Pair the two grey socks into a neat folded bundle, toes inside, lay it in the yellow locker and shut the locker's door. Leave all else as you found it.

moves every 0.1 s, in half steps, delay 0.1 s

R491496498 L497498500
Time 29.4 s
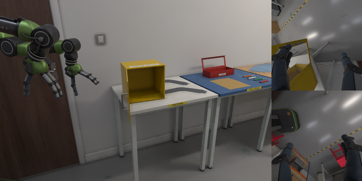C520 R403559423500600500599500483126t500425646i512574647m488574647e341469415 L427578491547588492414548515126t500575645i512426647m488426647e330519508

R493498500498502499500
R500502500495508496500
R513508500488516489500
R524514501480528483500
R536516502474542475500e478564516
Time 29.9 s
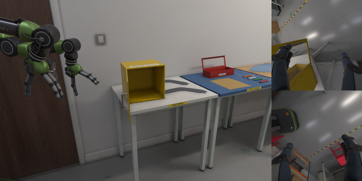C520 R406561423503600496597497477126t500425646i512574647m488574647e340473416 L427578492547588492413548515126t500575645i512426647m488426647e330519508

R538518506472554471500e470582517
R534516511473564467500e467588520
R526512515477568465500
R517506518483568467500
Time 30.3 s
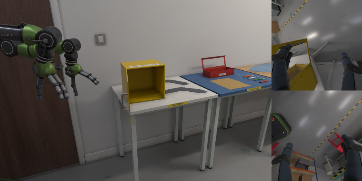C520 R413564423514596476583476450126t500425646i512574647m488574647e334488420 L427578492547588492413548515126t500575645i512426647m488426647e330519508

R505502519487564470500
R498498519493556477500
R494498515496542482500
R494496511498526489500
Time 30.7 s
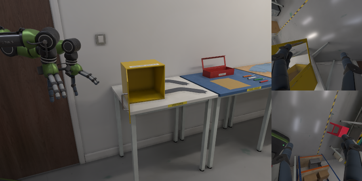C520 R415565426518591463555460427126t500425646i512574647m488574647e328499422 L427578492547588492413548515126t500575645i512426647m488426647e330519508

R495498504
hold
hold
hold
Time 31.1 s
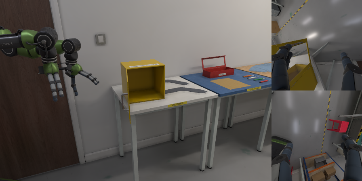C520 R415565427518590461548457423126t500425646i512574647m488574647e327500423 L427578492547588492413548515126t500575645i512426647m488426647e330519508

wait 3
R492496497
R491494498
hold
R494496498
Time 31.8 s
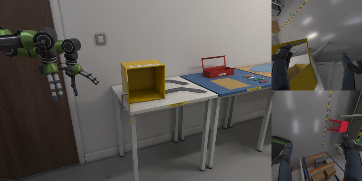C520 R414564427518590461548458423126t500425646i512574647m488574647e327501422 L427578492547588492413548515126t500575645i512426647m488426647e330519508

hold
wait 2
R496498502501504498500 L493496500501504498500
R495498504500508497500 L487496500502510497500
R492496507499514494500 L480494503504522495500
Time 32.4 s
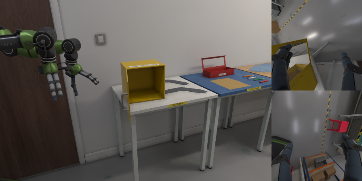C520 R414564427518590461547458423126t500425646i512574647m488574647e326502422 L427578492547588491414548516126t500575645i512426647m488426647e329520508

R490494510500520493500 L474494505506532492500
R486494515502526491500 L467490507509538492500
R484494518503528490500 L459490511509542492500
R483494520503530490500 L455488513510544493500
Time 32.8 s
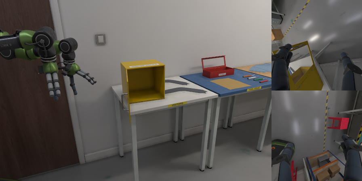C520 R413564430516590459533456417126t500425646i512574647m488574647e324505423 L422577493549586485422551536126t500575645i512426647m488426647e323526510

R483494520504530488500 L450486517510544493500
R480494520506532489500 L445484519512544494500
R479494521507532490500 L443484522514544495500
R477492523507532490500 L440482522515544496500
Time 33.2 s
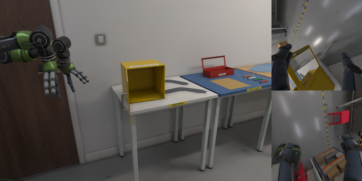C520 R411563433515590459517456412126t500425646i512574647m488574647e319511424 L415575496547585478434551556126t500575645i512426647m488426647e314532512

R476492525509532492500 L436482524515544496500
R475492526509532492500 L432480526517544498500
R473492525510532493500 L427480527516544499500
R472492527512532491500 L424478528517542500500
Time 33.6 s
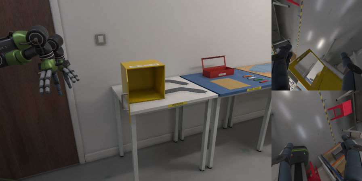C520 R407562437512591461498461408126t500425646i512574647m488574647e315515425 L404572500543587474452546575126t500575645i512426647m488426647e304537514

R471492528513532492500 L421478528519542502500
R470492530513532492500 L418478528520542503500
R471492531515532494500 L414478528520542503500
R469492531516532495500 L409478527522540504500
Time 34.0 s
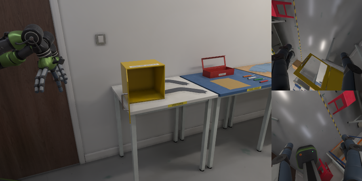C520 R403561443509593465479468408126t500425646i512574647m488574647e310519426 L391569505535590474473537589126t500575645i512426647m488426647e293540516

R469490531518532493500 L407478527522540507500
R467492533519532495500 L405478526522540507500
R467490533522530494500 L402476523524540508500
R466492535522530497500 L399476524526538509500
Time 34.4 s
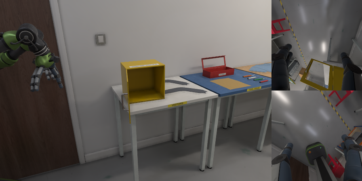C520 R398560449506596474460479411126t500425646i512574647m488574647e305524426 L375565510527594478494524597126t500575645i512426647m488426647e281543517

R465490536524530495500 L396474521526536512500
R465490536525532497500 L391474521526536512500
R465488536525532497500 L390472519526536512500
R465486536527530498500 L390472519528534513500
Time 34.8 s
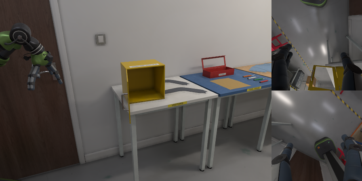C520 R392558455505599487444492417126t500425646i512574647m488574647e299528425 L357561514517598488515510598126t500575645i512426647m488426647e267544519

R465486533526526499500 L397472517526530515500
R471488528521520499500 L418476513520524513500
R480492520516514499500 L440482510514516511500
L466490505
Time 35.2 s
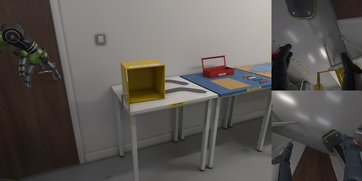C520 R387556461505600500433504426126t500425646i512574647m488574647e294531424 L341557518509600499531498595126t500575645i512426647m488426647e257543522

R495498504504504501500 L484496501503504502500
L496498499
hold
hold
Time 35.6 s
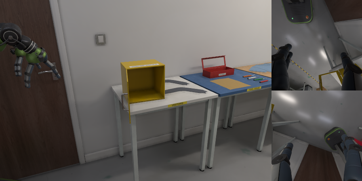C520 R386556462505600503431505428126t500425646i512574647m488574647e294531424 L338556518507600502534496594126t500575645i512426647m488426647e256543523

hold
hold
hold
L496498499
hold
R498498499
R498498499 L497498498
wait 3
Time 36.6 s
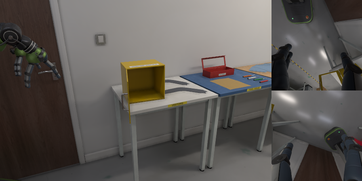C520 R387556462505600503431505428126t500425646i512574647m488574647e294531424 L338556518507600501534496594126t500575645i512426647m488426647e256543523

hold
B503499502
B506497503
B509496505
B512495507
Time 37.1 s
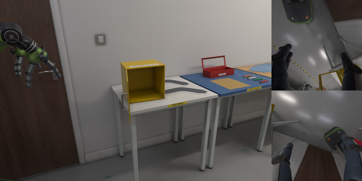C520 R388556463505600503431505428126t500425646i512574647m488574647e296531423 L339556518507600501533496594126t500575645i512426647m488426647e258543522

B516493509
B519491510
B521491512
B524490514
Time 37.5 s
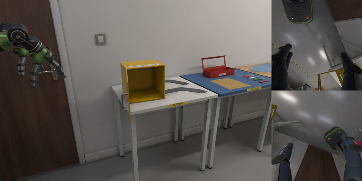C520 R396556462505600503434505425126t500425646i512574647m488574647e305531421 L345556516507600502530496595126t500575645i512426647m488426647e263543517

B527488515
B530487516
R500500497 B532486518
B535485520
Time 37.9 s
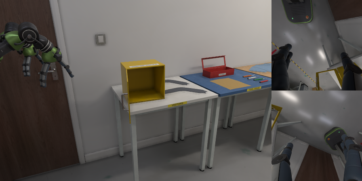C520 R408556463505600503437505422126t500425646i512574647m488574647e319531416 L354556514507600502526496597126t500575645i512426647m488426647e272543511

B538484522
B541483523
B543482524
B545481525
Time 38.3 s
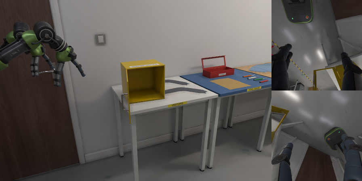C520 R424556464504600503443505418126t500425646i512574647m488574647e339531412 L367556512507600502519496598126t500575645i512426647m488426647e285543503

B547480526
B549479527
B551478529
B553478530
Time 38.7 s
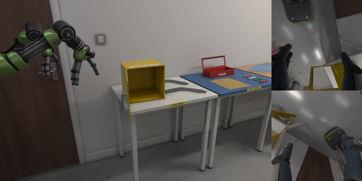C520 R443556467504600504450505414126t500425646i512574647m488574647e362531408 L382556510507600503511496599126t500575645i512426647m488426647e302543495

B555477530
B556477531
B558476532
B559476533
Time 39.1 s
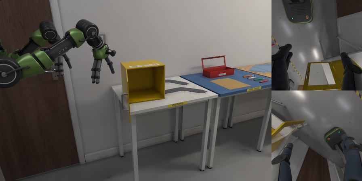C520 R465556473504600504458505409126t500425646i512574647m488574647e390531407 L401556509506600504501496600126t500575645i512426647m488426647e322543487

B560475534
B561475534
B562475534
B562474535
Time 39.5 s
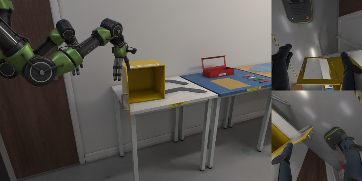C520 R488556481503600505468505405126t500425646i512574647m488574647e420531408 L420556511506600504491496600126t500575645i512426647m488426647e344543481

B563474535
B563474535
B564474536
B564474536
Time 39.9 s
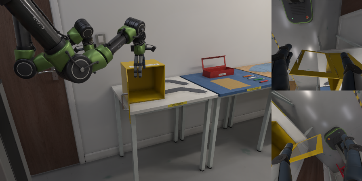C520 R511556493503600505478505403126t500425646i512574647m488574647e451531412 L440556515505600505480496598126t500575645i512426647m488426647e368543476

B563474535
B562474535
B562474535
B562474535
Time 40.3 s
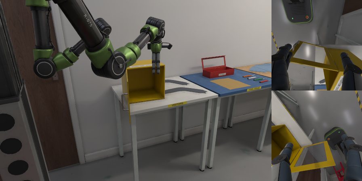C520 R532556506502600505489505401126t500425646i512574647m488574647e482531420 L459556521505600505470496595126t500575645i512426647m488426647e391543475

B562475534
B561475533
B559476533
B557476533
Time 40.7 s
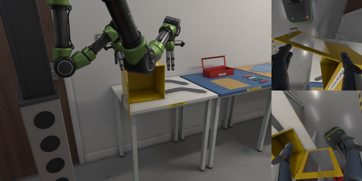C520 R551556522501600505499505400126t500425646i512574647m488574647e510531430 L478556529504600506460496592126t500575645i512426647m488426647e414543476

B556477532
B555477530
B554478529
B552478529
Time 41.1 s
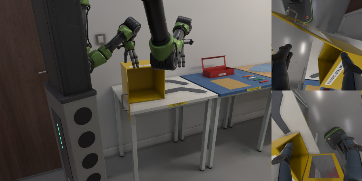C520 R567556537501600505508505400126t500425646i512574647m488574647e534531442 L493556537504600506452496587126t500575645i512426647m488426647e435543479

B550479528
B547480527
B545481525
B543482524
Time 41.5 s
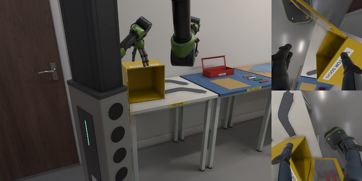C520 R580556552501600505516505402126t500425646i512574647m488574647e555531455 L506556546503600507445496583126t500575645i512426647m488426647e453543483

B541483523
B538483522
B536484520
B534486519
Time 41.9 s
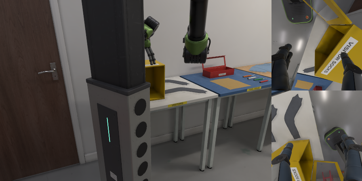C520 R589556564500600505523505403126t500425646i512574647m488574647e571531466 L516556554503600507439496579126t500575645i512426647m488426647e467543487

B531487517
B527488515
B524489514
B522491513
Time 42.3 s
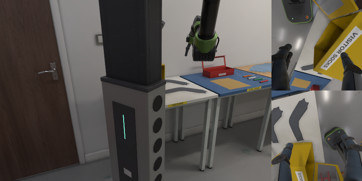C520 R595556574500600505528505404126t500425646i512574647m488574647e582531475 L523556560502600507435496576126t500575645i512426647m488426647e477543491

B519492511
B516493509
B513494507
B510496505
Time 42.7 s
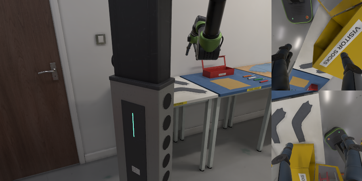C520 R598556580500600505530505405126t500425646i512574647m488574647e588531480 L526556563502600507433496574126t500575645i512426647m488426647e483543493

B506497503
B503498502
B502498502
B505496504
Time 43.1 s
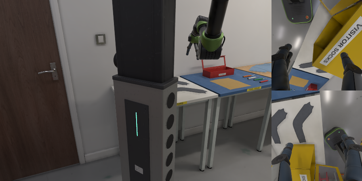C520 R599556581500600506531505405126t500425646i512574647m488574647e590531481 L527556564502600507433496574126t500575645i512426647m488426647e485543494

B510490509
B516485514
B522479518
B528475522
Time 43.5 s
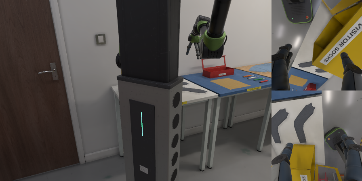C520 R603556586500600506536505407126t500425646i512574647m488574647e597531486 L532556566502600507429496571126t500575645i512426647m488426647e492543494

B532470526
B536467530
B540463533
B544460536
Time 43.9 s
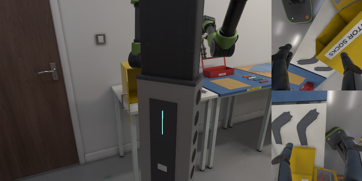C520 R612556596499600505543505410126t500425646i512574647m488574647e615531496 L542556570501600507424496565126t500575645i512426647m488426647e509543495

B547458539
B549456541
B551454542
B553452543
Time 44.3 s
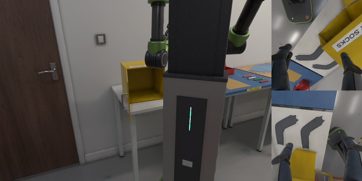C520 R623556613498600505555505417126t500425646i512574647m488574647e637531512 L558556578500600507416496554126t500575645i512426647m488426647e532543498

B554452543
B553452543
B552453543
B551454542
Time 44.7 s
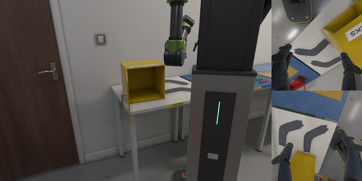C520 R631556629498600505564505424126t500425646i512574647m488574647e659531533 L570556586499600507410496544126t500575645i512426647m488426647e557543505

B549456540
B547458538
B543461536
B539464533
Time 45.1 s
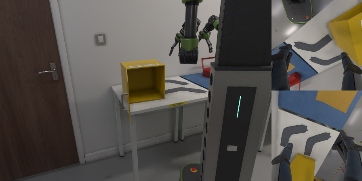C520 R637556646497600505573505432126t500425646i512574647m488574647e675531553 L582556596498600507406496533126t500575645i512426647m488426647e578543514

B535468529
B531471526
B526476522
B521481517
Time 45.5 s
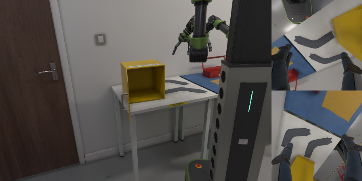C520 R639556657497600504578505438126t500425646i512574647m488574647e685531568 L588556604498600507403496525126t500575645i512426647m488426647e591543521

B515486512
B509490508
B504496504
hold
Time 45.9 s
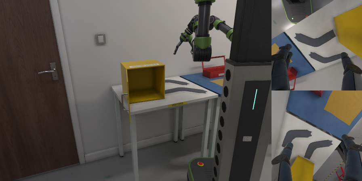C520 R640556661496600504580505440126t500425646i512574647m488574647e689531574 L591556606498600507403496522126t500575645i512426647m488426647e595543524

hold
hold
hold
hold
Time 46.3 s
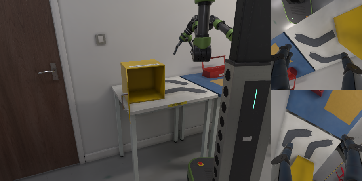C520 R639556661497600504580505440126t500425646i512574647m488574647e688531574 L590556606498600507403496522126t500575645i512426647m488426647e595543524

hold
hold
hold
hold
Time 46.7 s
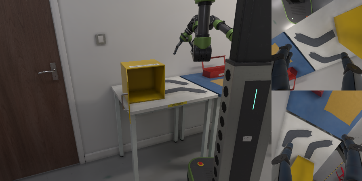C520 R640556661497600504580505440126t500425646i512574647m488574647e688531574 L590556606498600507403496522126t500575645i512426647m488426647e595543524

hold
hold
hold
hold
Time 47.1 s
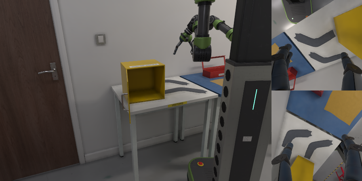C520 R639556661497600504580505440126t500425646i512574647m488574647e688531574 L590556606498600507403496522126t500575645i512426647m488426647e595543524

R502502497 L502504497
R501512496e500512500 L502512497e500514503
R501524496e499526502 L501524496e500526503
R501536498e499540502 L500536497e502542504
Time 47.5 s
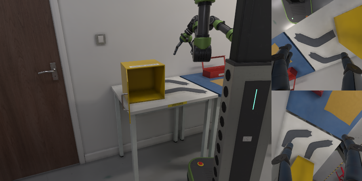C520 R640558661497600504580505440126t500425646i512574647m488574647e688533574 L590558606498600507403496522126t500575645i512426647m488426647e595545524

R501546498e500548503 L501546498e500548503
R501558498e500552500 L501558498e500552500
R501564498e501554498 L501564498e499552494
R501560498e501554498 L501560498e500552497
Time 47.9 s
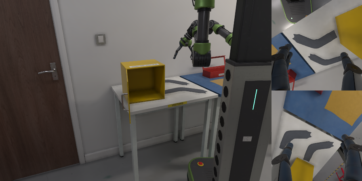C520 R639569661497600504580505440126t500425646i512574647m488574647e689542573 L590569606498600507403496523126t500575645i512426647m488426647e595553523

R502554497e500552500 L502556497e500552500
R502552497e500552500 L502552497e500552500
R502550497e499552502 L502550497e500552503
R501552498e499552502 L501550498e500552503
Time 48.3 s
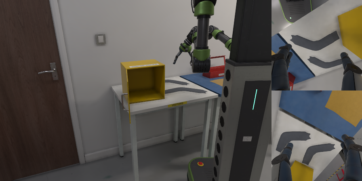C520 R640577661497600504580505440126t500425646i512574647m488574647e689551573 L590577606498600507403496522126t500575645i512426647m488426647e595562523

R501550498e499552502 L501550498e500554503
R501550498e499552502 L500552497e500554503
R501548498e499552502 L500550497e500554503
R500550497e499552502 L500550497e500554503
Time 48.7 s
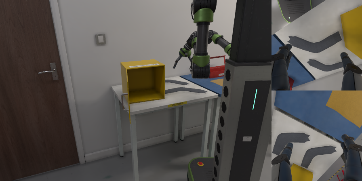C520 R640586661497600504580505440126t500425646i512574647m488574647e689560573 L590586606498600507403496522126t500575645i512426647m488426647e595571523

R500552497e500552500 L501552498e500554503
R501554498e500552500 L501554498e500554500
R502550497e499552502 L501550498e500554503
R502552497e500552500 L502552497e500554503
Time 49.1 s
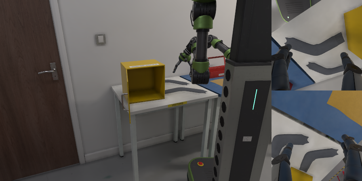C520 R640595661497600504580505440126t500425646i512574647m488574647e689569573 L590595606498600507403496522126t500575645i512426647m488426647e595580523

R501550498e499552502 L502550497e500554503
R501550498e499552502 L502550497e500554503
R501550498e499552502 L501550498e500554503
R501552498e500552500 L501552498e500554503
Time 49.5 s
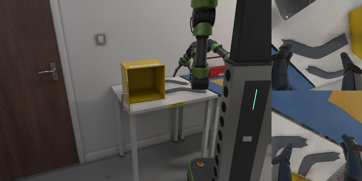C520 R640604661497600504580505440126t500425646i512574647m488574647e689578573 L590603606498600507403496522126t500575645i512426647m488426647e595589523

R501550498e499552502 L501550498e500554503
R501544498e499552502 L501546498e501554506
R501534498e499546504 L501536498e503550510
R501522498e499532504 L501524498e501536508
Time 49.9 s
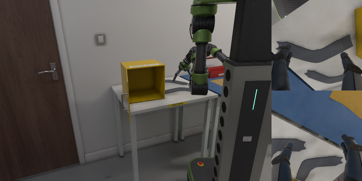C520 R640612661497600504580505440126t500425646i512574647m488574647e689586574 L590612606498600507403496522126t500575645i512426647m488426647e595598524

hold
hold
hold
R495504496t500501500i500499500m500499500 L498502503500498500500t500498500i500502500m500502500
R488506496t500504501i500497501m500497501 L494506508500496500500t500496501i500503501m500503501
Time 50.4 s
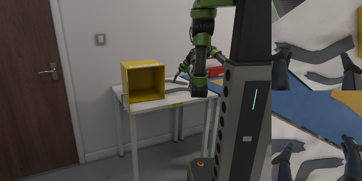C520 R639613661497600504580505440126t500425646i512573647m488573647e688588574 L590613606498600507403496522126t500575646i512427647m488427647e595600524

R477510497498502499500t500514504i500489503m500489503 L485510519499492502500t500486504i500511503m500511503
R467512500t500506500i500494500m500494500 L477514527499490502500t500494500i500507500m500507500
R462514501497504500500t500508499i500491499m500491499 L467516537499486502500t500492499i500509499m500509499
R460516503497502500500t500505497i500493498m500493498 L458514546499484502500t500495497i500507498m500507498
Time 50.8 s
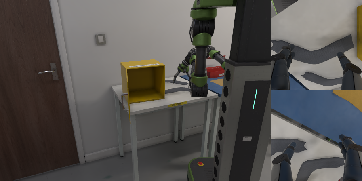C520 R635615661497600504579504439113t500435647i512565648m488565648e686587575 L587615610497600506402496518112t500565647i512436648m488436648e597601529

R462514504498502499500t500508499i500491499m500491499 L451514551497484500500t500492499i500509499m500509499
R463514502498502499500t500510499i500490499m500490499 L445512559497484500500t500490499i500510499m500510499
R464514501498502499500t500511500i500489500m500489500 L439510567497484500500t500488500i500511500m500511500
R464514501t500511500i500488500m500488500 L434510573499484502500t500488500i500512500m500512500
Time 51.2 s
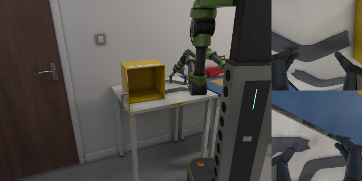C520 R629618662498600502578503438091t500445646i512553647m488553647e683585577 L579617619497600504400496509090t500555645i512447646m488447646e597601540

R467512500498502499500t500512500i500488500m500488500 L430510582500484500500t500488500i500513500m500513500
R467512500t500512500i500488500m500488500 L424510590500484500500t500494500i500505500m500505500
R468510499t500512500i500488500m500488500 L422510596500484500500t500484498i500512499m500512499
R470510500t500512500i500488500m500488500 L421510601500484500500t500494500i500506500m500506500
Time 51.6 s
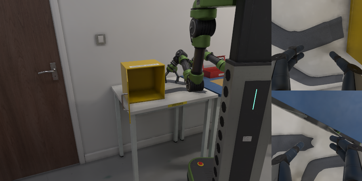C520 R623620662499600501578502437062t500460646i512539647m488539647e680583578 L567620634497600502400497499066t500542646i512459646m488459646e595599556

R473508499500502500500t500503500i500498500m500498500 L421510604500484500500t500493500i500511500m500511500
R474510498t500512497i500491498m500491498 L423510605500484500500t500493500i500506500m500506500
R477508497t500503500i500498500m500498500 L423508605500486500500t500497500i500502500m500502500
R477508497500500500500t500511497i500491498m500491498 L423508605501486498500t500495500i500504500m500504500
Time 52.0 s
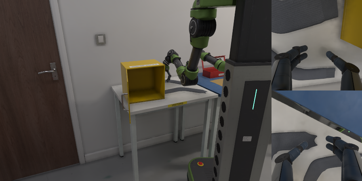C520 R618622663499600501577501437041t500471645i512529646m488529646e677582579 L553622652497600501401498490045t500531645i512469646m488469646e589592575

R477508497498500499500t500500501i500498501m500498501 L421506604501486498500t500486497i500512498m500512498
R476508495t500506499i500495499m500495499 L421506604501486498500t500497500i500502500m500502500
R478508496t500496502i500501501m500501501 L424506600501486498500t500503501
R481506495t500497501 L430504592501488498500
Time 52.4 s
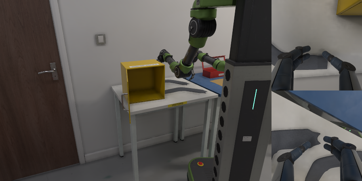C520 R613624662500600500577500436032t500476644i512525646m488525646e675580580 L540624670499600500402499481032t500524644i512475646m488475646e580580593

R485504496i500502501m500502501 L444502570501490498500
R490502497 L461498548t500502500
L479498524502496501500
L493496510
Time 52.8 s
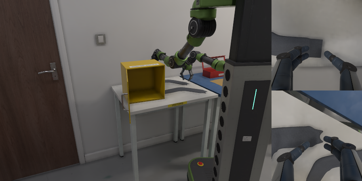C520 R611625662500600500577500436037t500472645i512526647m488526647e673579580 L530625682500600500403500476040t500529645i512472646m488472646e575568604

hold
hold
hold
R501506498500502500500 L502506497
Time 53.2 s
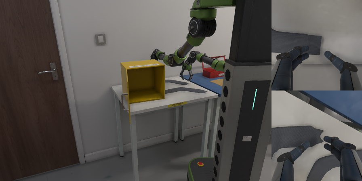C520 R611625662500600500577500436037t500472645i512526647m488526647e673579580 L530624683500600500403500475041t500530645i512472646m488472646e575568605

R500514500 L502514497500502500500
R498528499 L504528495
R498538499500502500500 L505536496
R501542498 L505540496
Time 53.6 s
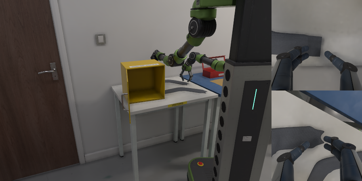C520 R610629663500600500577500436037t500472645i512526647m488526647e673579580 L530629683500600500403500476041t500530645i512472646m488472646e575568605

R501538498 L504538498
R502530497 L502528497
R502520497 L502518497
R502510497
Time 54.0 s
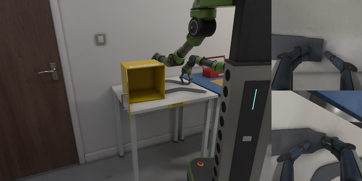C520 R610634663499600500576501435037t500473645i512526647m488526647e673579580 L530634683500600500403500476040t500530645i512472646m488472646e575567605

hold
Li500499501m500499501
Rt500499501i500501500m500501500
hold
Rt500498501
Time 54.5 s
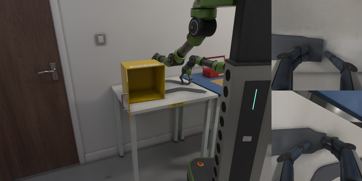C520 R610634663499600501576501435037t500473645i512527646m488527646e673579580 L530634683500600500403500476040t500530645i512472646m488472646e574567605

Rt500507500i500492500m500492500 Lt500492500i500508500m500508500
Rt500504499i500497499m500497499 Lt500488500i500512500m500512500
Rt500515495i500488497m500488497 Lt500488500i500512500m500512500
Rt500525490i500481494m500481494 Lt500494498i500504499m500504499
Rt500525489i500481493m500480493 Lt500484493i500512496m500512496
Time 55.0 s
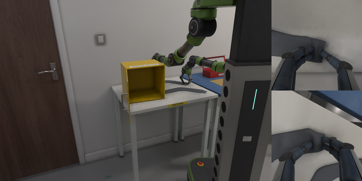C520 R610635663500600500576500435001t500493639i512511643m488511643e673579580 L530634683500600500403500476016t500517644i512483645m488483646e574567605

Rt500518492i500485494m500485494 L501504496t500476488i500519493m500519493
Rt500510497i500490497m500490497 Lt500480491i500516494
Rt500511496i500489497m500489497 Lt500487494i500513495m500514495
Rt500512495i500488496m500488496 L501498496t500487494i500513495m500513495
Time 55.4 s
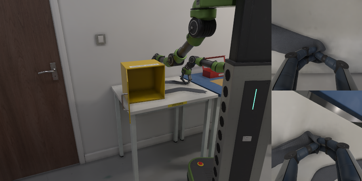C520 R610635663500600500576500435000t500496639i512508643m488508643e673579580 L530635683500600500403500476000t500504639i512492643m488492643e575567605

R502496497t500513494i500487495m500487495 L501496496i500514494m500514494
R501490498t500514493i500486494m500486494 L501488496t500486493i500515494
R502474497 L502472494t500485492m500515493
R502452494t500515492m500485493 L506452492
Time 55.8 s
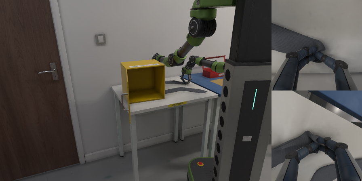C520 R610634663500600500576500435000t500496640i512508644m488508644e673580580 L530633682500600500403500476000t500504640i512492644m488493644e575568605

R501434488i500486493 L511434486i500515493
R500424480 L521422476
R500428477 L523428470m500515493
R501442478 L521442473
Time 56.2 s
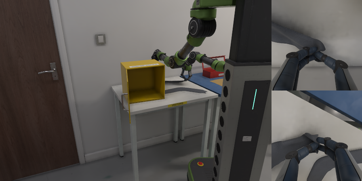C520 R610623660500600500576500435000t500496640i512508644m488508644e673580579 L532622680500600500403500476000t500504640i512493644m488493644e577572601

R501462486 L515464481
L510480490i500516493
Lm500515493
Lt500484491
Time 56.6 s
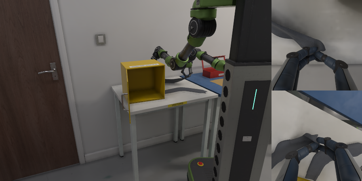C520 R610618659500600500576500435000t500496640i512508644m488508644e673580578 L534618677500600500403500476000t500504640i512493644m488493644e577574600

Lm500516492
hold
Lt500483491
Li500516492
R505498494 L505498494
R511498488 L509498484501500506500
R522498474 L524498465500498513500t500483490
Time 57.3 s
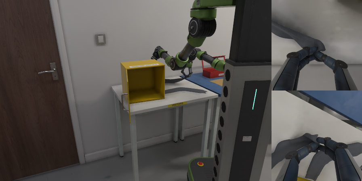C520 R610618658500600500576500435000t500496640i512508644m488508644e673581578 L534617677500600500403500476000t500504641i512493645m488493644e578575599

R535498457 L539496442500496520500
R546498442 L551496423499494524500
R552498431500498500500 L556498410498494526500
R553502427500496500500 L557502402499494524500
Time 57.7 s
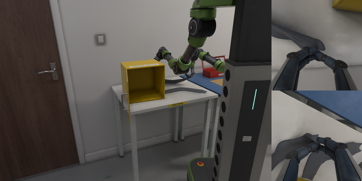C520 R615618651500600500576500435000t500496640i512508644m488508644e679587571 L540617668488599500404489474000t500504641i512493645m488493644e585585588

R548506423500494500500 L553506397497496520500
R544512423498492499500 L547512395499496514500
R538514421498490499500 L541516393498498509500
R536518419498488499500 L537518392
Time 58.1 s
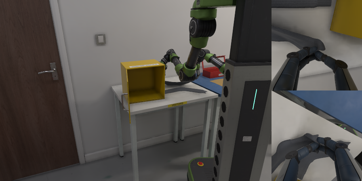C520 R623619639500600500579500438000t500496640i512508644m488508644e686594560 L548619651477597500407478472000t500504641i512493645m488493644e592594572

R533518420500486500500 L534518393
R530520420500486500500 L533522394
R526524422500486500500 L528524401
R522528429498490499500 L522530411
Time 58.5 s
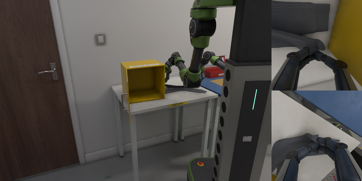C520 R628622625500600501583501444000t500496640i512508644m488508644e693598550 L554622633476597500407477472000t500504641i512493645m488493644e595599554

R514534438 L514534425
R507538448498496499500 L508538440
R501538456 L502538451
R499534464 L501532463
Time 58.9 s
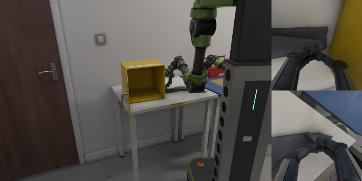C520 R630628615500600500585500448000t500496640i512508644m488508644e698600542 L556628620476597499407477472000t500504641i512493645m488493644e597601542

R501524473 L499524472
R500514483t500512494i500488495m500488495 L499514484t500486492i500514493m500514493
Rt500500499i500499499m500498499 Lt500498499i500503498m500503498
Rt500486504i500511502m500511502 Lt500513503i500491501m500491501
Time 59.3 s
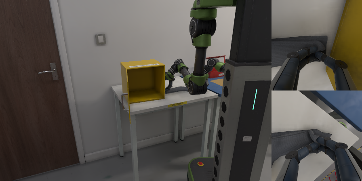C520 R630632611500600500585500448000t500496640i512508644m488508644e700600539 L555632616476597499407477472000t500504641i512493645m488493644e597601538

Rt500481505i500515502m500515502 Lt500518505i500487502m500486502
R501500498t500481505i500515503m500515503 Lt500518504i500486502m500486502
Rt500490502i500508501m500508501 Lt500509502i500492501m500492501
Rt500497501i500503501 Lm500497501
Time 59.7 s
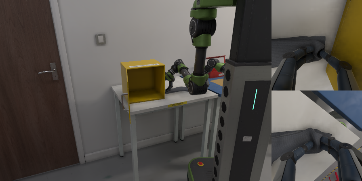C520 R630633611500600500585499448028t500477645i512522646m488522647e700600539 L555632616476597499407477472023t500521645i512481646m488480646e597601538

Li500497501
Rm500499500
Rm500499500 Lt500499500
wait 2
R501494498t500499500i500501500m500501500 L504492498t500501500i500497501m500498500
R501488498t500496500i500503500m500504500 L507484498t500503500i500494501m500496500
R501476498t500495500i500504500m500505500 L513468500i500494501
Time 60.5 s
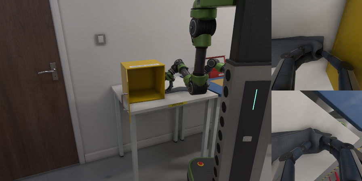C520 R630632611500600500585500448031t500475646i512524647m488523646e700600540 L556632616476597499407477472026t500522646i512478647m488479647e597601538

R501466498t500497500 L517454500500502500500t500504500i500496500m500497500
R502462497t500496500i500505500m500505500 L520444497500512500500t500504500m500497500
R505466496502498501500 L518442489498524499500t500504500i500498499m500497500
R506476495t500497500m500503500 L516450482497534498500t500504500i500497500m500496500
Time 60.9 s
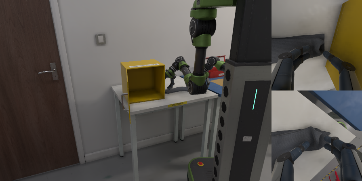C520 R630627611500600500585500448042t500470646i512529647m488529647e699600540 L558624616476597500406477475036t500527646i512474647m488474647e597601539

R508484493500498500500t500497500i500502500m500502500 L513460477497540498500t500503500i500497500m500496500
R508490493500498500500m500502500 L511468476496542495500t500503500i500497500m500496500
R508492496500498500500i500502500m500502500 L509470474498544496500t500503500i500496500m500496500
R508492496500498500500 L509470474498544496500t500504500i500496500
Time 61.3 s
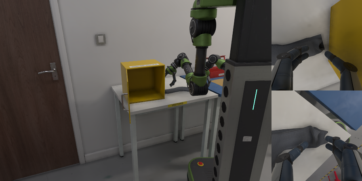C520 R631624610500600500586500449047t500467646i512531647m488531647e699600540 L560618613479598503402479498044t500531646i512470647m488470647e598601532

R508492496500498500500t500499500 L509470474497542498500m500497500
R508492493500498500500m500501500 L508472476497540498500t500503500i500497500m500497500
R508494493500498500500t500499500 L507474478498538496500t500503500i500497500m500497500
R506496495500498500500 L506478482498530496500
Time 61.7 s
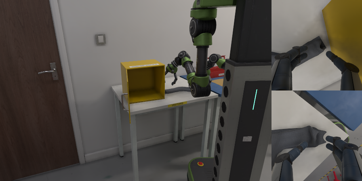C520 R632623609500600500587500450049t500466646i512532647m488533647e700600540 L562613609482598506404481523051t500535646i512467647m488466647e599600525

L505484486500520497500
L503492492500512500500
R501498498 L501496496
hold
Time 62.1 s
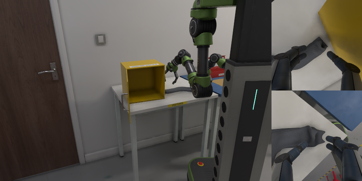C520 R633623609500600500587500451049t500466646i512532647m488533646e700600540 L562611607484598508408482534054t500536646i512465647m488465647e600600522

hold
hold
R501506496
R499518494500502500500
R498534493500504500500
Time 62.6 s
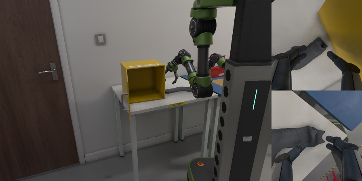C520 R633624609500600500587500451049t500466646i512532647m488533646e700601539 L562611607484598508408482535054t500536646i512465647m488465647e600600522

R496546492500506500500
R498550493
R499546494
R501536496
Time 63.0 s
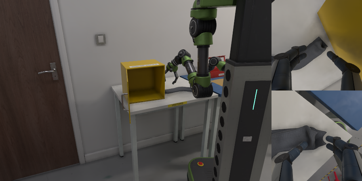C520 R632631608500600500586500448050t500466646i512532647m488533646e702601537 L562611607484598508408482534054t500536646i512465647m488465647e600600522

R501524496
R501514498
R502512497t500504500i500495499m500496500
Rt500512500i500487499m500488500
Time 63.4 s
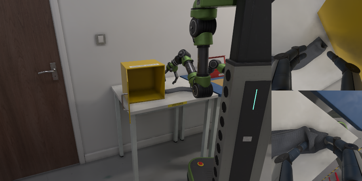C520 R632634608499600501586501448048t500467645i512532647m488533646e703601536 L562611607484598508408482534054t500536646i512465647m488465647e600600522

Rm500488500
Rt500498500i500488500m500488500
Rt500503500i500498500m500498500
Rt500512497i500493498m500492498
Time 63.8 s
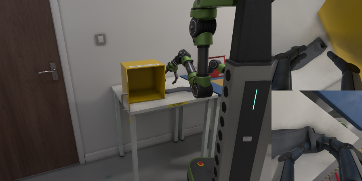C520 R632634608499600501586502448028t500474644i512519646m488520647e703601536 L562611607484598508408482534054t500536646i512465647m488465647e600600522

Rt500506501i500497500m500496500
Rt500503500i500495499m500494499
Rt500511496i500487496m500487496
Rt500501502i500501501m500501501
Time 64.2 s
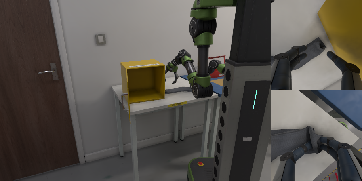C520 R632634608499600501586501448012t500483643i512512645m488512645e703601536 L562611607484598508408482534054t500536646i512465647m488465647e600600522

hold
Rt500496502i500502501m500501501
Rt500504499i500492498m500491498
Rt500500502i500496500m500496500
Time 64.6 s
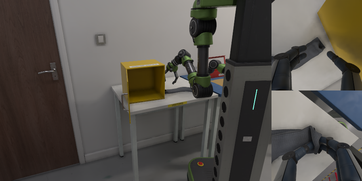C520 R632634608499600501586501448010t500486643i512513646m488513646e703601536 L562611607484598508408482534054t500536646i512465647m488465647e600600522

Rt500499503i500498501m500497501
Rt500493503i500498501m500497501
Rm500496500
Ri500496500m500495500
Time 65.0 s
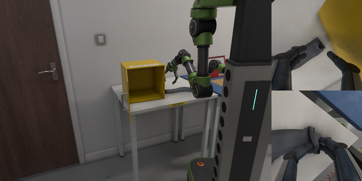C520 R632634608499600501586501448005t500487644i512509646m488509647e703601536 L562611607484598508408482534054t500536646i512465647m488465647e600600522

Ri500496500m500495500
Ri500495500m500494500
Ri500495500m500494500
Ri500495500
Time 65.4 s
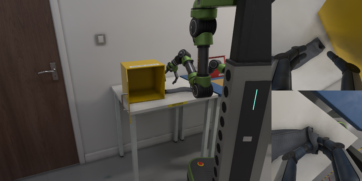C520 R632634608499600500586501448002t500485644i512505647m488504647e703601536 L562611607484598508408482534054t500536646i512465647m488465647e600600522

Rt500502500i500495498m500494497
Rt500514494i500488493m500486492
Rt500523489i500481489m500479488
Rt500524488i500480488m500478487
Ri500481489
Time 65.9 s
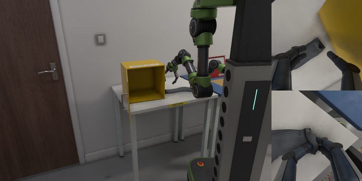C520 R632634608499600500586501448000t500487643i512501646m488501646e703601536 L562611607484598508408482534054t500536646i512465647m488465647e600600522

R505502496m500479488
R502496497
R501482498
R497466500
R485450506500494500500
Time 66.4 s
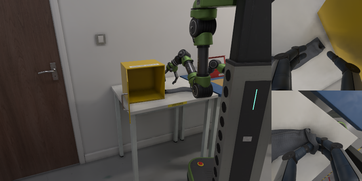C520 R632633608500600500586500448000t500487643i512501646m488501646e702601537 L562611607484598508408482534054t500536646i512465647m488465647e600600522

R470442513500488500500
R460442517500482500500
R457448517500480500500
R465460513500484500500
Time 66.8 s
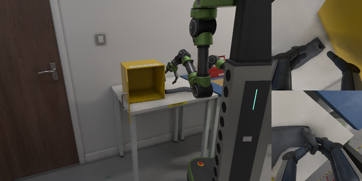C520 R627624610500600500589500455000t500487643i512501646m488501646e696600544 L562611607484598508408482534054t500536646i512465647m488465647e600600522

R476472509500490500500
R488484503500494500500
hold
R500498500
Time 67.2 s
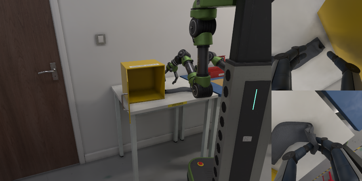C520 R623619612500600500592500460000t500487643i512501646m488501646e692598547 L562611607484598508408482534054t500536646i512465647m488465647e600600522

hold
hold
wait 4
R492492504500496500500
R480486510500490500500
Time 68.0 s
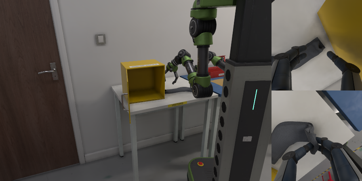C520 R622619613500600500592500461000t500487643i512501646m488501646e692598547 L562611607484598508408482534054t500536646i512465647m488465647e600600522

R459474521500480500500
R439468527500472500500
R418474528502466501500
R407490523502464501500
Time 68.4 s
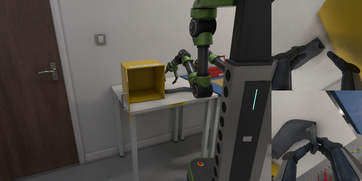C520 R611615617500600500597500477000t500487643i512501646m488501646e684595555 L562611607484598508408482534054t500536646i512465647m488465647e600600522

R404510515500464500500
R408526508499468502500
R422542504500474503500
R440552500500482503500
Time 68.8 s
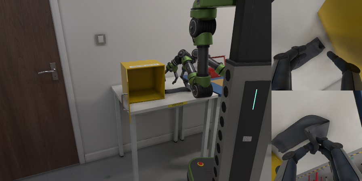C520 R597619619501600499600499493000t500487643i512501646m488501646e674589562 L562611607484598508408482534054t500536646i512465647m488465647e600600522

R458556499
R472554497
R484544498502498501500
R491532498t500522489i500482489m500480488
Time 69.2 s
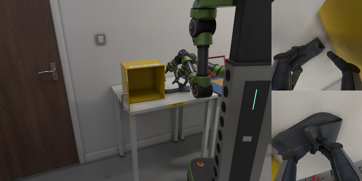C520 R591628619500600500600500498000t500487643i512501646m488501646e672588562 L562611607484598508408482534054t500536646i512465647m488465647e600600522

Rt500515494i500490494m500490493
Rt500501500i500508499m500508499
Rt500490503i500520501m500520501
Rt500487503i500520501m500521500
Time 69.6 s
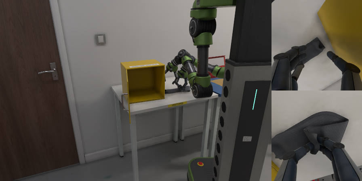C520 R591630619500600500600500498006t500486643i512509645m488509646e672588562 L562611607484598508408482534054t500536646i512465647m488465647e600600522

Rt500487502i500516501m500517500
Rt500495501i500506500m500507500
Rt500499500
hold
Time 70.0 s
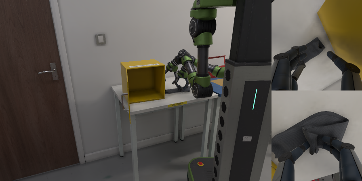C520 R591630619500600500600500498030t500476645i512523646m488523646e672588562 L562611607484598508408482534054t500536646i512465647m488465647e600600522

Rt500501500m500499500
R501500498
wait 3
R501490498t500499500i500501500m500501500
R501478498t500496500i500504500m500504500
R503458500
R509440502t500496500i500504500m500504500 L504498498
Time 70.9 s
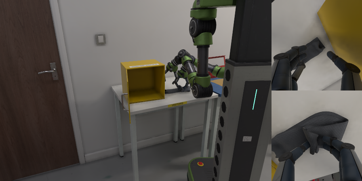C520 R591628619500600500600500498035t500474646i512525646m488525646e672588563 L562611607484598508408482534054t500536646i512465647m488465647e600600522

R529430515t500492500i500507500m500508500 L508498499
R551430529t500496500i500504500m500504500 L514498501
R573438546t500490500i500510500m500511500 L518496503
R586446552t500496500i500504500m500504500 L524496505
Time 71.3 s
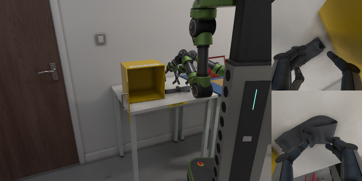C520 R597616624500600500600500498049t500466646i512533646m488533646e673588565 L564611607484598508408482534054t500536646i512465647m488465647e599600522

R595454557498502499500t500490500i500511500m500511500 L528498506498500499500
R596458558498506499500t500497500i500504500m500503500 L537502508500500497500
R596460558500512500500t500490500i500511500m500510500 L549504512501500496500
R595462557500518500500t500496500i500504500m500504500 L562508517502500494500
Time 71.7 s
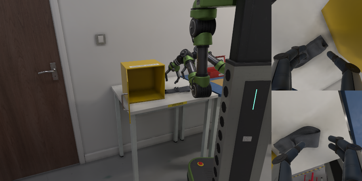C520 R613609634500600500600500495066t500458646i512541647m488541647e679588569 L569611609485599508408483534054t500536646i512465647m488465647e598600523

R595468557500526500500t500489500i500511500m500511500 L581514522501498488500
R593472556500532500500t500496500i500504500m500504500 L598520527501498486500i500499500m500499500
R589478555501538498500t500490500i500510500m500511500 L610524531502498484500
R583480550501542498500t500496500i500504500m500504500 L619526532503500482500
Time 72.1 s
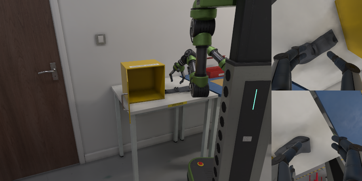C520 R627604642499600500598501481081t500450646i512549647m488549647e684588573 L582614613490599508407488534054t500536646i512465647m488465647e596601527

R576484545501544498500t500489500i500511500m500511500 L617526531503500482500
R570484540500542500500t500495500i500505500m500504500 L611526529503500482500
R554488531500532500500t500489500i500511500m500511500 L587520524501500486500
R539492522500522500500t500487500i500512500m500512500 L562514517501500488500
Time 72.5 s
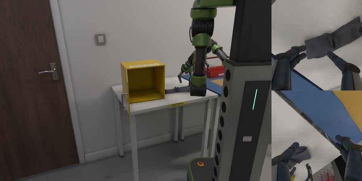C520 R640602650499600500590500457100t500441646i512558647m488558647e688588574 L602618618499600510406496533055t500536646i512464647m488464647e596601533

R522494511501512498500i500512500m500512500 L534506508
R509496504501506498500t500491499i500509499m500509499
L504500498
Ri500502500
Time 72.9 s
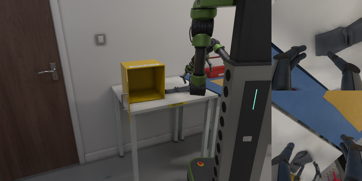C520 R644601653500600500587500451126t500426646i512573647m488572647e689588575 L608620620503599510406500533055t500536646i512464647m488464647e597601535

Rm500501500
hold
R501500498 L503500500
R503500500 L503500502 B499500501
R506500502500502500500 L505498504 B498499503
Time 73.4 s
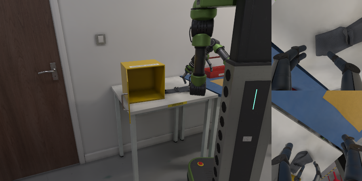C520 R643601653500600500587500451126t500425645i512574647m488574646e689588575 L608620620503599510406500533055t500536646i512464647m488464647e597601535

R509498504 L507498508500502500500 B497499505
R512498507500504500500 L510498510500504500500 B497498506
R516498509500504500500 L511498516 B496498508
R520498513500504500500 L513498520500504500500 B495498509
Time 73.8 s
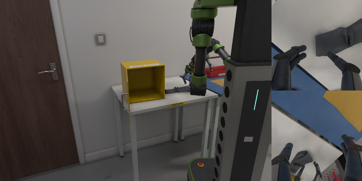C520 R643601652500600500587500451126t500425645i512574647m488574646e689588575 L608620620503599510406500533055t500536646i512464647m488464647e598601534

R524498515500506500500 L514498521500506500500 B494498511
R522498517500506500500 L517498523500506500500 B493497512
R525498519500506500500 L519498527500506500500 B492497513
R529498522500506500500 L521498531502508501500 B492496515
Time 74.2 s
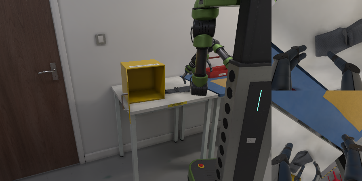C520 R643601652500600500587500451126t500425645i512574647m488574646e689587574 L607620619503599509405500532055t500536646i512464647m488464647e599601534

R532498524500508500500 L522498534502508501500 B492496516
R533498525500510500500 L524500538500508500500 B491496517
R537498528502510501500 L525500539500508500500 B490496518
R538498529502510501500 L527498541501510498500 B489495520
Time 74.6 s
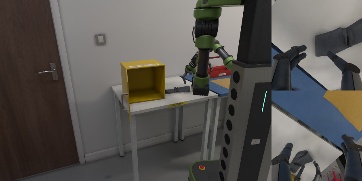C520 R643601652500600500587500451126t500425645i512574647m488574646e689586574 L607620620503600509405500532055t500536646i512464647m488464647e602601533

R540498530500510500500 L529498542501510498500 B489495520
R543498533500510500500 L531498546500512500500 B488495521
R545500534501510498500 L531498549500512500500 B488494522
R546500535501512498500 L533498550502512501500 B487494523
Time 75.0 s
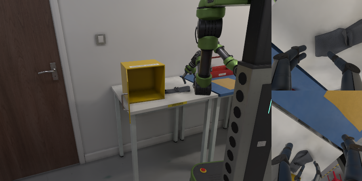C520 R643601652500600500587500451126t500425645i512574647m488574646e689586574 L607620619503600509405500532055t500536646i512464647m488464647e605599531

R546498535500512500500 L533498550503512500500 B487494523
R548498536500512500500 L533498553503512500500 B487494523
R548498536500512500500 L533498553500512500500 B487494524
R548498539500512500500 L535498554500512500500 B487494524
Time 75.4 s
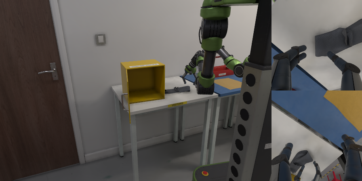C520 R643601652500600499587500451126t500425645i512574647m488574646e690584574 L607620620503599510405500532055t500536646i512464647m488464647e608597530

R548498539500512500500 L535498554500512500500 B487494524
R548498539503512500500 L535498554501512498500 B486494525
R549498537503512500500 L535498554501512498500 B486494525
R548498536501512498500 L535498554503512500500 B487494524
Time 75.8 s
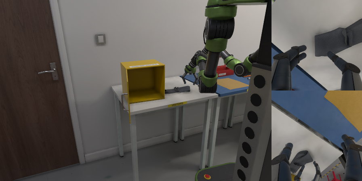C520 R642601653500600500588500452126t500425645i512574647m488574646e690583573 L607620620503599510405500532055t500536646i512464647m488464647e611595528

R549498537500514500500 L535498554502512501500 B487494524
R548500539500514500500 L535500554500512500500 B487494524
R547498538500512500500 L533498553500512500500 B487494524
R546498535500512500500 L533496550500512500500 B487494523
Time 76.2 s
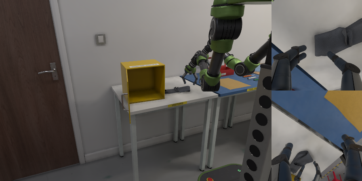C520 R643601653500600500587500451126t500425645i512574647m488574646e691582574 L607620620503600510405500531055t500536646i512464647m488464647e614591527

R545498534500512500500 L531498549501512498500 B487495522
R543498533502512501500 L532498547501512498500 B488495522
R540498533501510498500 L529498547503512500500 B489495521
R539498532501510498500 L528498546502510501500 B489495520
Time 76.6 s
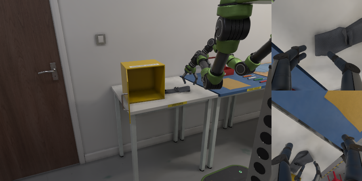C520 R642601653500600500587500451126t500425645i512574647m488574646e691581573 L607620620503599510405500532055t500536646i512464647m488464647e617587526

R539498532500510500500 L526498542502510501500 B489495519
R537498528500510500500 L525498539500510500500 B490495518
R535498527500508500500 L523498535500508500500 B491496517
R530498523500508500500 L522498534500508500500 B492497515
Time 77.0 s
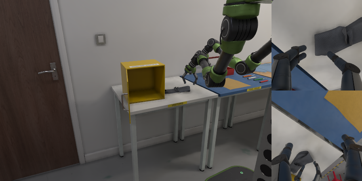C520 R643601654500600499587500451126t500425645i512574647m488574646e692580574 L607620621503600510405500532055t500536646i512464647m488464647e620584525

R527498523502508501500 L519498532501508498500 B492497514
R525498519 L518498529 B493497513
R524498515501506498500 L516498525501506498500 B494497512
R522498514501506498500 L516498522502506501500 B494497510
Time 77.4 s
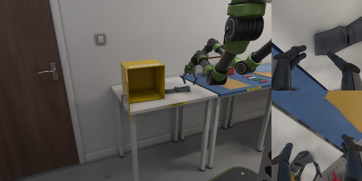C520 R643601654500600500587500451126t500425645i512574647m488574646e692580574 L607620621503599510405500532055t500536646i512464647m488464647e622581525

R518498513 L511500518 B495498509
R514498511500504500500 L511498516500504500500 B496498507
R510498507 L507498510 B497498506
R508500506500502500500 L506498509 B498499504
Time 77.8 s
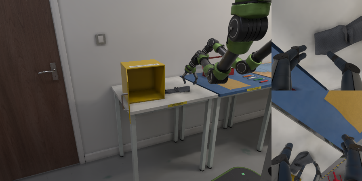C520 R643601655500600500587500451126t500425645i512574647m488574646e693579574 L607620622503599510405500532055t500536646i512464647m488464647e623578525

R506498502 L504498505500502500500 B499500502
hold
hold
R501498498
hold
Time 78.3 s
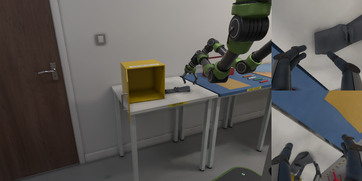C520 R643601655500600500587500451126t500425645i512574647m488574646e693579574 L607620622503599509405500533055t500536646i512464647m488464647e623578525

hold
hold
L500502497499496502500
L498508499497492500500
L499516502492486501500
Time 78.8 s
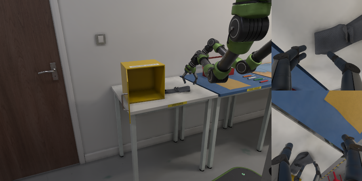C520 R643601655500600500587500451126t500425645i512574647m488574646e693579574 L607620622503600509405500532055t500536646i512464647m488464647e623577526

L498528503489480502500
L498540503488478503500
L498550503488478503500
L499550502
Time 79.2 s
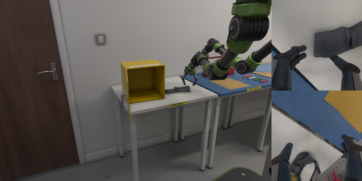C520 R643601655500600500587500451126t500425645i512574647m488574646e693579574 L607626623501600503402501521055t500536646i512464647m488464647e624572532

L498544499496492502500
L499532494
L500520497
hold
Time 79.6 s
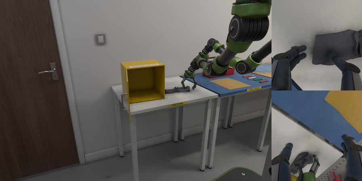C520 R643601655500600500587500451126t500425645i512574647m488574646e693579574 L607633623500600500401500516054t500536645i512464647m488464647e624569534

Lt500501500
hold
Lt500496500i500504500m500504500
Lt500488500i500512500m500512500
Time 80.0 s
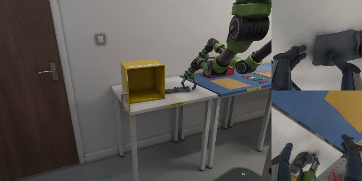C520 R644601655500600500587500451126t500425645i512574647m488574646e693579574 L607633624499600501401499516053t500536645i512465647m488465647e624569534

Li500512500m500512500
Lt500488501i500512500m500512500
Lt500496499i500503499m500503499
Lt500486496i500511497m500512497
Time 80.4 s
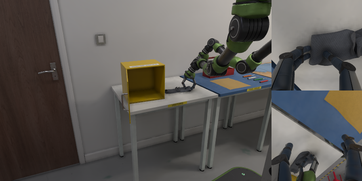C520 R643601655500600500587500451126t500425645i512574647m488574646e693579574 L607633624499600501401499516029t500524645i512478647m488478647e624569534

Lt500476490i500519493m500519493
Lt500474488i500521492m500521492
Lt500481492i500516494m500516494
L499492494i500513495m500514495
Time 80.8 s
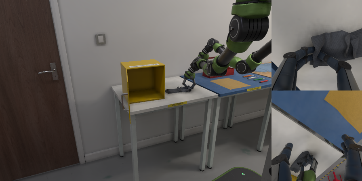C520 R643601655500600500587500451126t500425645i512574647m488574646e693579574 L607634624500600500401500516002t500509640i512490643m488489643e624569534

L499482494
L497462498501496498500t500484492i500514494m500515494
L494440501503490500500i500515495
L486420505507480500500m500515494
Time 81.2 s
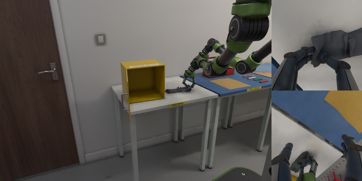C520 R643601655500600500587500451126t500425645i512574647m488574646e693579574 L607629624500600501401500514002t500509641i512490644m488490644e624570534

L480408507510470500500t500483492i500515494
L473404509513464500500i500515493m500516493
L473408509513462500500t500482491i500515493
L477426507510468500500i500516493m500516493
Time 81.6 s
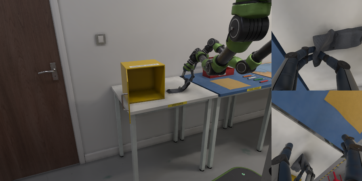C520 R643601655500600500587500451126t500425645i512574647m488574646e693579574 L603614625499600508400500495002t500509641i512490644m488490644e622567536

L484446505507476500500
L492470501
Lm500516493
hold
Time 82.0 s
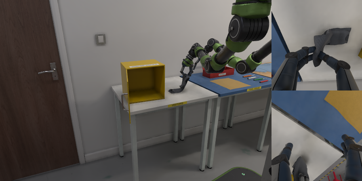C520 R643601655500600500587500451126t500425645i512574647m488574646e693579574 L601607627498599511401500485001t500509641i512491644m488490644e622565538

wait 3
L498498496
L496498495
hold
hold
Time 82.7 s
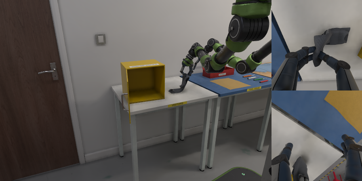C520 R643601655500600500587500451126t500425645i512574647m488574646e693579574 L601607627498599510401500485001t500509641i512491644m488490644e621565538

hold
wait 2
L490500493500498500500
L477502487502498501500
L453506479504494501500
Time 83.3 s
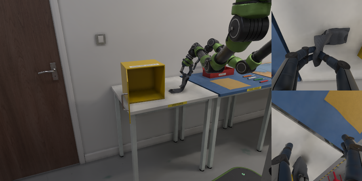C520 R643601655500600500587500451126t500425645i512574647m488574646e693579574 L600607626498599510401500484001t500509641i512491644m488490644e621566537

L435512470506492499500
L421520465506490499500
L419528464506488499500m500516493
L427538467506484499500
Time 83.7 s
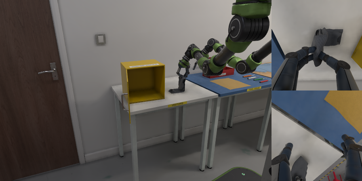C520 R643601655500600500587500451126t500425645i512574647m488574646e693579574 L587610621498599513402501479001t500509641i512491644m488490644e615570533

L438546473506482499500
L454554478506480499500
L465556483504480498500t500481490
L475556486504480498500m500516492
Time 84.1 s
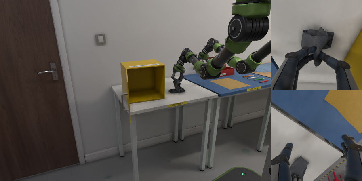C520 R643601655500600500587500451126t500425645i512574647m488574646e693579574 L579617618497599516405502470001t500509641i512491644m488491645e612573529

L480554487502480497500
L484542491501484498500i500516493
L489530494501490498500t500482491m500516493
Lt500490495i500508496m500508496
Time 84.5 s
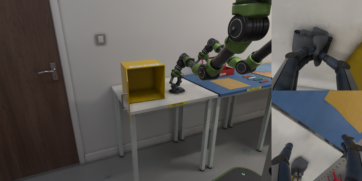C520 R643601655500600500587500451126t500425645i512574647m488574646e693579574 L575626617497599517409504460001t500509641i512491644m488491644e610573529

Lt500507502i500492501m500493501
Lt500519504i500482502m500482502
Lt500521504i500480502m500480502
Lt500516502i500486501m500486501
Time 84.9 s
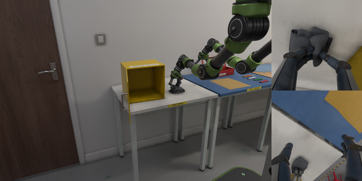C520 R643601655500600500587500451126t500425645i512574647m488574646e693579574 L575628617497598517409504459023t500521645i512480646m488480646e610573529

Lt500506500i500494500m500494500
Lt500501500
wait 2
L500490497500502500500t500501500i500499500m500499500
L500480497499506502500t500504500i500495500m500496500
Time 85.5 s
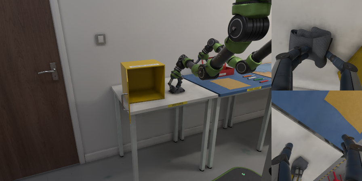C520 R643601655500600500587500451126t500425645i512574647m488574646e693579574 L575628617497599517409504459042t500530646i512471646m488471646e610573529

L498460496499516502500t500506500i500494500m500494500
L498444496498524503500t500504500i500496500m500496500
L498438496496534505500t500509500i500492500m500491500
L501444498495540506500t500504500i500496500m500496500
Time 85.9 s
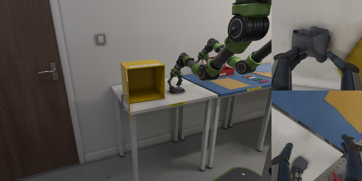C520 R643601655500600500587500451126t500425645i512574647m488574646e693579574 L575621616497599516405503468053t500536646i512466646m488466646e610574528

L504460501494544505500t500510500i500489500m500489500
L507476500495544504500t500503500i500496500m500496500
L509486502495546504500t500510500i500489500m500489500
L509488502495546504500t500504500i500496500m500496500
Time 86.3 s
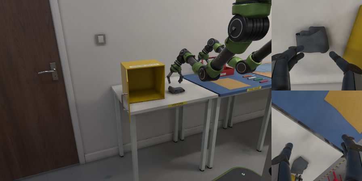C520 R643601655500600500587500451126t500425645i512574647m488574646e693579574 L575615617498599513400499493069t500544646i512457646m488457647e611576527

L509488502495546504500t500511500i500489500m500489500
L509488502495544504500t500504500i500496500m500496500
L509490502495544504500t500511500i500490500m500490500
L509490502496544505500t500504500i500496500m500496500
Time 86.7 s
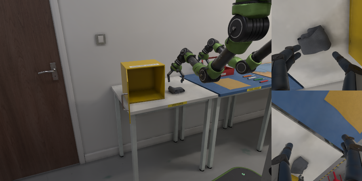C520 R643601655500600500587500451126t500425645i512574647m488574646e693579574 L577613617500599510402498519087t500553646i512448647m488448647e611577525

L510490503495546504500t500511500i500489500m500489500
L510490503495546504500t500504500i500495500m500495500
L509490502495546504500t500511500i500489500m500489500
L507490500495544504500t500505500i500495500m500495500
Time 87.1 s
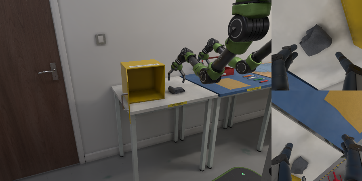C520 R643601655500600500587500451126t500425645i512574647m488574646e693579574 L579612618499600507411497545106t500562646i512439647m488439647e611578524

L506490499496544502500t500508500i500492500m500492500
L503494500496546502500
L501496498496546499500
L500496497496546499500
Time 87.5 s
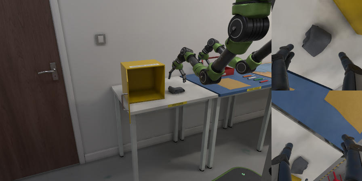C520 R643601655500600500587500451126t500425645i512574647m488574646e693579574 L579611618499600504426497567125t500572646i512429647m488429647e610579523

L500496497496544499500
L501498498497540500500
L501498498497532500500
L500498497497522500500
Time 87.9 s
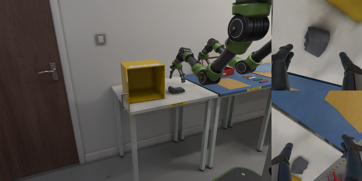C520 R643601655500600500587500451126t500425645i512574647m488574646e693579574 L580610618500600501445499584126t500572646i512429647m488429647e609579522

hold
hold
hold
hold
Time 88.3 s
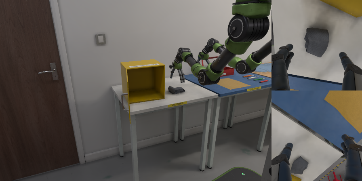C520 R643601655500600500587500451126t500425645i512574647m488574646e693579574 L579610618500600500451500587126t500572646i512429647m488429647e608579522

L500508497500502500500
L496520495
L493540492500504500500
L489558492500504500500t500501500
L490568490501506498500t500497501i500503501m500502501
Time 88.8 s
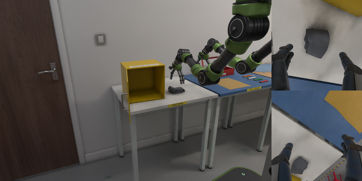C520 R643601655500600500587500451126t500425645i512574647m488574646e693579574 L579615618500600500453500588126t500572646i512429647m488429647e608580521

L492568491t500500499i500499500m500499500
L495564494t500497501i500502501m500502501
L498558496t500495502i500505501m500505501
L500550497t500501499i500500499m500500499
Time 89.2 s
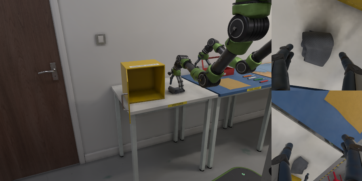C520 R643601655500600500587500451126t500425645i512574647m488574646e693579574 L577626617501600500455500589123t500570646i512430647m488430648e608582518

L501544498i500498499
L501536498
L501524498
L500512497
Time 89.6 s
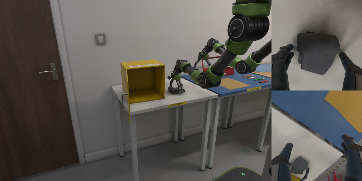C520 R643601655500600500587500451126t500425645i512574647m488574646e693579574 L577634617501600500455500589124t500571645i512430647m488430647e608582518

L500504497
hold
Lt500495500i500504500m500504500
Lt500487500i500512500m500512500
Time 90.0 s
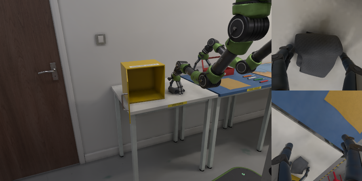C520 R643601655500600500587500451126t500425645i512574647m488574646e693579574 L577635617501600500455500589123t500571645i512430647m488430646e608582518

Lt500487500i500512500m500512500
Lt500487500i500512500m500512500
Lt500487500i500513500m500512500
Lt500487500i500513500m500513500
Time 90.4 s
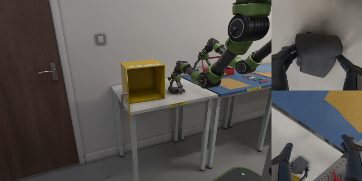C520 R643601655500600500587500451126t500425645i512574647m488574646e693579574 L577635617501600500455500589093t500554645i512443646m488444646e608582518

Lt500487500i500513500m500513500
Lt500487500i500513500m500513500
Lt500488500i500513500m500513500
Lt500488500i500513500m500513500
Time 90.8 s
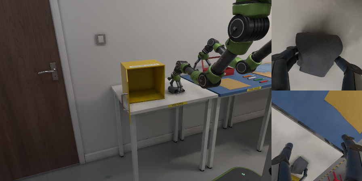C520 R643601655500600500587500451126t500425645i512574647m488574646e693579574 L577634617501600500455500589064t500539645i512458646m488459646e608582518

Lt500490500i500512500m500512500
Lt500495500i500511500m500510500
Lt500496500i500504500m500505500
Li500504500m500504500
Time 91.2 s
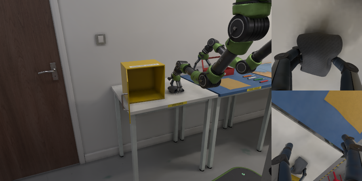C520 R643601655500600500587500451126t500425645i512574647m488574646e693579574 L577634617500600500455500589045t500532645i512469646m488470646e608582518

Lt500494499i500503500m500504500
Lt500487497i500509499m500509499
Lt500482495i500513497m500513497
Lt500484495i500514497m500513497
Lt500488497i500511498m500512498
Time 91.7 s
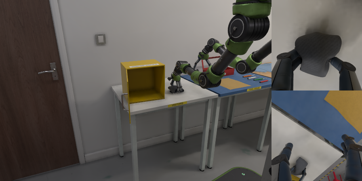C520 R643601655500600500587500451126t500425645i512574647m488574646e693579574 L577635617501600500455500589021t500517642i512478644m488479645e608582518

L501494498t500492498i500509498m500509498
L501484498t500493499i500508499m500508499
L500470497t500493498i500508498m500508498
L501456496500498500500t500492498m500508498
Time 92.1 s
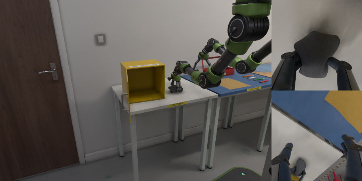C520 R643601655500600500587500451126t500425645i512574647m488574646e693579574 L577634617501600500455500589009t500512641i512485644m488485644e608582518

L503440492502492497500t500491497i500508498m500508498
L507428488505486494500m500508498
L509424484506480492500i500509498m500509497
L509426482506480489500t500491497
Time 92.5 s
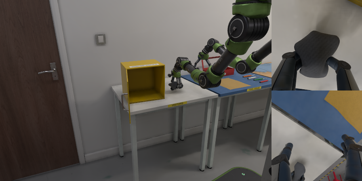C520 R643601655500600500587500451126t500425645i512574647m488574646e693579574 L578624616503600502450499587008t500511642i512485645m488486645e608583517

L508442486504482491500m500509497
L506458489502488494500t500490496i500509497
Lt500489496m500510497
L502488497i500510497
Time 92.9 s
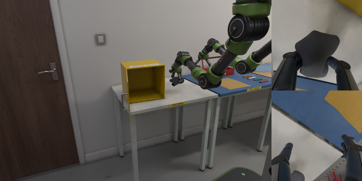C520 R643601655500600500587500451126t500425645i512574647m488574646e693579574 L579615614507600505442500582008t500511643i512486645m488486645e608583517

hold
hold
Lt500489495i500511496m500511496
hold
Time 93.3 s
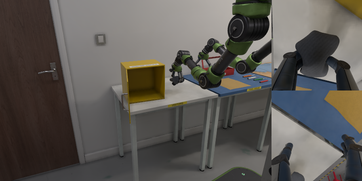C520 R643601655500600500587500451126t500425645i512574647m488574646e693579574 L579614614507600505442500581007t500511643i512486645m488487645e608583517

hold
L500498497501498498500
hold
L500498490
L498498476501496498500
L497498450504492498500
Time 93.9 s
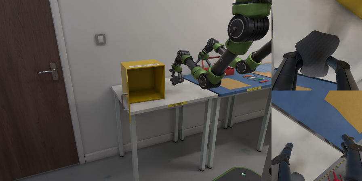C520 R643601655500600500587500451126t500425645i512574647m488574646e693579574 L579614613508600505441500581007t500511643i512486645m488487645e608584516

L496498416506486495500
L496498386508480493500t500488495
L495498368507476490500
L491498360507474490500
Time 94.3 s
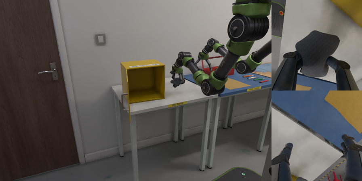C520 R643601655500600500587500451126t500425645i512574647m488574646e693579574 L578614594511599511431499573007t500511643i512486645m488487645e610592502

L485498358510472490500
L475498361510470490500
L462500365513464490500
L445502378514460491500
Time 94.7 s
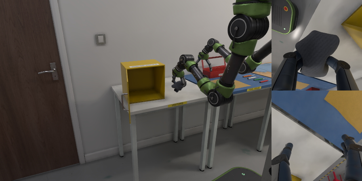C520 R643601655500600500587500451126t500425645i512574647m488574646e693579574 L574613574513597519421499561007t500511643i512486645m488487645e614599483

L429504396516456492500
L417504414515456494500
L408506433516456495500
L404508442516456495500
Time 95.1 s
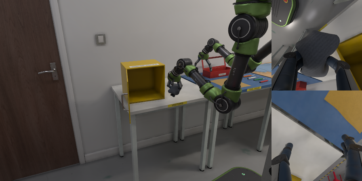C520 R643601655500600500587500451126t500425645i512574647m488574646e693579574 L561614559511594532408498539007t500511643i512486645m488487645e617601472

L401506448516454495500
L401506452516454495500
L400508459518454496500
L398508475518454499500
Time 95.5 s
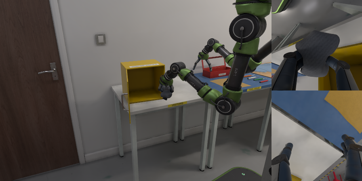C520 R643601655500600500587500451126t500425645i512574647m488574646e693579574 L544616551505590544401499513007t500511643i512486645m488487645e616601470

L400512499518456499500
L405512529520460500500
L415514556520464500500
L426514574519470502500
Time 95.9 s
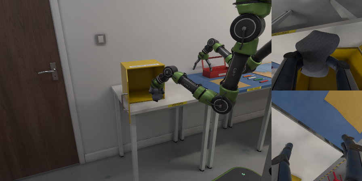C520 R643601655500600500587500451126t500425645i512574647m488574646e693579574 L527618554494584554401500489007t500511643i512487645m488487645e610600474

L439514587516476502500
L448516589514480505500
L456518587512486504500
L466522582508490503500
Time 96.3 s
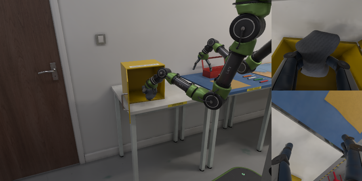C520 R643601655500600500587500451126t500425645i512574647m488574646e693579574 L516621569486579559403500477007t500511643i512487645m488487645e603597483

L472524577506492502500
L476526572
L479528567
L482528564
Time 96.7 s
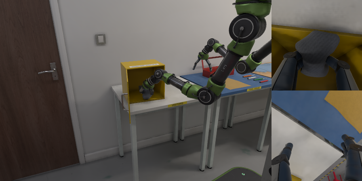C520 R643601655500600500587500451126t500425645i512574647m488574646e693579574 L512626582484578561404500474007t500511643i512487645m488487645e597593491

L484528561
L486524555
L490518540
L495512526t500492497i500507498m500507498
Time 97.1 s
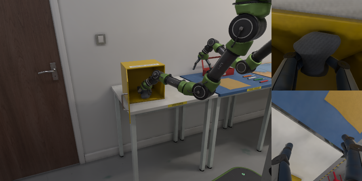C520 R643601655500600500587500451126t500425645i512574647m488574646e693579574 L509630592483578561404500473006t500511643i512487645m488487645e593589498

Lt500511503i500489503m500489502
Lt500535504i500469504m500468503
Lt500542502i500460503m500465502
Lt500536499i500459502m500466498
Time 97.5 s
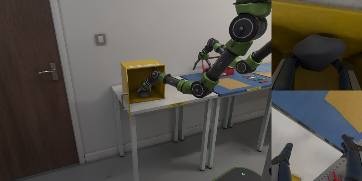C520 R643601655500600500587500451126t500425645i512574647m488574646e693579574 L508630593483578561404500473054t500540648i512476646m488462649e592588499

Lt500518498i500458499m500481498
Lt500506498i500458495m500491498
Lt500501499i500461493
Li500470493
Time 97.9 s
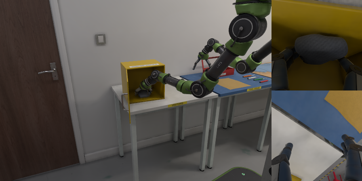C520 R643601655500600500587500451126t500425645i512574647m488574646e693579574 L508630594484578561404501473099t500557645i512437645m488444647e592588499

hold
Li500495498
Li500503501
Li500517505
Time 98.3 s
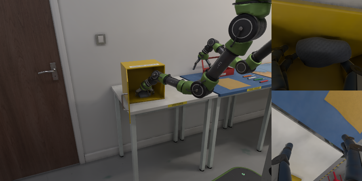C520 R643601655500600500587500451126t500425645i512574647m488574646e693579574 L509631594483578561404500473107t500558645i512423641m488444647e592588499

Li500520506
Li500520505
Li500519504
Li500518503
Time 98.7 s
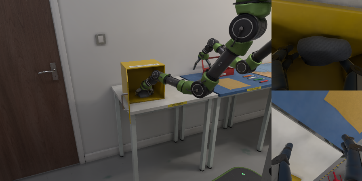C520 R644601655500600500587500451126t500425645i512574647m488574646e693579574 L509630594484578561404501474101t500558645i512435645m488444647e592588499

L498498493i500518503
L501490486t500502500m500498500
L505476474500500503500
L509460462503500502500m500498500
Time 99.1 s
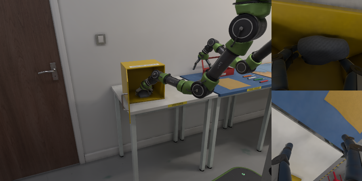C520 R643601655500600500587500451126t500425645i512574647m488574646e693579574 L509629592484578561404501473095t500559645i512450647m488443647e593589498

L514446448i500495500
L517438438503500502500t500497500i500494499m500502500
L519436422i500494499
L520436407497500500500t500496500i500501499m500503500
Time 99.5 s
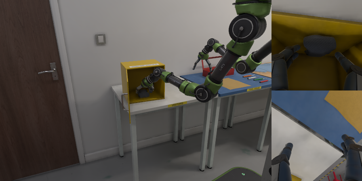C520 R643601655500600500587500451126t500425645i512574647m488574646e693579574 L511620582483576562404500473095t500557645i512447647m488443647e597593491

L521438396494500498500t500495500m500505500
L522440389492500497500t500494500i500505500m500505500
L522442389492500497500t500494500i500505500m500505500
L521446396492500497500t500494500i500505500m500505500
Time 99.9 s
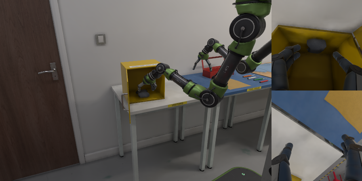C520 R643601655500600500587500451126t500425645i512574647m488574646e693579574 L515609564483579560404500473084t500551645i512451647m488448647e602597482

L518458416492500497500m500505500
L513470440m500502500
L507482465t500493500i500505500m500505500
L503492482t500499500i500501500m500502500
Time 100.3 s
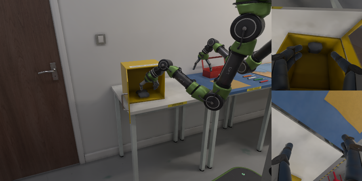C520 R643601655500600500587500451126t500425645i512574647m488574646e693579574 L517604553484581557404500473075t500546645i512455646m488453646e604598478

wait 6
L503498500
hold
hold
hold
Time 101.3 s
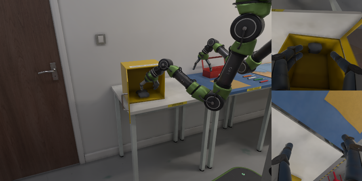C520 R643601655500600500587500451126t500425645i512574647m488574646e693579574 L517603552484581557404500473074t500546645i512455646m488454646e604598478

L498488489497504500500t500499500i500501500
L494474475494508501500t500495500i500504500m500504500
L486450452490514500500t500494500i500505500m500505500
L482428431488520499500t500495500i500509500m500509500
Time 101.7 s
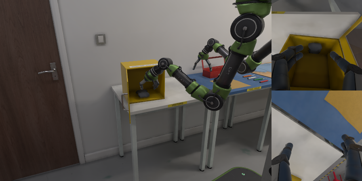C520 R643601655500600500587500451126t500425645i512574647m488574646e693579574 L516600549486582555403500477067t500542645i512458646m488457646e602598478

L477412415486526499500t500495500i500505500m500505500
L476404406484528498500t500491500i500508500m500508500
L473402404481530498500t500499500i500501500m500501500
L473400404481530498500t500496500i500505500m500504500
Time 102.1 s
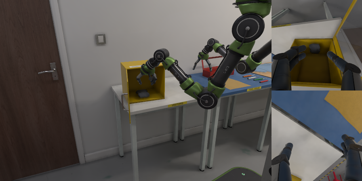C520 R643601655500600500587500451126t500425645i512574647m488574646e693579574 L512585534495587549400499492053t500535645i512465647m488464647e590594479

L470400404481530498500t500497500m500503500
L465402408483528500500t500488500i500511500m500512500
L445406420486522499500t500488500i500512500m500512500
L423414436488516499500t500488500i500512500m500512500
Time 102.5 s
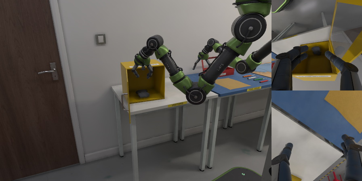C520 R643601655500600500587500451126t500425645i512574647m488574646e693579574 L505569519503591540400499508035t500526645i512474647m488473647e573585479

L398430455493510500500t500489500i500512500m500512500
L382448473t500497499i500503499m500503499
L370468482t500491497i500507498m500507498
L368484485t500499500i500501500m500501500
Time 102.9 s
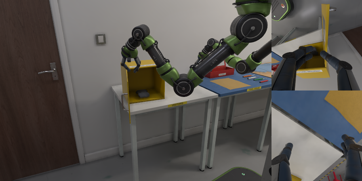C520 R643601655500600500587500451126t500425645i512574647m488574646e693579574 L486559513506593537401501513017t500517644i512483646m488482646e556572477

L371504485t500494499i500505499m500505499
L384522487t500491496i500508497m500508497
L420554492t500501501i500500501m500500501
L461582495t500498500i500502500m500502500
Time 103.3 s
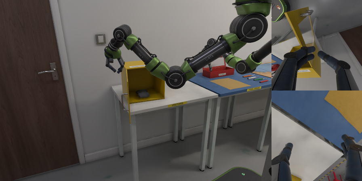C520 R643601655500600500587500451126t500425645i512574647m488574646e693579574 L466562511506593537401501513004t500510642i512489644m488488644e548562476

L498598499t500506503i500497502m500498502
L522594501502498501500t500499500i500501500m500501500
L544570501502496501500t500504502i500498501m500499501
L562544502502494501500m500499501
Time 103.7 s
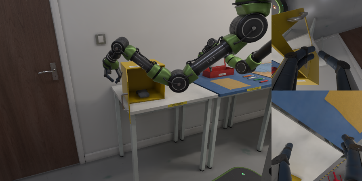C520 R643601655500600500587500451126t500425645i512574647m488574646e693579574 L467578511505592538401501512008t500513644i512488646m488487646e555571475

L576520502504494501500
L583508503504494501500
L588500506506492499500
L594498511504492498500
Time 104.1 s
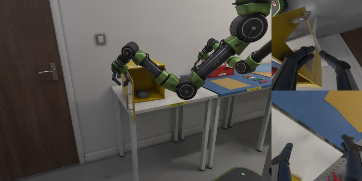C520 R643601655500600500587500451126t500425645i512574647m488574646e693579574 L480580511503592540400499508012t500516646i512486646m488486647e565580474

L598498519506490499500
L601498526506490499500
L602498535507488498500
L600498543507488498500
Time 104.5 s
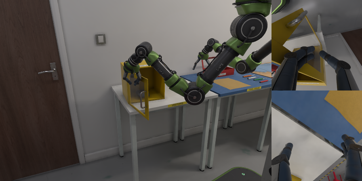C520 R643601655500600500587500451126t500425645i512574647m488574646e693579574 L496580515500590543400499502012t500516646i512486646m488486647e576588475

L596500553507488498500
L592498560507488500500
L585498567507488500500
L579498575507488500500
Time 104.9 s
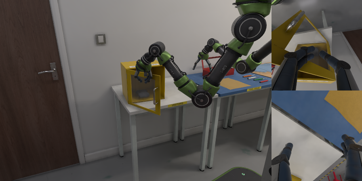C520 R643601655500600500587500451126t500425645i512574647m488574646e693579574 L512580525497588547400500494012t500516646i512486646m488486647e587593478

L568498579507488500500
L560498583507488500500
L551498581507488500500
L542500580507490500500
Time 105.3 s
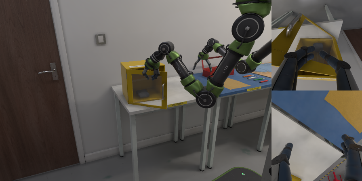C520 R643601655500600500587500451126t500425645i512574647m488574646e693579574 L522580539493587550401500487012t500516646i512486646m488486647e594595482

L532500574506490499500
L525498569506492499500
L518498562504492501500
L513498555504494501500
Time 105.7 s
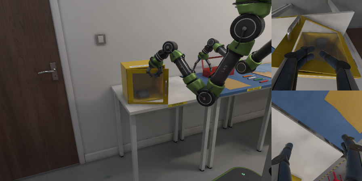C520 R643601655500600500587500451126t500425645i512574647m488574646e693579574 L527580551490585552402500481012t500516646i512486646m488486647e596594486

L509498547504494501500
L506498542504494501500
L505498536
L503498532502496501500
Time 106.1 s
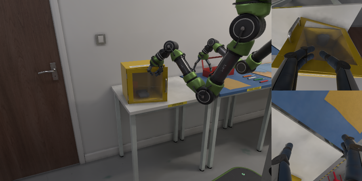C520 R643601655500600500587500451126t500425645i512574647m488574646e693579574 L528580559488584553402500478012t500516646i512486646m488486647e596593490

L503498530502496501500
L502498527
L501500521503498500500
L501498516503498500500
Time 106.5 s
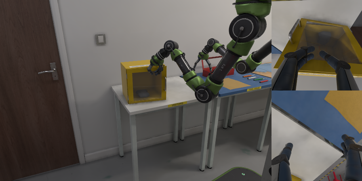C520 R643601655500600500587500451126t500425645i512574647m488574646e693579574 L528580564487583554403500476012t500516646i512486646m488486647e596592492

L501498508
hold
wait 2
L503498492t500502500i500498500m500498500
L505496484t500504500i500496500m500496500
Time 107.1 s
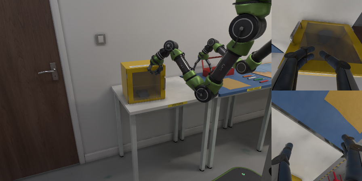C520 R643601655500600500587500451126t500425645i512574647m488574646e693579574 L528580565487583554403500476012t500516646i512486646m488486647e596592493

L510492467t500507500i500492500m500493500
L515488451t500503500i500496500m500496500
L517486438t500509500i500490500m500490500
L518486430t500503500i500496500m500496500
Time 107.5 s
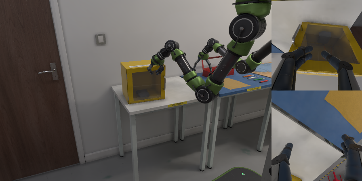C520 R643601655500600500587500451126t500425645i512574647m488574646e693579574 L530579560487583554403500476024t500521646i512480646m488480647e597594489

L518486430t500510500i500489500m500489500
L518488430t500503500i500497500m500497500
L518486433t500510500i500490500m500490500
L517488438t500503500i500497500m500497500
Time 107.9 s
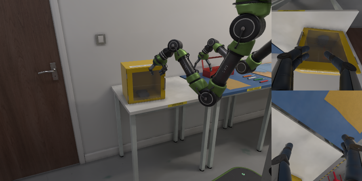C520 R643601655500600500587500451126t500425645i512574647m488574646e693579574 L532577548487583554403500476040t500529646i512472647m488472647e600596484

L515488451t500510500i500490500m500490500
L509492464t500511500i500489500m500489500
L506496479
hold
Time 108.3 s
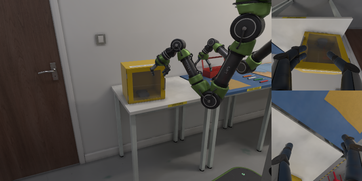C520 R643601655500600500587500451126t500425645i512574647m488574646e693579574 L534575540487583554403500476063t500541646i512461647m488461647e601597481

hold
hold
hold
hold
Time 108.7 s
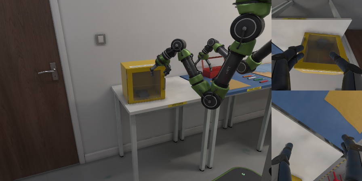C520 R643601655500600500587500451126t500425645i512574647m488574646e693579574 L534576540487583554403501476069t500544646i512458647m488458647e601597481

hold
hold
hold
hold
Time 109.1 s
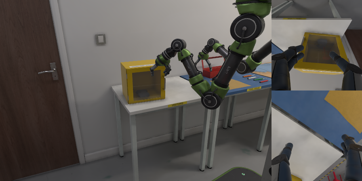C520 R643601655500600500587500451126t500425645i512574647m488574646e693579574 L534576540487583554403500476069t500544646i512458647m488458647e601597481

hold
hold
hold
hold
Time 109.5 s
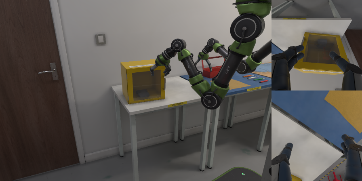C520 R643601655500600500587500451126t500425645i512574647m488574646e693579574 L534576540487583554403500476069t500544646i512458647m488458647e601597481

done
